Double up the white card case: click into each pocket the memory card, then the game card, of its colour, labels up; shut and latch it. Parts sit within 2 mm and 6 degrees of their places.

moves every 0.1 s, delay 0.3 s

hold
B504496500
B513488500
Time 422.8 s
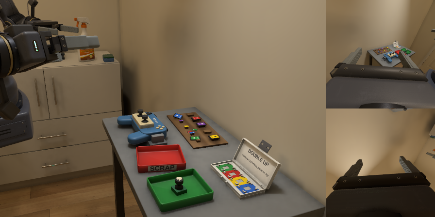C521 R459523396560507580423534555110e370468372 L415531528594507467468495406110e329455542

L502500500 B522480500
B524478500
B518484500
R498499500
hold
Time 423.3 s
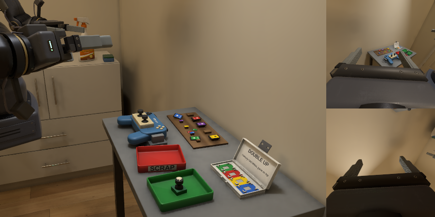C521 R470524396560507580423533555110e380468372 L426531528594507467468495406110e339455542

hold
hold
hold
hold
hold
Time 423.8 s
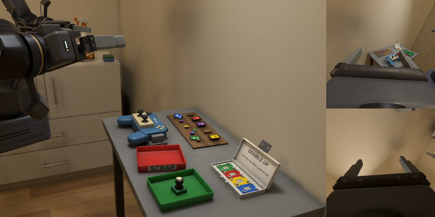C521 R471523396560507580423534555110e382468372 L427531528594507467468495406110e341455542

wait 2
R500500501499499500500
R499501503497498501500
R499502506494497501500e503495505
R498503508492495502500e503493506
R498504509489493503500e505491508
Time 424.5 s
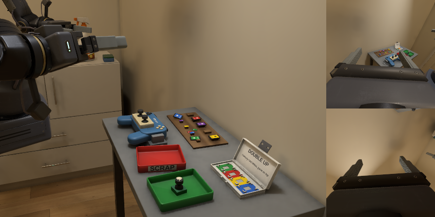C521 R472524396559508580423534554110e383467372 L428531528594507467468495406110e341455542

R498506509487492504500e508489511
R498509510485491504500e510488512
R497511510482489505500e511486514
R496513510480488506500e513485516
R496515508478487506500e516485517
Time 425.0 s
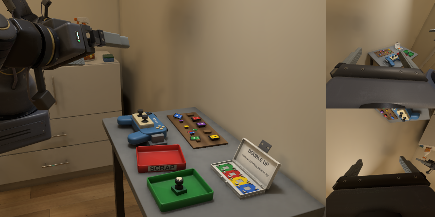C521 R471526401549526583415538537110e386462377 L428531528594507467468495405110e341455542

R497517506476486506500e519485518
R497518503475485507500e522485519
R498519501474483508500e525486520
R499519498473482508500e528487520
R501519495473482508500e529489520
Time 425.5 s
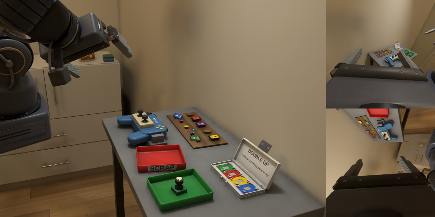C521 R469534405525563574407536500110e395454386 L428531528594507467468495406110e341455542

R504519492472480507500e532490520
R508518491473479506500e534493519
R512517491474478506500e536496518
R516517492475477505500e538499516
R521517494477476504500
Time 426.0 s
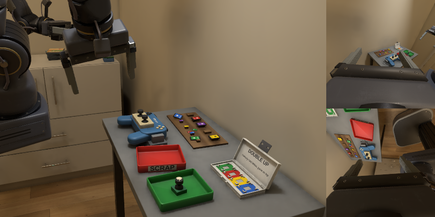C521 R470545403493593537411511455110e411448397 L428531528594507467468495405110e341455542

R525517498479475502500
R528519503482474501500e539508509
R532521509485474500500e540511506
R534522514488474499500e540514503
R536523522491473497500e538516502
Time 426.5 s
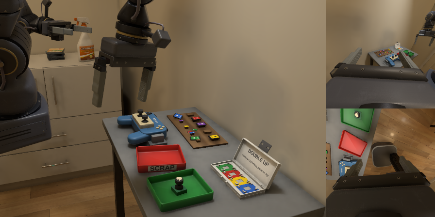C521 R481554400481597488439479424110e433450404 L428531528594507467468495406110e341455542

R533524527495475496500e535518499
R532524532499476495500e533520497
R531524537501478494500e532522494
R529522541503480493500e530524493
R527519543506481493500e526525491
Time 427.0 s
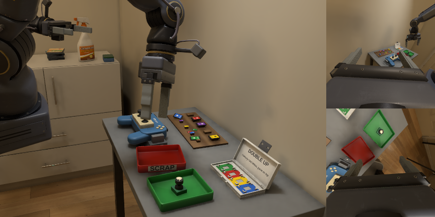C521 R500567410495594466478466409110e453459404 L428531528594507467468495406110e341455542

R525515545508482493500e523525490
R521512544509485492500e521525489
R519508543510487492500e518524489
R518504541511489492500e516524489
R516500538510491492500e514522489
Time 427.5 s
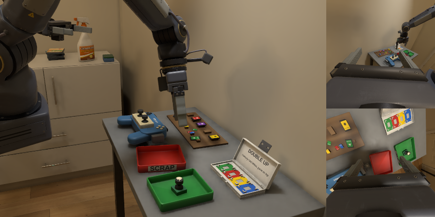C521 R515577432517596476508474404110e467473399 L428531528594507467468495406110e341455541

R514497534510492493500e512521489
R513496530510494493500e509520490
R511495524509496494500e507517491
R509493521508496495500e506515493
R508493516506497496500e505512494
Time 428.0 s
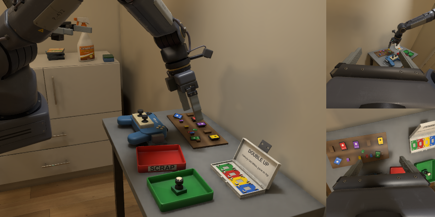C521 R524579453532595498523490403110e474484394 L428531528594507467468495406110e341455542

R505495512505498496500e504511496
R503495508e502506497
R501497504502499499500
hold
hold
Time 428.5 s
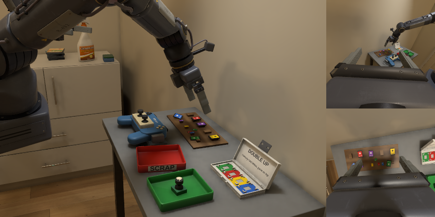C521 R529576462540591511528499404110e476490391 L428531528594507467468495406110e341455542

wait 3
R498498499
hold
R498499500
hold
hold
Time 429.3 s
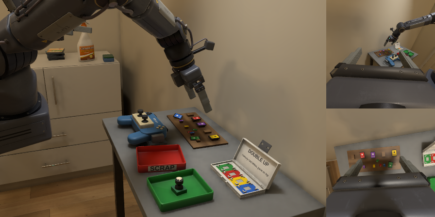C521 R529575463540591512528500404110e476490390 L428531528594507467468495406110e341455542

R497503502500501499500
R494507505500501499460
R490512509500502500460
R487516512500503500460
R486521512500503500500
R486523512500503500460e513517512
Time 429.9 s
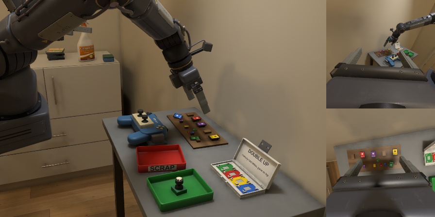C521 R527578464541591512527500404110e477491392 L428531528594507467468495406110e341455542

R490521508500503500460e511517509
R495517504500502499460e508513506
R498510501500501499460
R498505500500500500473
R499502499
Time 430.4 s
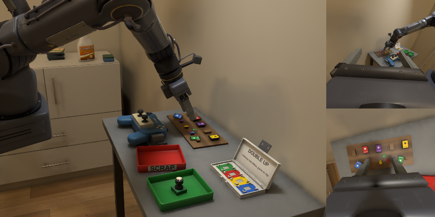C521 R522589470541591509522500402051e483498398 L428531528594507467468495406110e341455541

hold
hold
hold
hold
hold
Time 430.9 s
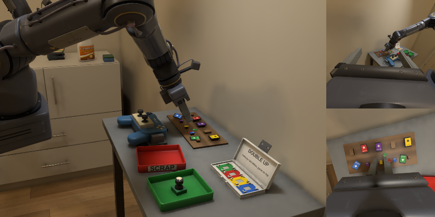C521 R522591470542591509521500402017e483499398 L428531528594507467468495406110e341455542

hold
R499502500
R500506500
R500509500500501500500
R499509500
R499507499
R499505499
R499503500
R499501500
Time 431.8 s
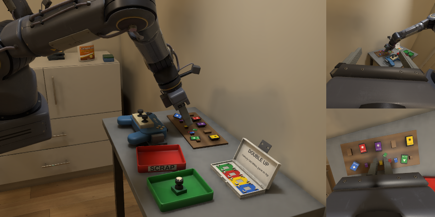C521 R522595470541591508520500402017e485502399 L428531528594507467468495406110e341455542

hold
R499499500500500500492
hold
hold
hold
R500499499500500500497
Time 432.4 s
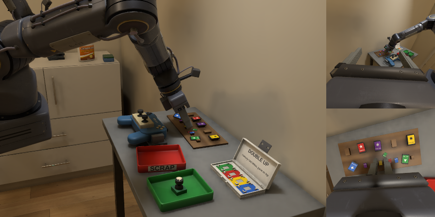C521 R522597470541591508520500402017e485503399 L428531528594507467468495406110e341455542

hold
hold
R499499500
hold
hold
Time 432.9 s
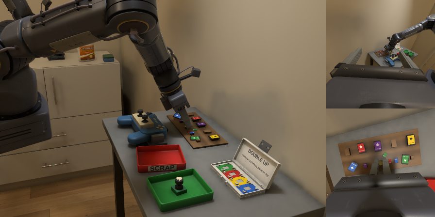C521 R522597470541591508520500402010e485503399 L428531528594507467468495406110e341455542

R499493499
R500486496
R503482486500499500500
R507483474500498500500e485484477
R511485461500497500500e480485470
R513488454500497500500e478487468
R515491450500497500500
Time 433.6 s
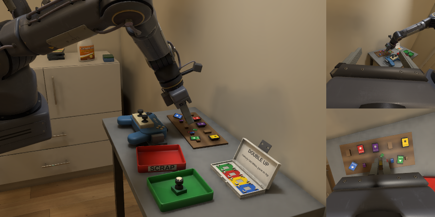C521 R524591464541591509522500402010e481497394 L428531528594507467468495406110e341455542

R516494449500497499500
R515497450500498499500
R516497449500498500500e480499475
R516498449500498500500e482505475
R516500448500498500500e483508476
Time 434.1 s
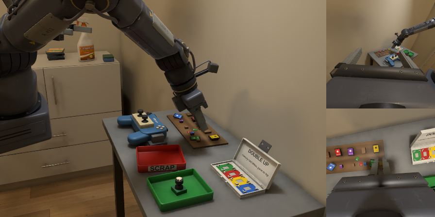C521 R531587438541590511527500404010e469491379 L428531528594507467468495406110e341455542

R516502449500497500500e485512477
R516503451e487516478
R515504455499498499500e490518481
R513505461499498499500
R511506469
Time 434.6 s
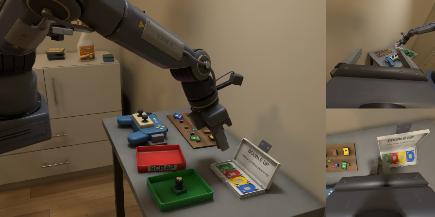C521 R540587411540591513531500405010e460496366 L428531528594507467468495406110e341455542

R508507478500499500500
R505506488
R502504495
hold
hold
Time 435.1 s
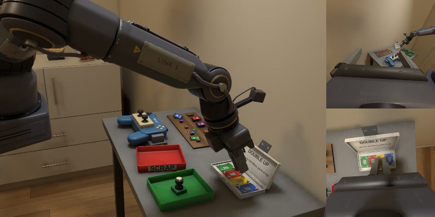C521 R546591396540591514533500406010e458504360 L428531528594507467468495406110e341455542

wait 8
R499498501
hold
hold
hold
R499502502500499500500
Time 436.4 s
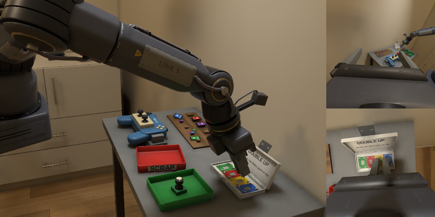C521 R547592396540591514533500406010e458504361 L428531528594507467468495406110e341455542

R500505504
R501508505500499500500
R501509504500499500500
R500508502
R499505501
R499502500
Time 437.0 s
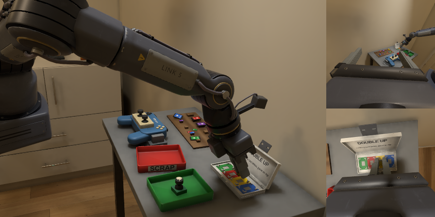C521 R547595398539591514534500406010e460506361 L428531528594507467468495406110e341455542

R499500500500499499505
hold
R499499500500500500500
hold
hold
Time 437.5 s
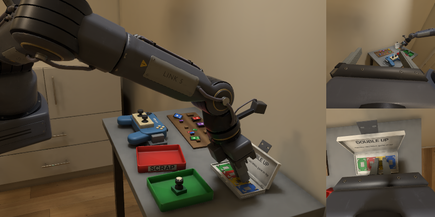C521 R547597398540591515535500406010e461508361 L428531528594507467468495406110e341455542

hold
hold
R499497500
R499496500
R499496501
R499497501
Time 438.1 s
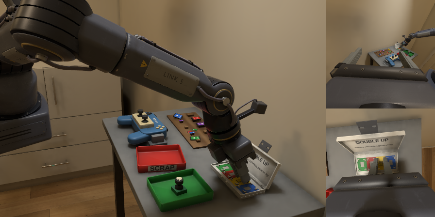C521 R548597398540591515535500406015e461508361 L428531528594507467468495406110e341455542

hold
R499498500500500500485
hold
hold
R499499500
Re499504498
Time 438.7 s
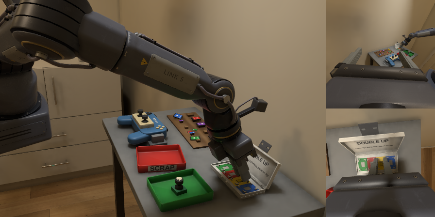C521 R548596398539591515535500406015e461507361 L428531528594507467468495406110e341455542

R499499500
hold
R499500500
R499501500
R499502500
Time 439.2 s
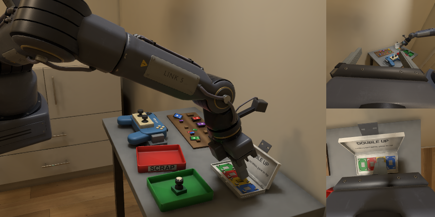C521 R548596398539591515535500406000e461508361 L428531528594507467468495406110e341455542

R499502500
R498502500
R498502500
R498502500
hold
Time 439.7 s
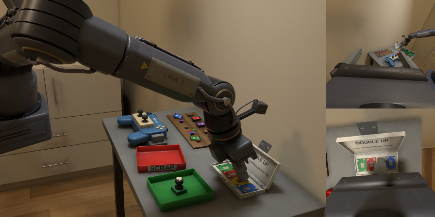C521 R548598398540591515535500406000e461509361 L428531528594507467468495406110e341455542

R499502500
hold
hold
R498496501
R497489503500500500517
R493481511
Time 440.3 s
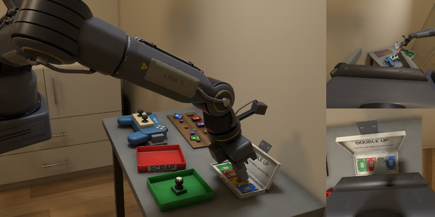C521 R548598398540591515535500406000e461509361 L428531528594507467468495406110e341455542

R489477521
R484480534e501478510
R481485543
R481490547
R481493548e511483521
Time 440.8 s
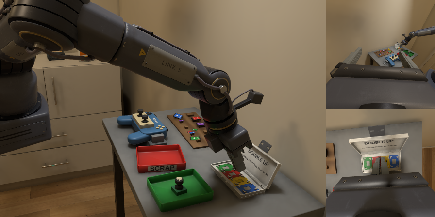C521 R545590405540591514535500406016e460500364 L428531528594507467468495406110e341455542

R481495550e513489521
R481497549e515493521
R481499550e517496523
R482501549e519501524
R483504545
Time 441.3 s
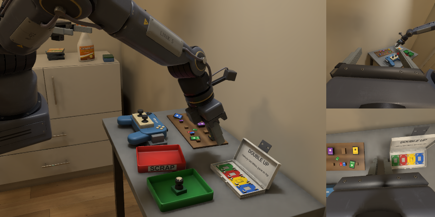C521 R535587430540591514535500406017e466492375 L428531528594507467468495406110e341455542

R485505539
R489506531
R492507522
R495506512
R497504505
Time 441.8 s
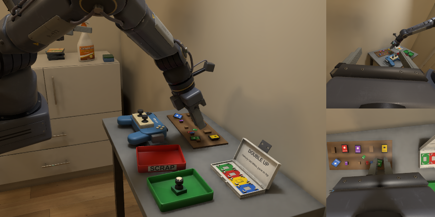C521 R527589454540591514535500406017e476494387 L428531528594507467468495406110e341455542

R498502501
hold
hold
hold
hold
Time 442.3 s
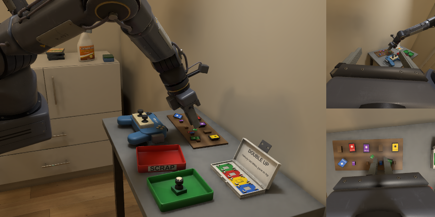C521 R526591459540591514535500406017e478496389 L428531528594507467468495406110e341455542

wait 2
R499502500
R498506500
R498509500
R498509500
R499507499
R499505499e502508498
R499503499
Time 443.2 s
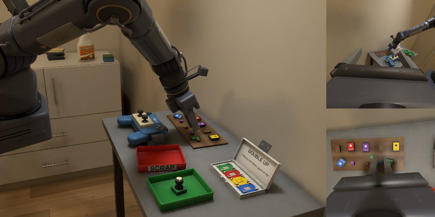C521 R525594459540591515535500406017e479498389 L428531528594507467468495406110e341455542

hold
hold
R499499500501500500492
hold
hold
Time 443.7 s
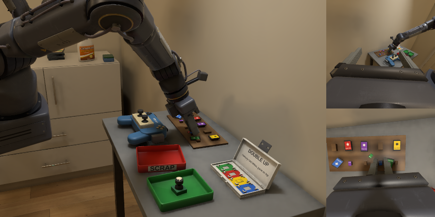C521 R525597458540591515535500406017e480500389 L428531528594507467468495406110e341455541

hold
hold
hold
R499499500499500499497
hold
R499499500500500500500
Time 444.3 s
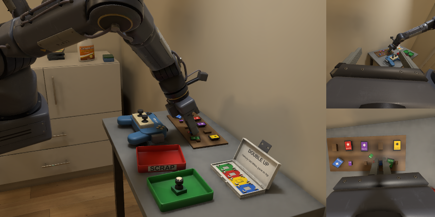C521 R525597458539591515535501406010e479500388 L428531528594507467468495406110e341455541

hold
hold
R500493499
R501487496
R503483488
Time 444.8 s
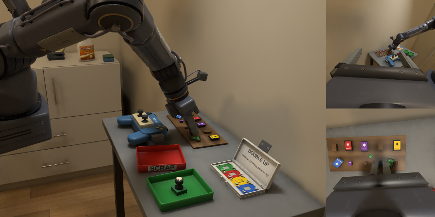C521 R525597459540591515535500406010e480500388 L428531528594507467468495406110e341455541

R506483478
R510484466
R513488458e480490477
R516491453e480495475
R516494452e482498477
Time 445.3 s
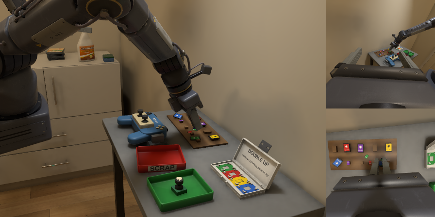C521 R528589450540591515535500406010e473493384 L428531528594507467468495406110e341455541

R515496454e484502479
R516498453e485506479
R516499453e486510479
R516500452e487513480
R516501454e489516481
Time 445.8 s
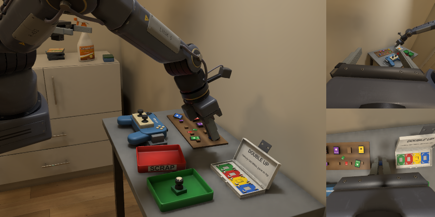C521 R537587425540591515535500406010e464492371 L428531528594507467468495406110e341455542

R516503455e491518483
R515504458e493519485
R513505464
R511506472
R508507481
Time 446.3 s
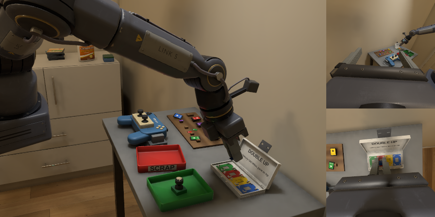C521 R546588401540591515535500406010e458501362 L428531528594507467468495406110e341455542

R505506489
R502503496
R500501500
hold
hold
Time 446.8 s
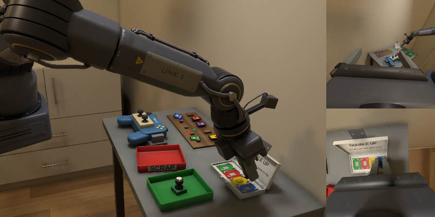C521 R550592391540591515535500406010e458507360 L428531528594507467468495406110e341455542

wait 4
R498501500
R498505499
R498508499
R499509500
R499508500
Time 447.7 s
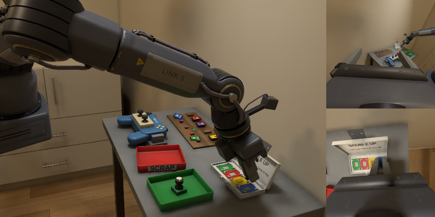C521 R550593391540591515535500406010e459508360 L428531528594507467468495406110e341455542

R499505500
R499502500
R499500501500500500505
hold
hold
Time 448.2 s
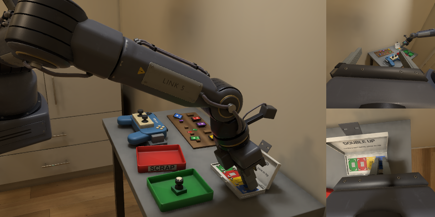C521 R550597391540591515535500406010e459510360 L428531528594507467468495406110e341455542

hold
hold
hold
hold
R499497500
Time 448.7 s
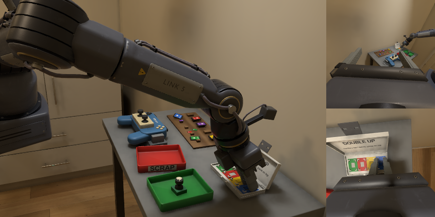C521 R550597391540591515535500406015e460510360 L428531528594507467468495406110e341455542

R499496500
R499496500
R500497500
hold
hold
hold
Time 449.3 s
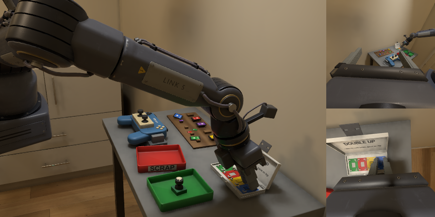C521 R550596391540591515535500406015e460510360 L428531528594507467468495406110e341455542

R498499500500500499485
hold
R499498500
hold
hold
hold
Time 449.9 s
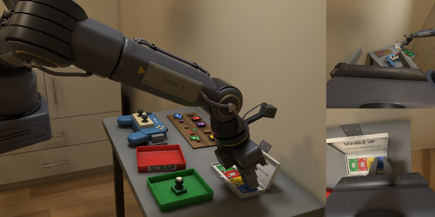C521 R550596391540590515535500406015e459510360 L428531528594507467468495406110e341455542

R498500500
R498501500
R499502500
R499502500
R499502500e499505498
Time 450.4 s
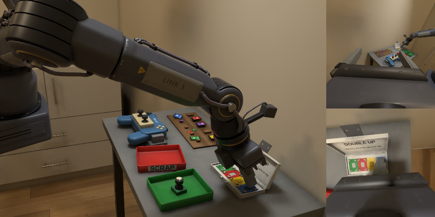C521 R550597391540590515535500406000e459510360 L428531528594507467468495406110e341455542

R499502500
R499502500
R499502500
hold
hold
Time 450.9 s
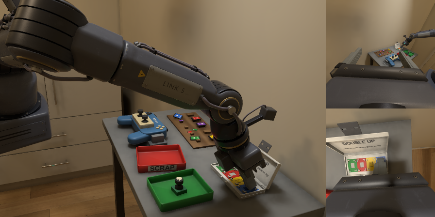C521 R550598391540590515535500406000e460511359 L428531528594507467468495406110e341455542

R498496501
R497489503500500501500
R494482512500501502500
R490479522499503503500
R485482535498505505500e508474517
R483486543497507507500e514476523
R483491547498507508500e517481526
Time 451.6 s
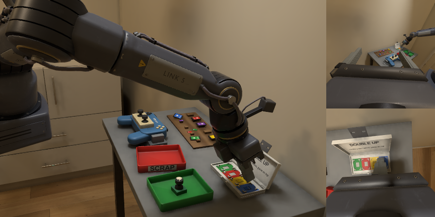C521 R548592396538591514533500406000e460505362 L428531527594507467468495406110e341455542

R483493549498507508500e519485528
R483496550498507508500e519490528
R483497548498507507500e519496527
R483499550499506507500
R483500549499506507500
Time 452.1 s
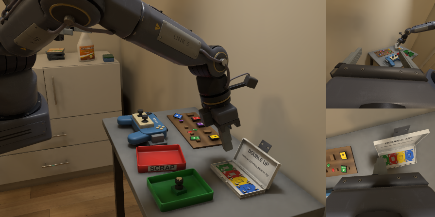C521 R540588421526596505521500402000e469495375 L428531528594507467468495406110e341455542

R484502549499506507500
R484503549500506506500e520509529
R486505545500505506500e518512527
R487507540500505505500e517513528
R489508531500504504500e513512523
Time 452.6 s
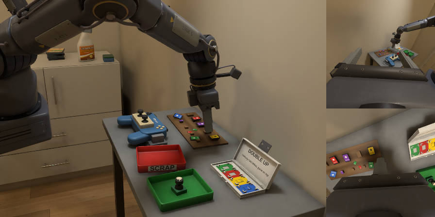C521 R532588447515599501509500400000e479497391 L428531528594507467468495406110e341455541

R492507522500503503500
R495507512
R498504505
R499502501
hold
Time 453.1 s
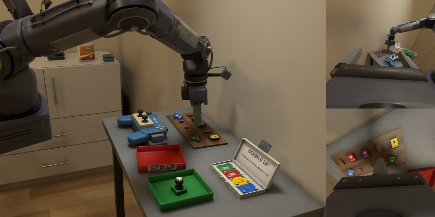C521 R527593462508600500503500400000e485502401 L428531528594507467468495406110e341455541

hold
hold
R499499499500500501500
hold
hold
hold
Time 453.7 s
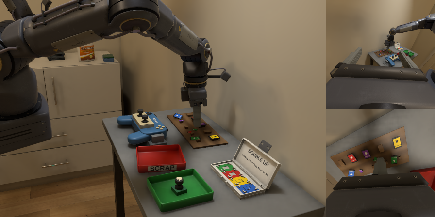C521 R527593462507600500503500400000e486502401 L428531528594507467468495406110e341455541

R499502500500499499500
R499505500500497499500
R499508500500495500500
R498509500500495500500
R498508500
R499505499
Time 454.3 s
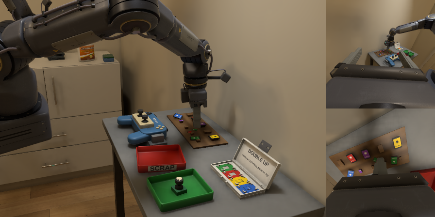C521 R527595462507600500506500400000e486504402 L428531528594507467468495406110e341455541

R499503499
hold
R498500500
R496499500500499500500
R492499500500496500500
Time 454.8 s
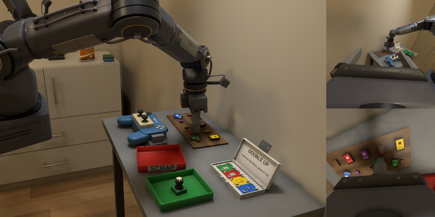C521 R527599462507600501509500400000e486505402 L428531528594507467468495406110e341455541

R490499499500493500500
R488499499500491500500
R488499500500490500500e498500493
R491499500500491500500
R494499499500493500500
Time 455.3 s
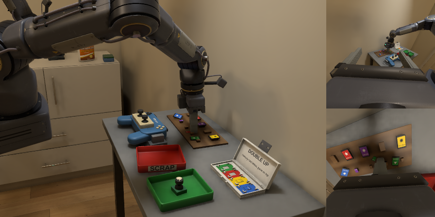C521 R524599462507600501516500401000e486504400 L428531528594507467468495406110e341455541

R496499500500495500500
R497499500
hold
hold
hold
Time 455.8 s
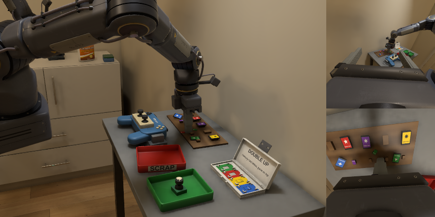C521 R521599462507600502529500404000e485504399 L428531528594507467468495406110e341455542

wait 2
R499498500
R499497500501500499500
R498495500502500495500
R497495499502500491518
R494495500503500488500
R493495500505500486500
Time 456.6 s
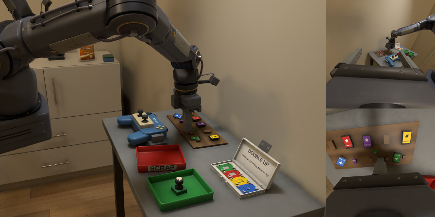C521 R521598462510599503529500404000e484502398 L428531528594507467468495406110e341455542

R492497500505500485500e492487494
R492498501505500485500e495492496
R493499501504500488500
R495500500503500492500
R498501500
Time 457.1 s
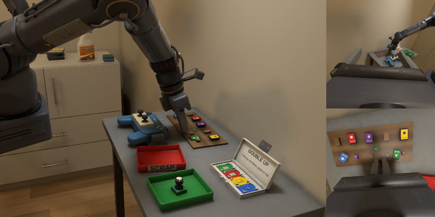C521 R517596462534593510529500404018e481495395 L428531528594507467468495406110e341455542

hold
R499501500
R499502500
R499502500
R499502500
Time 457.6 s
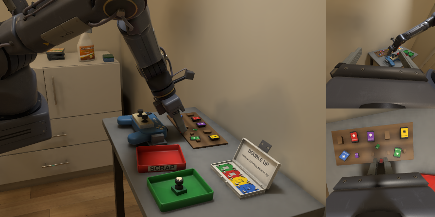C521 R516597462540591513529500404018e480495395 L428531528594507467468495406110e341455542

hold
hold
hold
R500500500500500500491
hold
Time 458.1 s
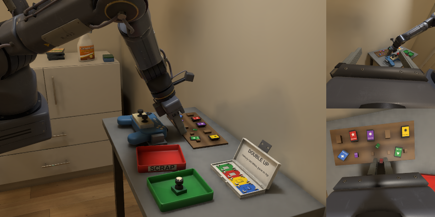C521 R516598462540591513529500404018e481496395 L428531528594507467468495406110e341455542

hold
hold
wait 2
R499493499500500499497
R500486496
R504480488500499500500
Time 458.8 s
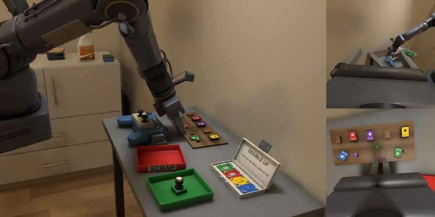C521 R516598462540591512529500404011e481496395 L428531528594507467468495406110e341455542

R508479479
R514481466500499500500
R518486458500499500500e477484477
R520490453500499500500e478489476
R520493452500498500500e481494478
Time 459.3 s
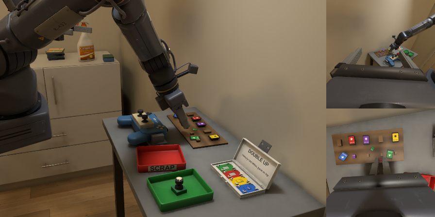C521 R520590454541591513530500405010e473487390 L428531528594507467468495406110e341455542

R520496453e484499478
R521499452e486505477
R521501452500499500500e488511476
R521502454500498499500e490516476
R519503458e492519478
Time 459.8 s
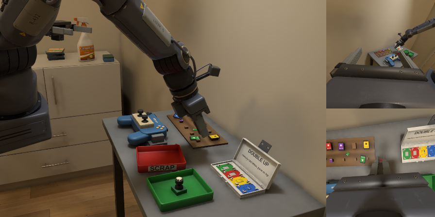C521 R531587428540591514532500405010e464485378 L428531528594507467468495406110e341455542

R517505462499499500500
R514507471500499500500
R511508480500499500500
R506506489
R503503496
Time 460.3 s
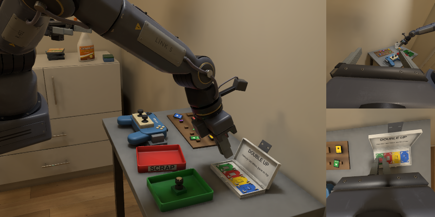C521 R541589408540591515534501406010e460494367 L428531528594507467468495406110e341455541

hold
hold
hold
hold
hold
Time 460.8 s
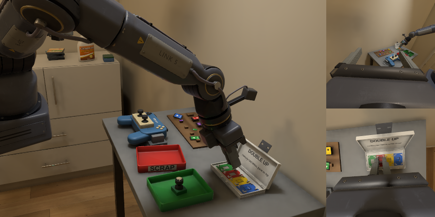C521 R543592405540591515535500406010e461497366 L428531528594507467468495406110e341455541

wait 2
R498502500
R497506500
R497509500500499500500
R498509500
R499507499
R499505500
hold
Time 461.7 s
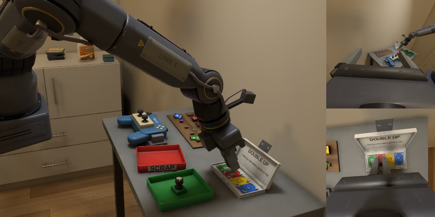C521 R543595405539591515535500406010e461499365 L428531528594507467468495406110e341455541

R499500500500500499505
hold
hold
hold
hold
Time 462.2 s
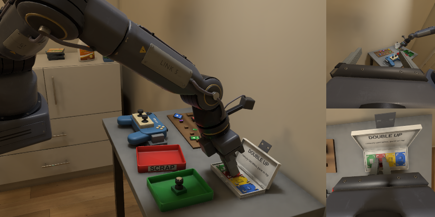C521 R543597405540590515535500406010e462500366 L428531528594507467468495406110e341455541

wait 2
R500498500
R501496501
R502496502
R503497502
R503498501
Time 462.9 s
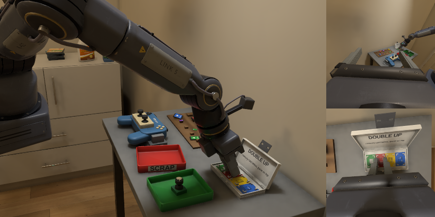C521 R543597404540590515535500406015e462500366 L428531528594507467468495406110e341455541

R502498501
hold
hold
R499499500500500500485
hold
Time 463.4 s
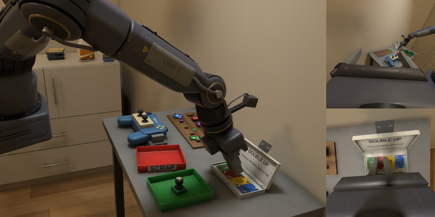C521 R545596405540590515535500407015e463500366 L428531528594507467468495406110e341455541

hold
hold
hold
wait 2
R498500500
R498501500
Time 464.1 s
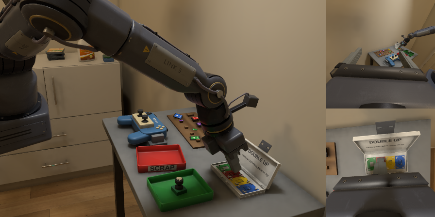C521 R545596405540590515535500407000e463501366 L428531528594507467468495406110e341455541

R499502500
R499503500
R499503500
R499502500
R499502500
hold
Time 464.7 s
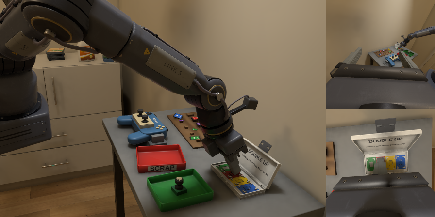C521 R545598405540590515535500407000e463501366 L428531528594507467468495406110e341455541

R499503500
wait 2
R498496501e499500499
R497489502500500501522e497496499
R495482509499496501500e497493500
R492480517498490503500e499493502
R490483526497482505500e504499504
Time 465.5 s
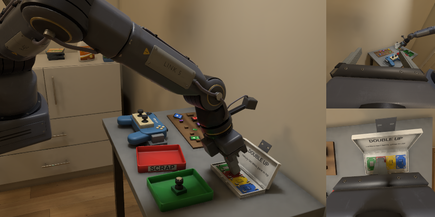C521 R545596406539591515535500406000e463501366 L428531528594507467468495406110e341455542

R489487532496476507500e509504507
R488491536495473508500e515508511
R487493538494473508500e518508515
R486495541493472507500e521506521
R486497542492473505500e522505525
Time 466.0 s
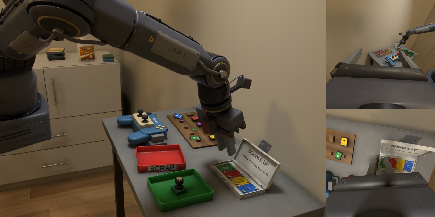C521 R540589419524595520564500423022e466501369 L428531528594507467468495406110e341455542

R486498544492473504500e524507529
R485500544491474504500e523507531
R485502546491474503500
R485503546491474502500
R486505543491475501500
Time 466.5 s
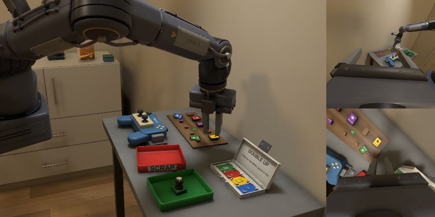C521 R533588442505599513594500465022e478504383 L428531528594507467468495406110e341455542

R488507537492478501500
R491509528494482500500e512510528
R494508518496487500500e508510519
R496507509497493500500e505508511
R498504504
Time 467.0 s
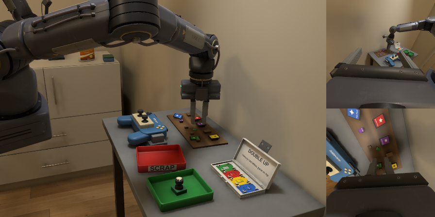C521 R527591463500600499600500506022e487507401 L428531528594507467468495406110e341455542

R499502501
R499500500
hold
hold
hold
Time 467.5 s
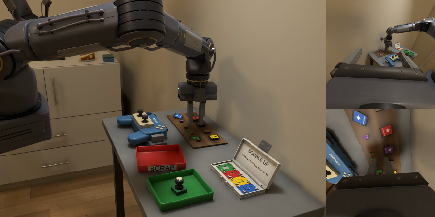C521 R526594466500600496599501512022e488510404 L428531528594507467468495406110e341455542

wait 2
R496496499502502500500
R492493499504505500500
R486495498505507500500
R482500498505507500500
R486503498503505500500
R492503499502503500500
hold
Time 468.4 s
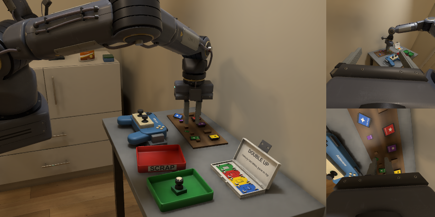C521 R522593465500600503600500504022e486507399 L428531528594507467468495406110e341455542

hold
R499499500
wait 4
R499502499
R499506499
R499509499
R499509499
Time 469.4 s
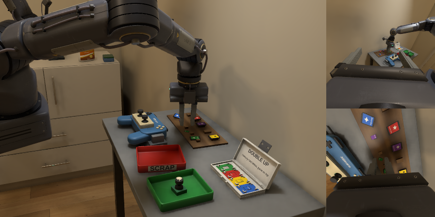C521 R520594465500600504600500501022e486507398 L428531528594507467468495406110e341455542

R499508499
R499505500
R499503500
hold
R500500500
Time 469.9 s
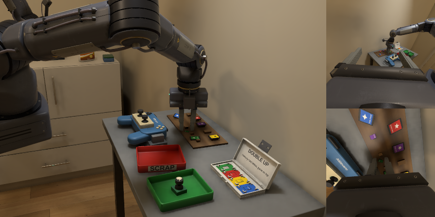C521 R520598465500600504600500501022e487509398 L428531528594507467468495406110e341455542

R502500500
R505500500
R507500500
R507500500e502506502
R505500499e502506502
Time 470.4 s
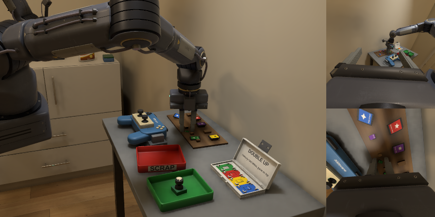C521 R520599465500600504600500501022e487510399 L428531528594507467468495406110e341455542

R503500499e501504501
R502500499
hold
hold
hold
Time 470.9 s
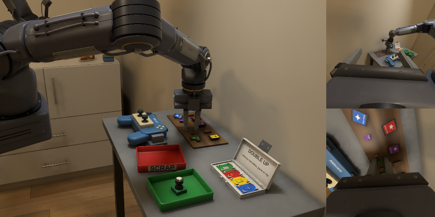C521 R523599465500600504600500501022e487511399 L428531528594507467468495406110e341455541

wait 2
R499499499
R499497500
R499493500
R499490501500502500478
R501491501500511500500
R503493502500520500500
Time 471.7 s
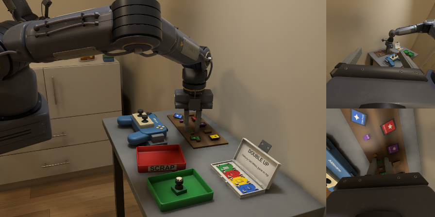C521 R524598465500600504600500501022e487511399 L428531528594507467468495406110e341455541

R503495502500525500500e500496503
R503496502501527499500e500497502
R503497501501527499500e500496503
R502498501501527500500
R502498501500527500500
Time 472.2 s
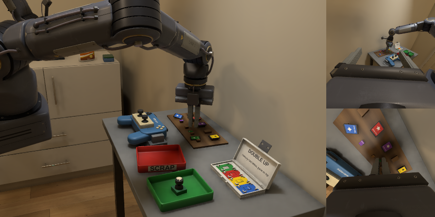C521 R525595466502600504594500467000e487508400 L428531528594507467468495406110e341455541

R502499500500528499500
R502499500501527499500e500497503
R502499499501527499500
R501499499500527500500
R501499499500526500500
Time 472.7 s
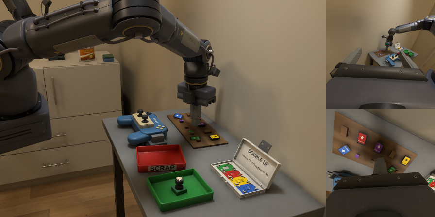C521 R527594466505600504567500425000e487505402 L428531528594507467468495406110e341455541

R500500499500521499500e500499502
R500500499500514499500
R499502499500508500500
R499504500
R499506500
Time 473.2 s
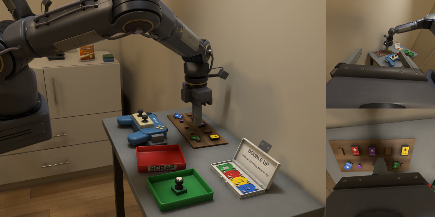C521 R528595466507600502531499405000e486503404 L428531528594507467468495406110e341455541

R499507500
R499506500
R499504500
hold
R499501499
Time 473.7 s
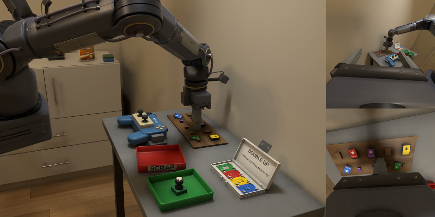C521 R528598466506600501529500404000e487505405 L428531528594507467468495406110e341455541

R498500499
R497500499
R494500498
R491500497500499500500
R489500496
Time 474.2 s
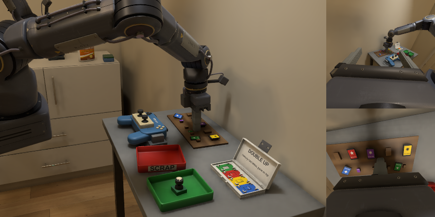C521 R528599466507600501529500404000e487505405 L428531528594507467468495406110e341455541

R489500497
R489500497
R490500497
R493500497
R494500498
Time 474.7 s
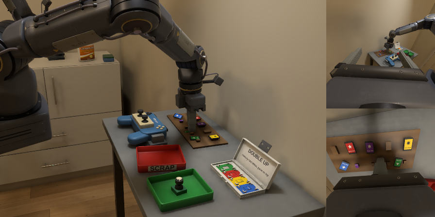C521 R523599464507600502530500404000e486503403 L428531528594507467468495406110e341455541

hold
R497500500
hold
hold
hold
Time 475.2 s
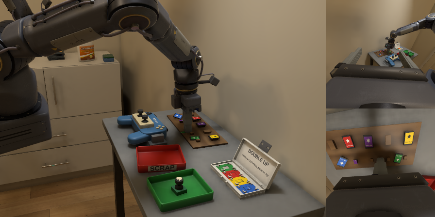C521 R520599463507600501529499404000e485501402 L428531528594507467468495406110e341455541

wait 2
R500498500
R500497500501500499500
R499495500502500495500
R496494499503500491517e494490493
R495494498503500487500e492486492
R493496497504500485500
R493497497505500485500
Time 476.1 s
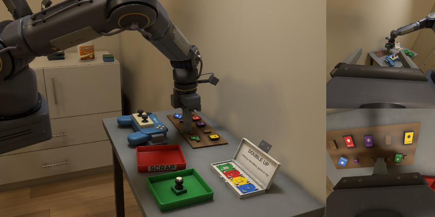C521 R520598463511599503529500404000e484499400 L428531528594507467468495406110e341455541

R492498498505500486500
R494499499504500488500
R495500500503500492500
hold
R499501499
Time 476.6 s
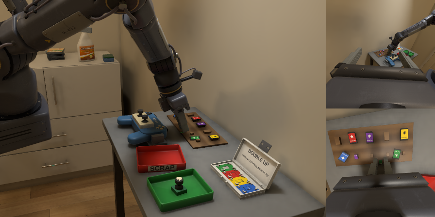C521 R517597462536593511529500404017e480491398 L428531528594507467468495406110e341455541

R500502499
R499502499
R499502500
R499502500
hold
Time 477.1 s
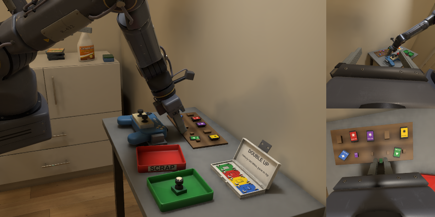C521 R516597462540591512529500404017e480492398 L428531528594507467468495406110e341455541

R499500500
R499500500
hold
hold
R499499499500500499492
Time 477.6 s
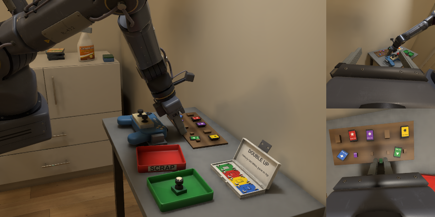C521 R516598462540591512529500404017e480493398 L428531528594507467468495406110e341455541

hold
R500499500500500500500
R500499500
hold
hold
hold
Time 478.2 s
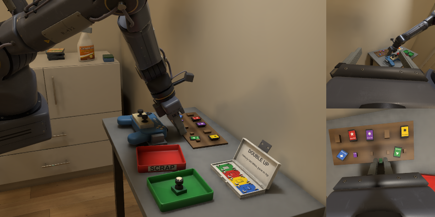C521 R516598462540591512529500404010e480493398 L428531528594507467468495406110e341455541

R499499500500500500497
R499499500500500500506
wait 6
R499494499
R500487497
R503481491
R506479483
R511482472500499500500
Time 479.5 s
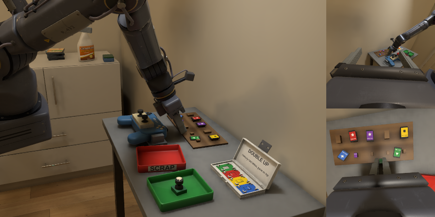C521 R517596462540591512529500404010e479491397 L428531528594507467468495406110e341455541

R516485463500498500500
R518490459500498500500
R518493458e484494479
R518496457500499499500e486500478
R519498456500498499500e488504478
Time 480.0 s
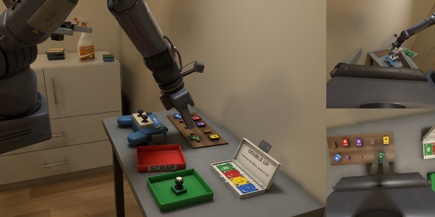C521 R523588446540591513531500405010e469481390 L428531528594507467468495406110e341455541

R519500457500498500500e490508478
R519501459e492513477
R518504462500499500500
R517506466499498499500
R513507475
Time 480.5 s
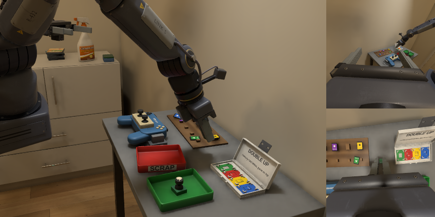C521 R533587424539591514533500406010e463484378 L428531528594507467468495406110e341455542

R509507483
R505506491500500500500
R502504496
hold
hold
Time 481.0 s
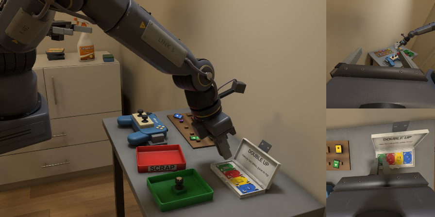C521 R540591412540591514535500406010e463491371 L428531528594507467468495406110e341455541

hold
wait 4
R499502500
R499506500
R499509500
R499509500
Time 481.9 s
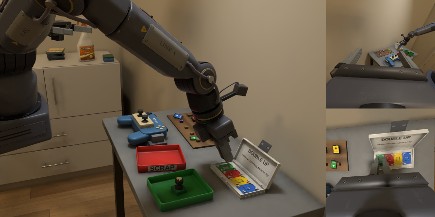C521 R541592411540591514535499406010e463492371 L428531528594507467468495406110e341455541

R499507500
R498505500
hold
R499500500500500500510
R499499500500499500504
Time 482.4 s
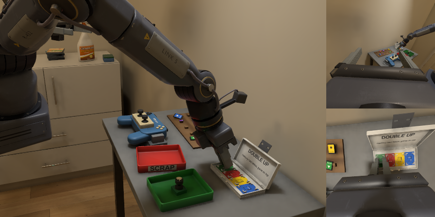C521 R541597411540591514535500406010e465494372 L428531528594507467468495406110e341455541

hold
R499499500
hold
R500498500
R501496500
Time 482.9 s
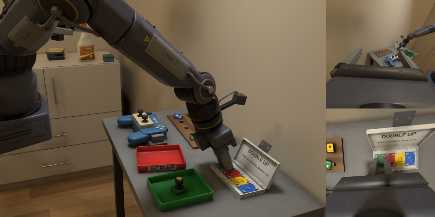C521 R540597411539591515536500407015e465495371 L428531528594507467468495406110e341455541

R502496501
R503497502
R503498502
hold
hold
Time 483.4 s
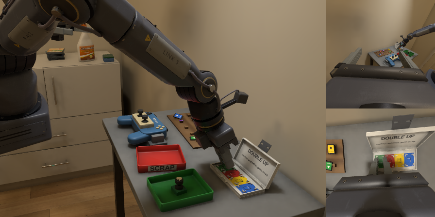C521 R542596412539591515536500407014e465495372 L428531528594507467468495406110e341455541

R499499500500500500486
hold
hold
hold
hold
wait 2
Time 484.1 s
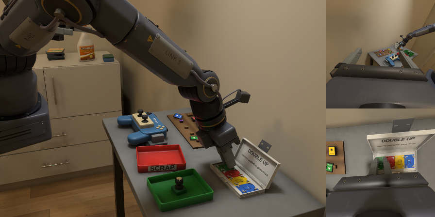C521 R542596412539591515536500407003e466495372 L428531528594507467468495406110e341455541

R499500500
R499501500
R499502500
R499502500e500504497
R499502500
R499502500
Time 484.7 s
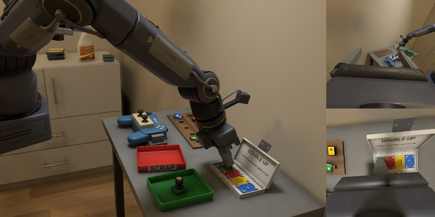C521 R542597412539591515536500407000e466496372 L428531528594507467468495406110e341455541

R499502500
R499503500
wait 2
R499496500
R498489502500500500529
R497480509500501500500
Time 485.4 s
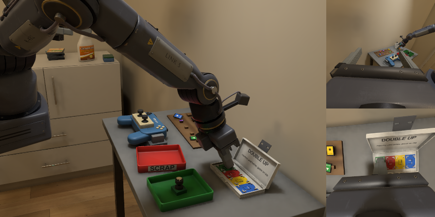C521 R542598412540591515536500407000e466497371 L428531528594507467468495406110e341455542

R495476519
R496478532500502499500
R496483543500502499500e510486523
R497490549501502499500
R498496549501502500500
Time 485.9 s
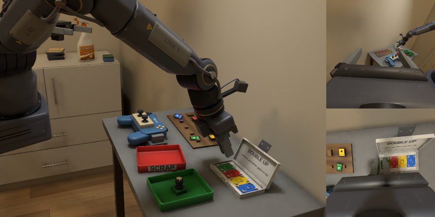C521 R541589420540591514534500406025e466489376 L428531528594507467468495406110e341455542

R499500547500502500500
R499503540500502500500
R498506530
R499507522500501499500
R499507512e507508507
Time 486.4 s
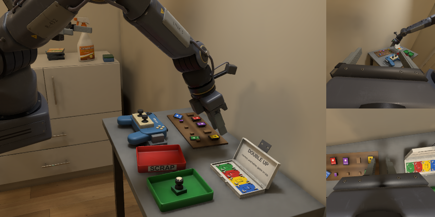C521 R541588445541590513530500405029e475488390 L428531528594507467468495406110e341455542

R499504505
hold
R499500500
hold
hold
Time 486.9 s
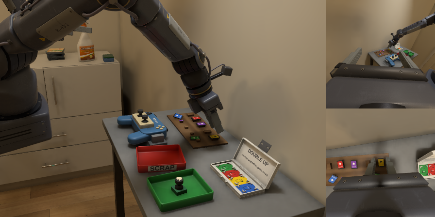C521 R541591451541590512529500404029e478491394 L428531528594507467468495406110e341455541

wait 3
R499501500
R499505500
R499508500
R499508499
R499507499
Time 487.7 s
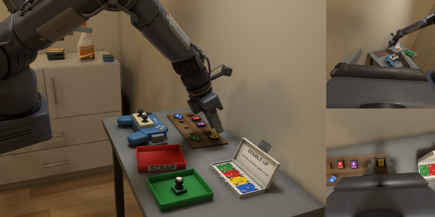C521 R541592451541590512529500404029e478492394 L428531528594507467468495406110e341455541

R499505500
hold
R499500500
hold
R499500500500500501489
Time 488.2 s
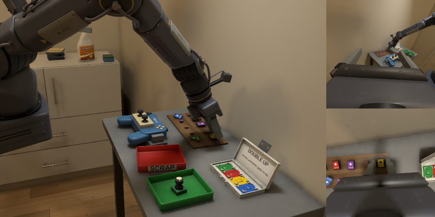C521 R541596451541590512529500404029e480494395 L428531528594507467468495406110e341455541

hold
hold
hold
hold
hold
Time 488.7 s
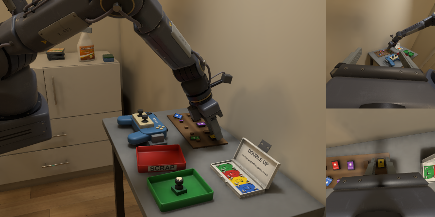C521 R541596451541591512529500404029e480494395 L428531528594507467468495406110e341455541

hold
R499498500500500499497
R499498500500500499497
R499499500
hold
hold
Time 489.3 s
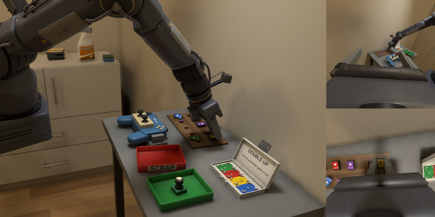C521 R541596451541590512529500404020e480494395 L428531528594507467468495406110e341455541

R499493498
R500486495
R500482486500499500500
R501481475
R502485462500498500500e483493474
R503489454e481498469
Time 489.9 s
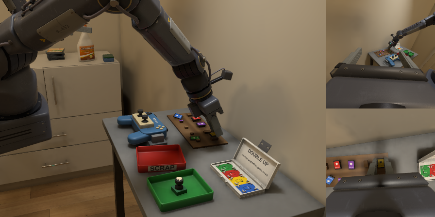C521 R541591448541590513530500405020e477491393 L428531528594507467468495406110e341455541

R504494449500498500500e481501469
R505496447
R505499447500499500500
R504502449500498500500
R505504453
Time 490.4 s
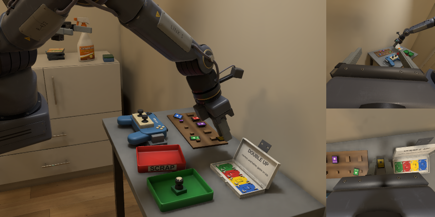C521 R543586424541590514533500405020e467489378 L428531528594507467468495406110e341455542

R505505458
R504507469500499500500e493518483
R503508478
R502507488
R502504496
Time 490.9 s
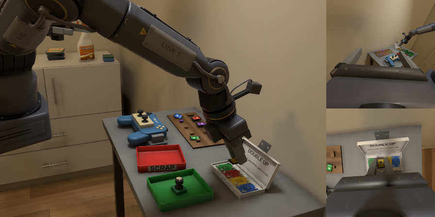C521 R546589401540590515535500406020e461496366 L428531528594507467468495406110e341455542

hold
hold
hold
hold
hold
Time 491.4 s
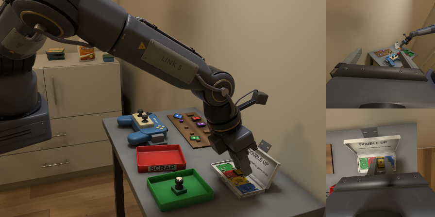C521 R547592398540590515535500406020e461499365 L428531528594507467468495406110e341455542

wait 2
R498502500
R498505500
R498507501
R499507501
R499506500
R499504499
R499502500
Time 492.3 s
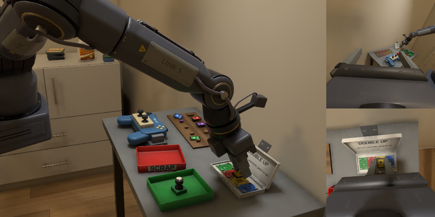C521 R547594398540590515535500406020e462500365 L428531528594507467468495406110e341455542

R499501500500500499504
hold
R498499500
hold
hold
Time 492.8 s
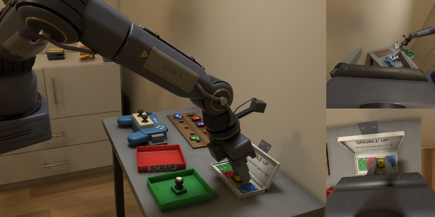C521 R547597398541590515535500406020e462501365 L428531528594507467468495406110e341455542

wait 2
R499497500
R499496500
R499496500
R500497500
hold
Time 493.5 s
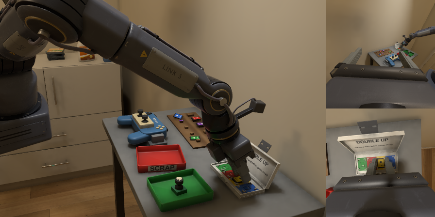C521 R547596398541590515535500406024e462501365 L428531528594507467468495406110e341455542

hold
hold
R498498500500500500476
hold
hold
R499499500
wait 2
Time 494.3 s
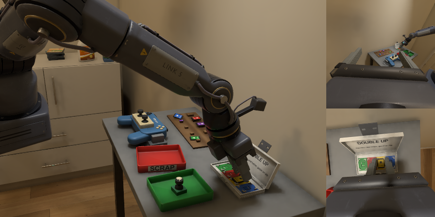C521 R547596398540590515535500406024e462501365 L428531528594507467468495406110e341455542

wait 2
R499500500
R499501500
R499502500
R499503500
R499503500
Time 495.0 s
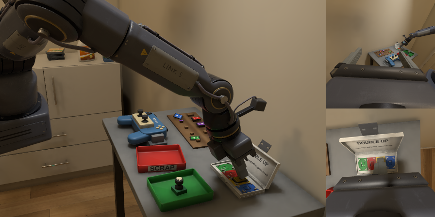C521 R548596398540590515535500406000e462501365 L428531528594507467468495406110e341455542

R498503500
hold
hold
R498496501
R497490504500500501529
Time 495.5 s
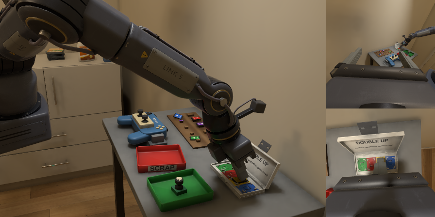C521 R548597398541590515535500406000e462501365 L428531528594507467468495406110e341455542

R495483514
R492481525e500482509
R489483538e504481515
R488487547
R488490551
R489492552
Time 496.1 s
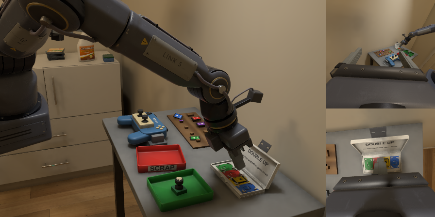C521 R545591406540590515535500406007e463494369 L428531528594507467468495406110e341455542

R489495551e514490527
R489496552e515495526
R489497551
R489498552
R489499552
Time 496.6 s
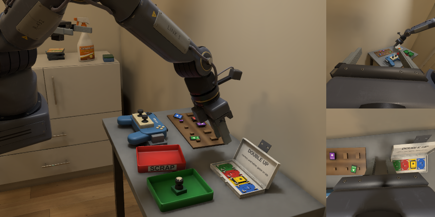C521 R540587433540590515535500406029e470487384 L428531528594507467468495406110e341455541

R490500551e517507528
R490501552
R490502552
R491503548
R491504542
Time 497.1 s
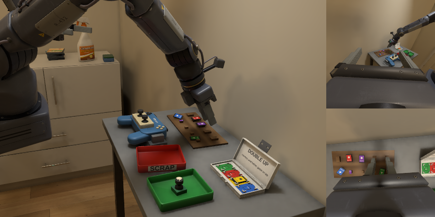C521 R535587461540590515535500406029e479488400 L428531528594507467468495406110e341455542

R494504532
R495505524500499500500e508512516
R497505513
R498503505
R499501502
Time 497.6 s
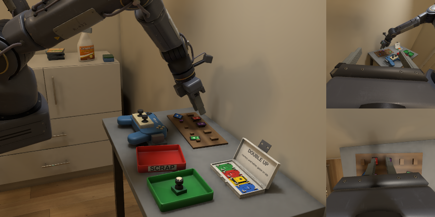C521 R531589483540590515535500406029e485493414 L428531528594507467468495406110e341455541

hold
hold
hold
hold
hold
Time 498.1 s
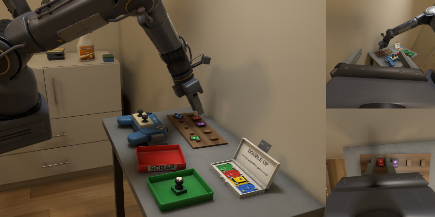C521 R531591486540590515536500407029e485495415 L428531528594507467468495406110e341455541

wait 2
R499502500
R499505500
R500508500
R500509500
R499508500
R499505500
R499502499
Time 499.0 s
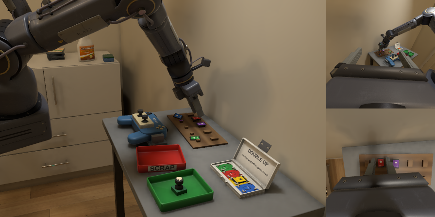C521 R531594486540590515536500407029e486497416 L428531528594507467468495406110e341455541

R499501499
hold
hold
R499499500500500500489
hold
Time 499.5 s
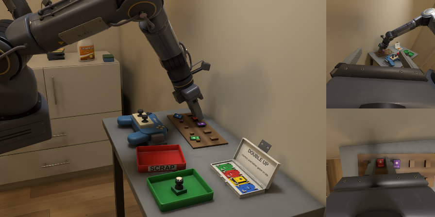C521 R531596486540590515536500407029e487498416 L428531528594507467468495406110e341455541

hold
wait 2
R499499500501500500497
hold
hold
R500493498
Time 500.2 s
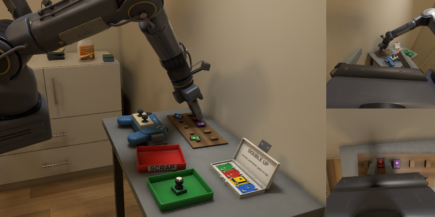C521 R531596486540590515536500407020e487498416 L428531528594507467468495406110e341455541

R500488495
R501484486
R502484476
R505486464
R506490456e487488469
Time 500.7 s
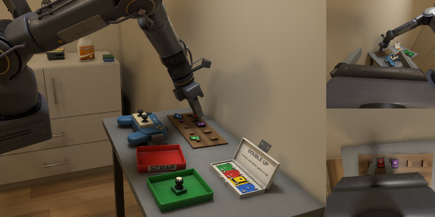C521 R531592483540590516536501407020e485494413 L428531528594507467468495406110e341455541

R506493451500501500500e486490468
R506494451e485491470
R506496451e485493472
R506497453e485495474
R507498452e485497474
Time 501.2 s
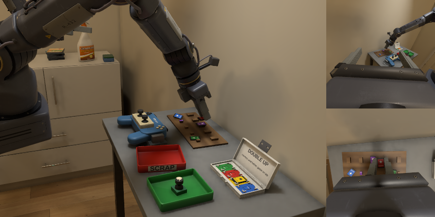C521 R535587460540590515535501406020e477487398 L428531528594507467468495406110e341455542

R507499451e485499474
R507500451e486502474
R507501452e486504475
R507502452e487507475
R507503453e487511475
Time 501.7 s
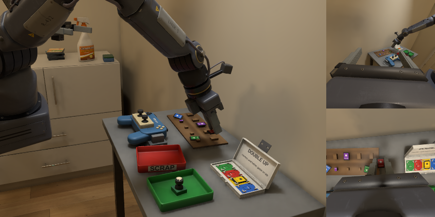C521 R539587435540590516535501406020e469486384 L428531528594507467467495406110e341455542

R507504457e489513477
R506505462e491514480
R506506469e494512485
R505507478e498512490
R503505489e500508495
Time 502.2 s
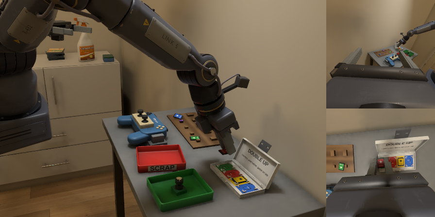C521 R543589412540590516535501406020e463491371 L428531528594507467468495406110e341455542

R501503496e501504498
Re501502500
R499500500
hold
hold
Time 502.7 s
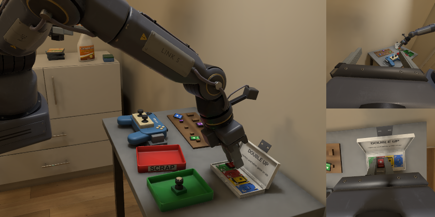C521 R545592405540590515535501406020e462495368 L428531528594507467468495406110e341455542

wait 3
R499501500
R499504500
R499507500499500500500
R498508500
R498507500
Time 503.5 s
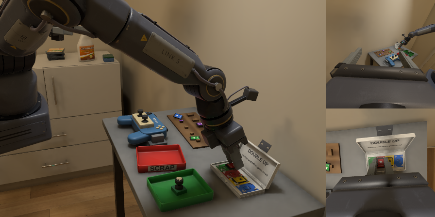C521 R545593405540590515535501406020e463496368 L428531528594507467468495406110e341455542

R498504500
R499501500
R499500500500500500504
hold
hold
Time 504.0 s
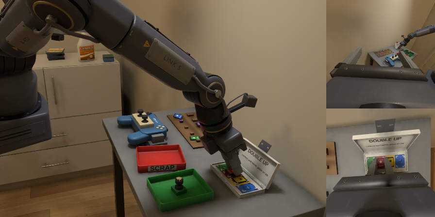C521 R544596405540591515535500406020e464497369 L428531528594507467468495406110e341455542

hold
hold
R499497500
R499496500
R500496500
R500497500
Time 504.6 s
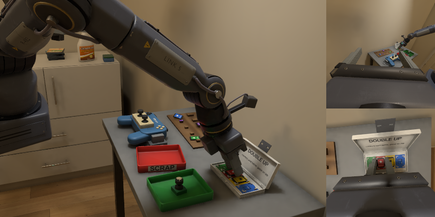C521 R545597405540591515535500406024e464497369 L428531528594507467468495406110e341455542

hold
hold
R499499500500500499476
hold
hold
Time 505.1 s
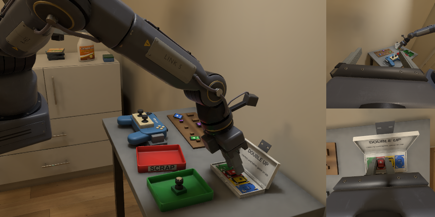C521 R545596405540591515535500406024e464497369 L428531528594507467468495406110e341455542

hold
hold
hold
hold
R498500500
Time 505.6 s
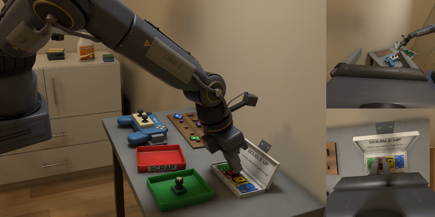C521 R545596405540590515535500406000e464497369 L428531528594507467468495406110e341455542

R498502500
R499503500
R499503500
hold
R499502500
hold
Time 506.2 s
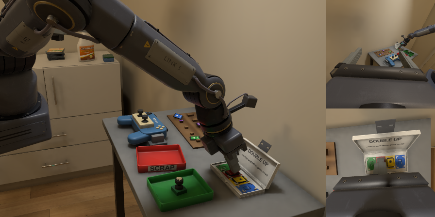C521 R545597405540590515535500406000e464497369 L428531528594507467468495406110e341455542

hold
R498496501
R497489504500501501529
R493483513501504502500e498486506
R488481524502508503500e501481513
R485484535502511505500
R482487544503514506500
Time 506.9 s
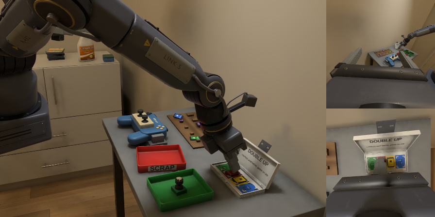C521 R544594407540591514534500406000e464494370 L428531528594507467468495406110e341455542

R481490549504515506500
R481493549504514505500e511488528
R481496548504513505500e511493525
R481497549505513505500e512495526
R481497550505512504500e512497526
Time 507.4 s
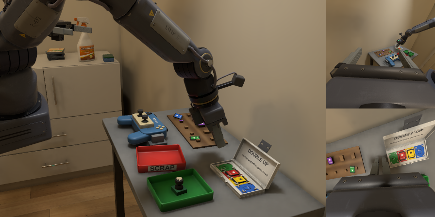C521 R536588428534593511511508401023e468484385 L428531528594507467468495405110e341455542

R482498550504512504500e513500527
R482500549504512504500e513502528
R482500551505511503500e513503530
R482502549505511502500e512505529
R481503550505511502500e513507531
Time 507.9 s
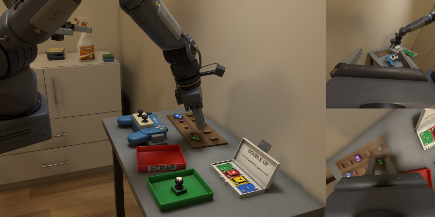C521 R527587454529595511488515402029e475483399 L428531528594507467468495406110e341455542

R483504546504510502500
R486504539504509502500
R489505530504508502500
R491505522503506501500
R494505513502504500500
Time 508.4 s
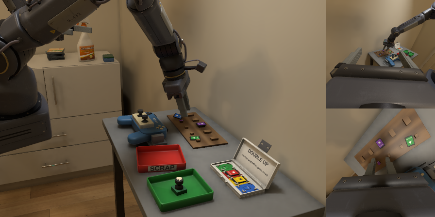C521 R518589480527595513469522408029e481486415 L428531528594507467468495406110e341455542

R497504506
hold
hold
hold
hold
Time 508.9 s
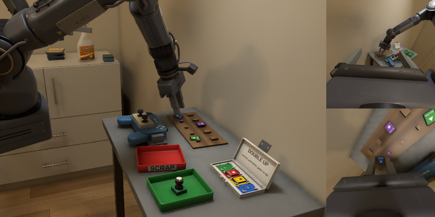C521 R515592488527595514461525411029e482488420 L428531528594507467468495406110e341455542

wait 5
R500500500
hold
hold
R499499499
hold
hold
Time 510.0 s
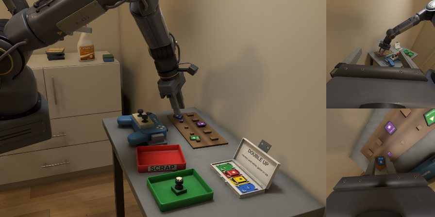C521 R516592488527595515461525411029e483488420 L428531528594507467468495406110e341455542

R500502500499501499500
R500505501498501499500
R500508502498501498500
R500509502498502498500
R500508502
R500505501
R499502500
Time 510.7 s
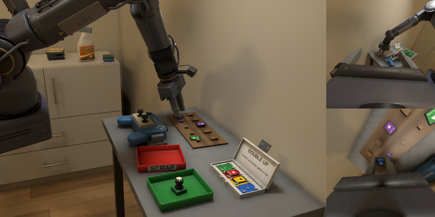C521 R516595489530595511460523411029e483489424 L428531528594507467468495406110e341455542

R499501500
hold
hold
R499499499500500499489
hold
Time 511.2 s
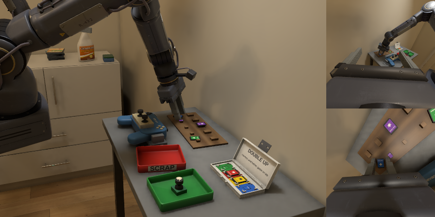C521 R516597489530595511459523412029e484490425 L428531528594507467468495406110e341455542

hold
hold
hold
hold
hold
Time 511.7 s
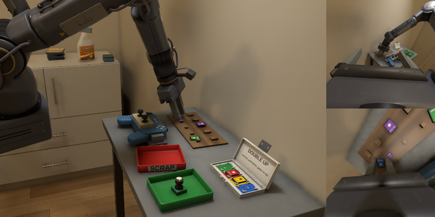C521 R516597489531595511460523412021e484490425 L428531528594507467468495406110e341455542

R499499500500500500497
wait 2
R500494498e500500495
R501488495499499500500
R504484486498494500500
R508484476496489499500
R511487464495487498500
R514489457495486498500
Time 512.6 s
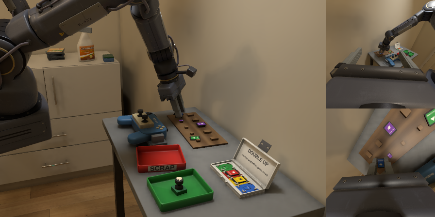C521 R517593487530595510463522410020e483488422 L428531528594507467468495406110e341455542

R515492454495487498500e489491467
R515494454496488497500e489494468
R514496454496489497500e489495470
R515496452496489498500
R515497453497490498500
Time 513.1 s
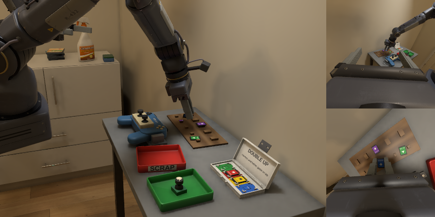C521 R524588465532594510486515402020e477483406 L428531528594507467468495406110e341455542

R515497453497491497500
R514498453497491497500
R515499452497491498500e488505472
R515499453498492498500e489509471
R515500453498492497500e489510471
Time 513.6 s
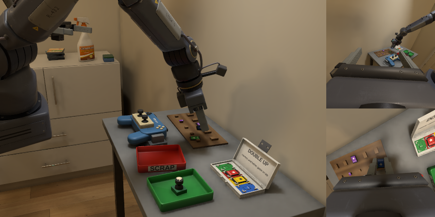C521 R532587440534594510504509400020e470481392 L428531528594507467468495406110e341455542

R515500453498492497500
R514502453497492497500
R515502453497492497500
R515503455498492497500
R514504459499493497500e492524475
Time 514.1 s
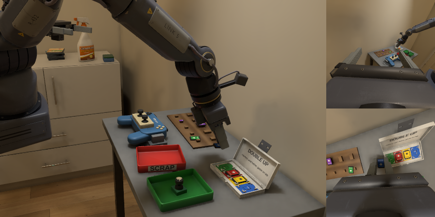C521 R541587415536592511519504402020e464486377 L428531528594507467468495406110e341455542

R513504463499493497500e493525478
R510505470498494498500e496521484
R507505480498495498500
R504504490
R502503496
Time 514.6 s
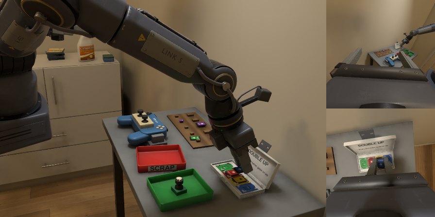C521 R548590394539591514532501405020e460498365 L428531527594507467468495406110e341455542

R501501499
hold
hold
hold
hold
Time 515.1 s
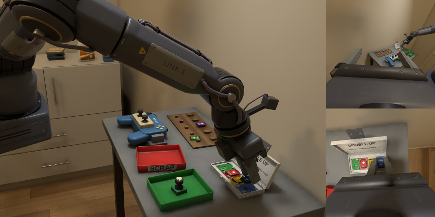C521 R550592391539591514534499406020e461501364 L428531528594507467468495406110e341455542

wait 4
R498498500
hold
hold
hold
R498501501
R498504501
R498507501501499500500
R498508501
R498507500
R499504500
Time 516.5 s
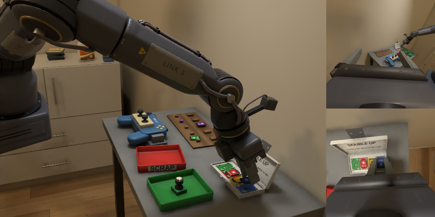C521 R550593391539591514534500406020e461502364 L428531528594507467468495406110e341455542

R499502500
R499500500500500500504
hold
hold
hold
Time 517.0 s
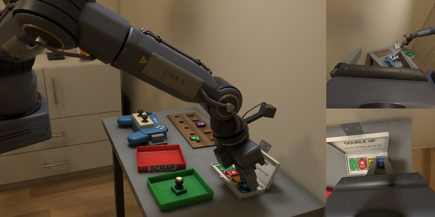C521 R550596391539591515535500406020e462503364 L428531528594507467468495406110e341455542

hold
R499497500
R499496500
R500496500
hold
R500498501
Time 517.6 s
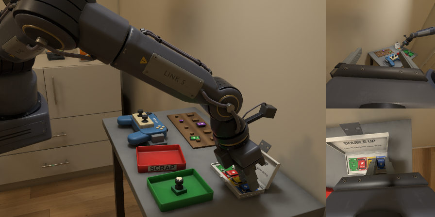C521 R550596391539591515535500406024e462503364 L428531528594507467468495406110e341455542

hold
R499498500500500500476
hold
hold
R498499500
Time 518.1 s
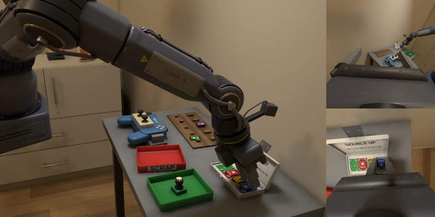C521 R550596392539591515535500406024e462503364 L428531528594507467468495406110e341455542

hold
hold
R499500500
R499501500
R499502500
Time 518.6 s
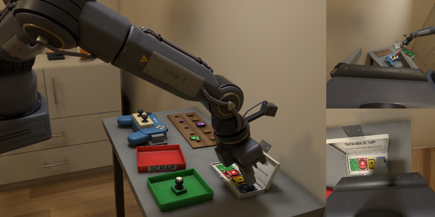C521 R550596391539591515535501406000e462503364 L428531528594507467468495406110e341455542

R499503500
hold
R499502501
R499502501
hold
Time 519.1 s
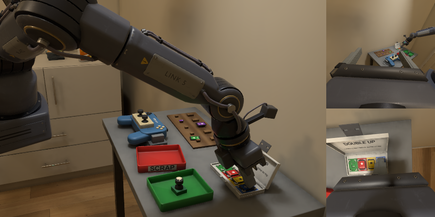C521 R550597391539591515535500406000e462504364 L428531528594507467468495406110e341455542

hold
R498496501
R497490503500499500539
R495484509500495500500
R491481515499489501500
R487484523498482503500
R485487531498476504500e501502500
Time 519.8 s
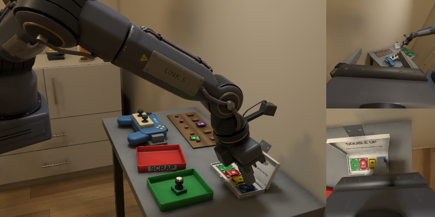C521 R549594393538591516538500407004e461502364 L428531528594507467468495406110e341455542

R484490537498474504500e504504502
R482493540497473503500e507504505
R481495542497474503500e511503509
R481496544496474503500e513503511
R480498547496474502500
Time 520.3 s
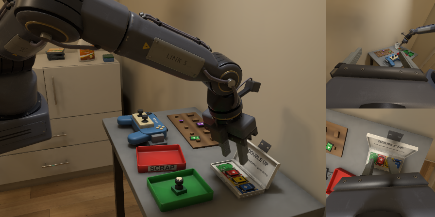C521 R542588410524594525572500431039e462501365 L428531528594507467468495406110e341455542

R481500546496475502500
R480501547496475502500
R481503546496476501500
R482505541497478501500e518509520
R484506537497480501500e517511519
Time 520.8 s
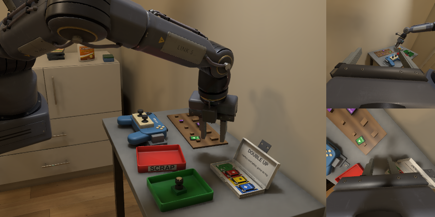C521 R532588434507596525596500472039e471503374 L428531528594507467468495406110e341455542

R488508528497484500500
R492508519498489500500
R494507510499494500500
R497504503
hold
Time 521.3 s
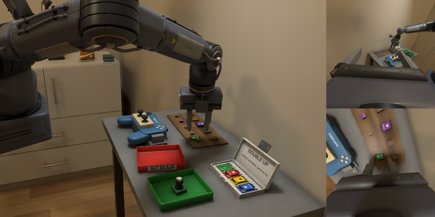C521 R525592451499598521600500504039e479507383 L428531528594507467468495406110e341455541

R499500501
hold
R499499500
hold
hold
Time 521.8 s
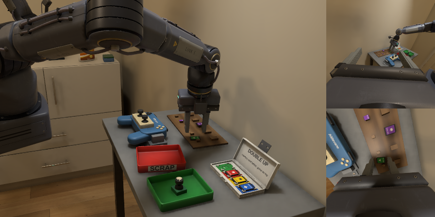C521 R525593452498598521600500506039e480507384 L428531528594507467468495406110e341455542

hold
R499502500
R499505500
R499508500
R499509500
R499508500
R499505500
R499502500
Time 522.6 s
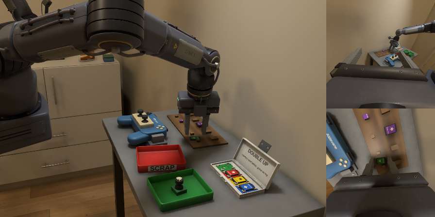C521 R525596453498598521600500506039e480509384 L428531528594507467468495406110e341455542

R499500500
R499499500500499499489
hold
R499499500500500500500
hold
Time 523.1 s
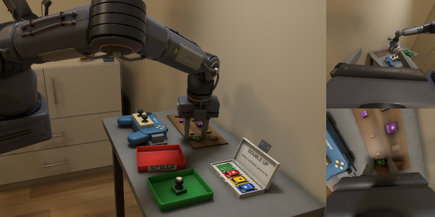C521 R525598453499598521600500506039e480510384 L428531528594507467468495406110e341455542

hold
hold
R499493499500500500497
R500486497
R502479489500497500500e493494491
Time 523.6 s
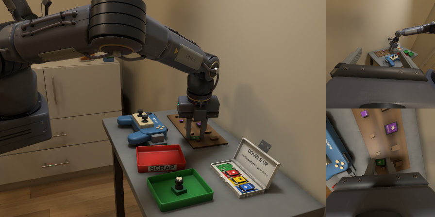C521 R525598453499598521600500506030e481510384 L428531528594507467468495406110e341455542

R506477478500494500500
R510481465500491500500
R514486454500489500500
R516493449500489500500
R517498450500490500500e492510485
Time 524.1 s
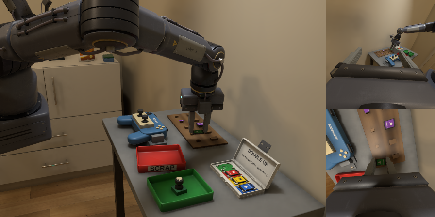C521 R528589444497598520599500514030e477507379 L428531528594507467468495406110e341455541

R515502455500492500500e496513489
R514505460500493500500e498513493
R512508470500494499500e501512497
R509509480499495499500e502512499
R505508489e503508501
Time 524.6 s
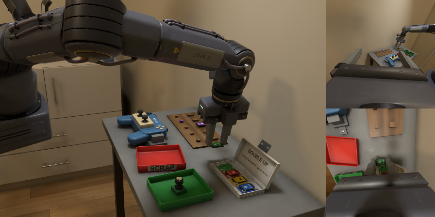C521 R537588419493598520595500531030e473511372 L428531528594507467468495406110e341455542

R502505497500499500500
hold
hold
hold
hold
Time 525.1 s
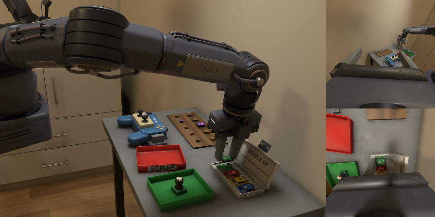C521 R540592413493598520594500535030e474515372 L428531528594507467468495406110e341455542

R499499500
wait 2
R499502500
R499505500500501500500
R499507500
R499507500
R499507500
R499505500
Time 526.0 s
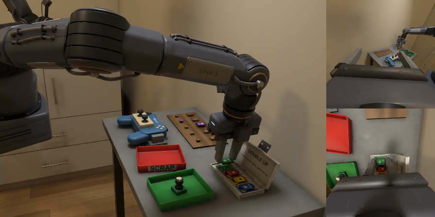C521 R540594413493598520594500534030e474516373 L428531528594507467468495406110e341455542

R499502500
R499500500500500500504
hold
hold
hold
hold
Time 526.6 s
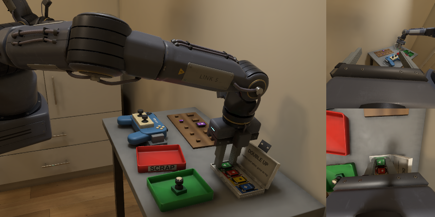C521 R540597413493598520594500534030e474518373 L428531528594507467468495406110e341455542

hold
hold
R498497500501500500500
R498496500502500500500
R498496501506500502500
R499496502509500503500
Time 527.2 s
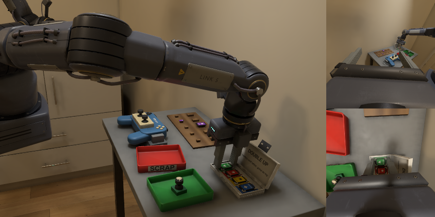C521 R540597413492598520594500534034e474518373 L428531528594507467468495406110e341455542

R499497502509500503500
R498498502506500502500
hold
hold
R499499501500500500466
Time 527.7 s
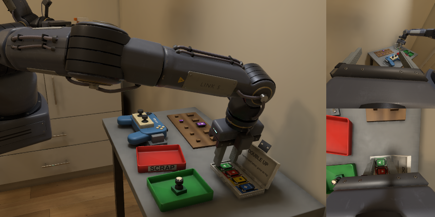C521 R539596414488594532594500534034e474521371 L428531528594507467468495406110e341455542

hold
hold
hold
hold
hold
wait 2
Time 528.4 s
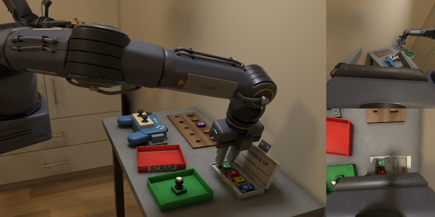C521 R539596414488594532594500534008e474521371 L428531528594507467468495406110e341455542

hold
R499500500
R499502500
R498503500
R498503500
R498503500
R499503500
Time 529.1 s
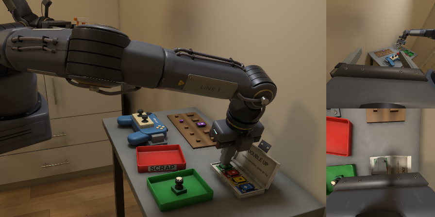C521 R539597414488594532594500534000e474522371 L428531528594507467468495406110e341455542

hold
hold
R499498499500501500500
R499493499500503500540
R499488498500507500540
R499487497500511500540
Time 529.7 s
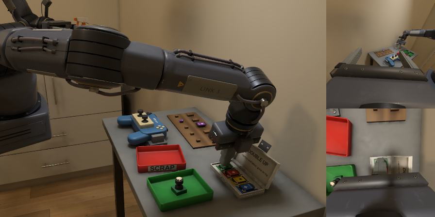C521 R539597414488594532594500534000e474522371 L428531528594507467468495406110e341455542

R500487496501516500540e490492490
R500487496501518500540e489493489
R501488495501519500537
R501489495501519500500
R501490495501519500500
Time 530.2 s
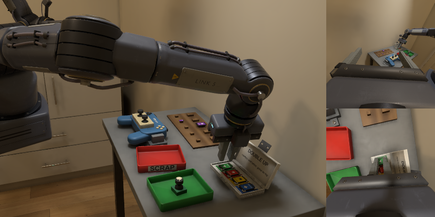C521 R540591412496594535599500512027e470517367 L428531528594507467468495406110e341455542

R501490496501519499500
R501491496501519499500
R502491495501519500500
R503492495502519500500
R503492496501519499500
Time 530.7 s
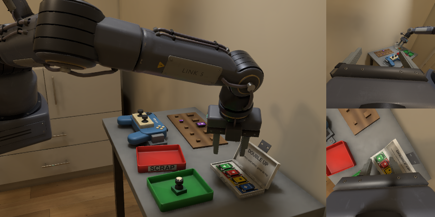C521 R541586410509593536597500477050e464510364 L428531528594507467468495406110e341455542

R503492495501520499500
R503492496501519499500e494488499
R503493496501519499500e495489500
R504493496501519499500
R505493496501519499500
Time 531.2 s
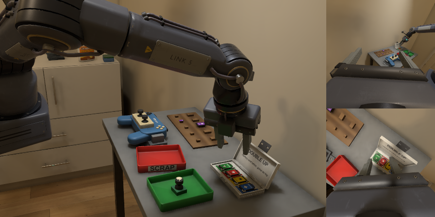C521 R543583407522592532583500444050e461503363 L428531528594507467468495406110e341455542

R505492497501519499500
R506493498500519499500
R507493497500519499500
R509493498501519499500
R512493499501518499500
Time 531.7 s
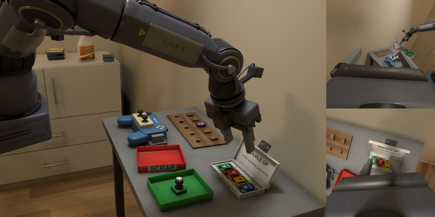C521 R546580406533591523558500418050e460495366 L428531528594507467468495406110e341455542

R521494503500513499500
R529496505500507500500e520513512
R528500507e520519510
R522502507e517517509
R513502505
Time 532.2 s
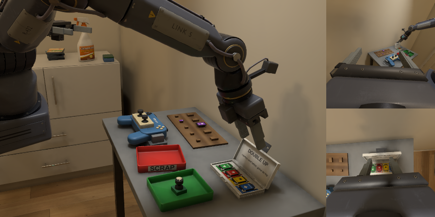C521 R556577406539591515535500406050e466492374 L428531528594507467468495406110e341455542

R507501503
hold
hold
hold
R500502500
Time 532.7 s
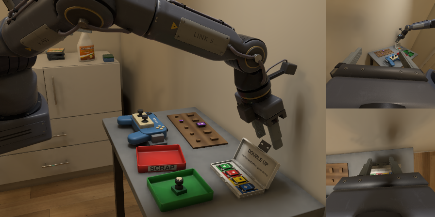C521 R564578408539591515534500406050e471498377 L428531528594507467468495406110e341455541

R501507501
R502512502
R502514502500501499500
R502511501
R499508500
R495501498
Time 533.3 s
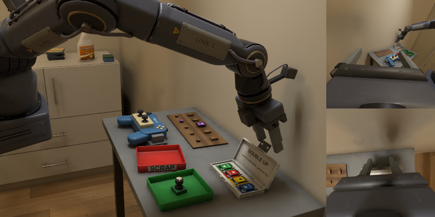C521 R565583409539591514534500406050e473501377 L428531528594507467468495406110e341455541

R491495497
R486491495
R482491495
R480492493
R480495493e486490490
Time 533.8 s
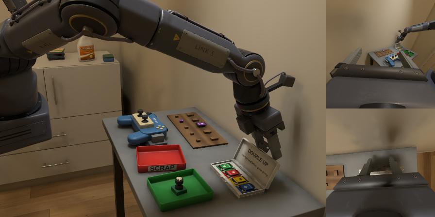C521 R563585408540591514533500406050e471499376 L428531528594507467468495406110e341455541

R480499493
R479501493
R480504493
R481507493
R483510494
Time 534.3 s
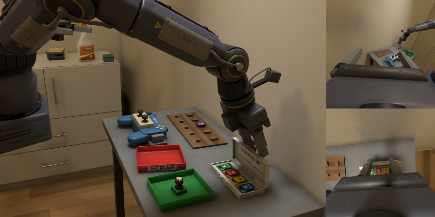C521 R553582404540590514533500406050e464492372 L428531528594507467468495406110e341455542

R484512495
R487512496
R490511497
R493509498
R495507498
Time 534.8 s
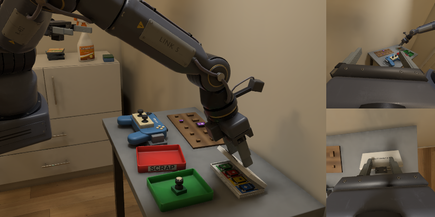C521 R544588401540591514534500406050e460491369 L428531528594507467468495406110e341455542

R496506499
R497505500
R498503500
R498502500
R498502500
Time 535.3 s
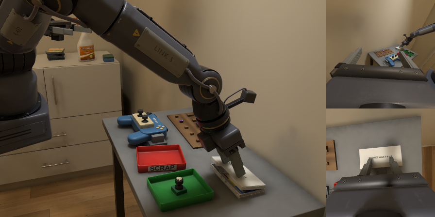C521 R542593400540591514533500406050e461492369 L428531528594507467468495406110e341455542

R498501500
R498501499
hold
hold
R499496500500497500500
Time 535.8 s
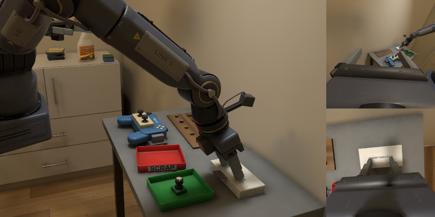C521 R542594400540590514533500406050e461492369 L428531528594507467468495406110e341455542

R500492500500492500530
R501490501500486500500
R501492502500480500500e493522482
R502494502500475500500e495529481
R502494502500472500500e498530485
R502495502500470500500e501529490
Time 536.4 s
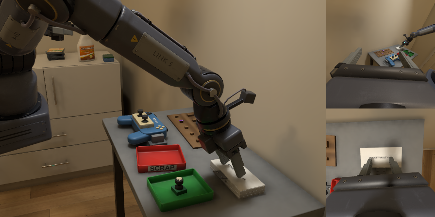C521 R542591401537591520547500412055e458497364 L428531528594507467468495406110e341455542

R501496502500471499500e505527495
R501497502500470499500e508526499
R500497502500471500500
R500498502500471500500
R500499502500471499500
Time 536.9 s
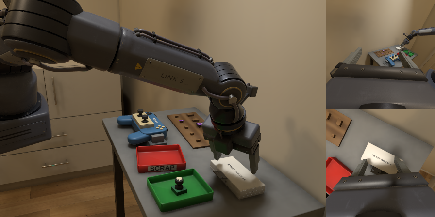C521 R543589402523590536584500446080e460512359 L428531528594507467468495406110e341455542

R500499501500471499500
R500500501499472500500
R499500501499473500500
R499501500500476500500
R499501499500480500500
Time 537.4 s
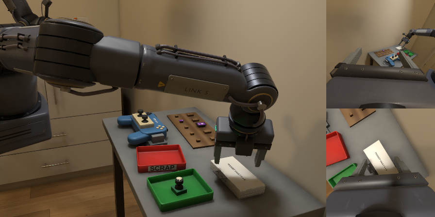C521 R544589402501590543600500497080e469521366 L428531528594507467468495406110e341455542

R499503500500485500500
R498506500500492499500
R498510500
R499511500e501511500
R500510500
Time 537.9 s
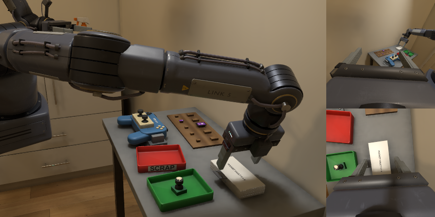C521 R544591402486590540594500533080e475525373 L428531528594507467468495406110e341455542

R499510500
R499509500
R500506500
R500504500
hold
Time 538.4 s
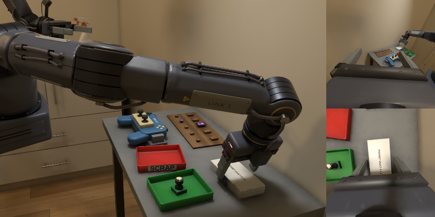C521 R544597402486590540594500534080e476529373 L428531528594507467468495406110e341455542

R499501501500500500474
hold
hold
hold
hold
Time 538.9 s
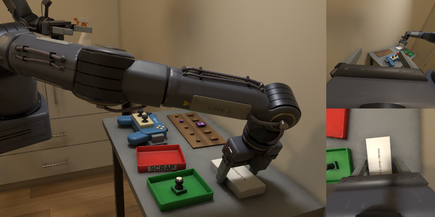C521 R544599402485590540594500534080e476530374 L428531528594507467468495406110e341455542

hold
R498499500500500500511
hold
hold
R499499500
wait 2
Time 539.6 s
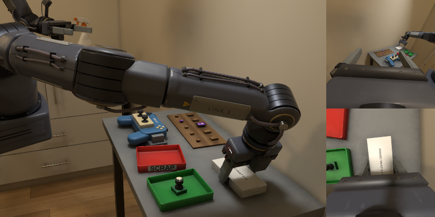C521 R544599402486590540594500534067e476530374 L428531528594507467468495406110e341455542

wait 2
R499494500
R498488500
R497480500
R496475500
R493466501
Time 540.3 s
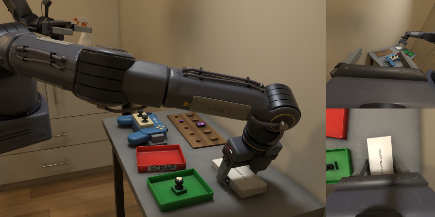C521 R544598402486590540594500534078e476529373 L428531528594507467468495406110e341455542

R489461502
R484458503e487475488
R479460503e481475485
R475465504e478475484
R473471504e480477486
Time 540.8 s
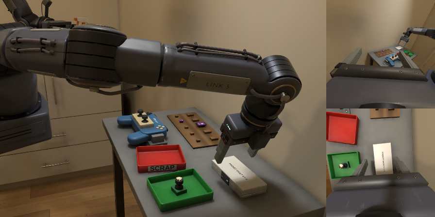C521 R541582403486591540594500534078e471517369 L428531528594507467468495406110e341455542

R475479504
R480486504
R486491503
R491494501
R495497500
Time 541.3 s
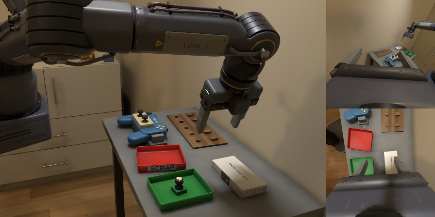C521 R529567405486591540594500534078e461506362 L428531528594507467468495406110e341455542

hold
hold
hold
hold
hold
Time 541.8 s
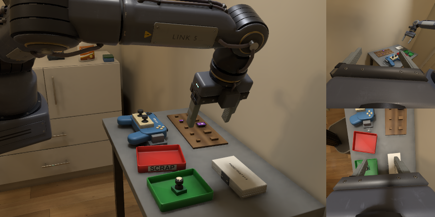C521 R526565406486590540594500534078e459505361 L428531528594507467468495406110e341455542

hold
hold
hold
hold
hold
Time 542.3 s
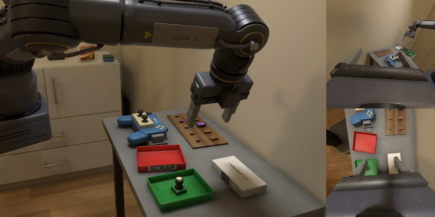C521 R526565406486590540594500534078e459505361 L428531528594507467468495406110e341455542

hold
hold
hold
hold
hold
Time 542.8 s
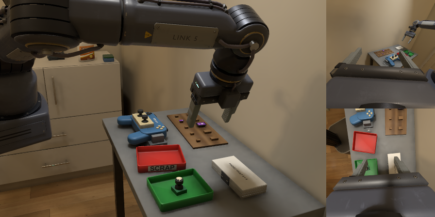C521 R526565406486590540594500534078e459505361 L428531528594507467468495406110e341455542

done
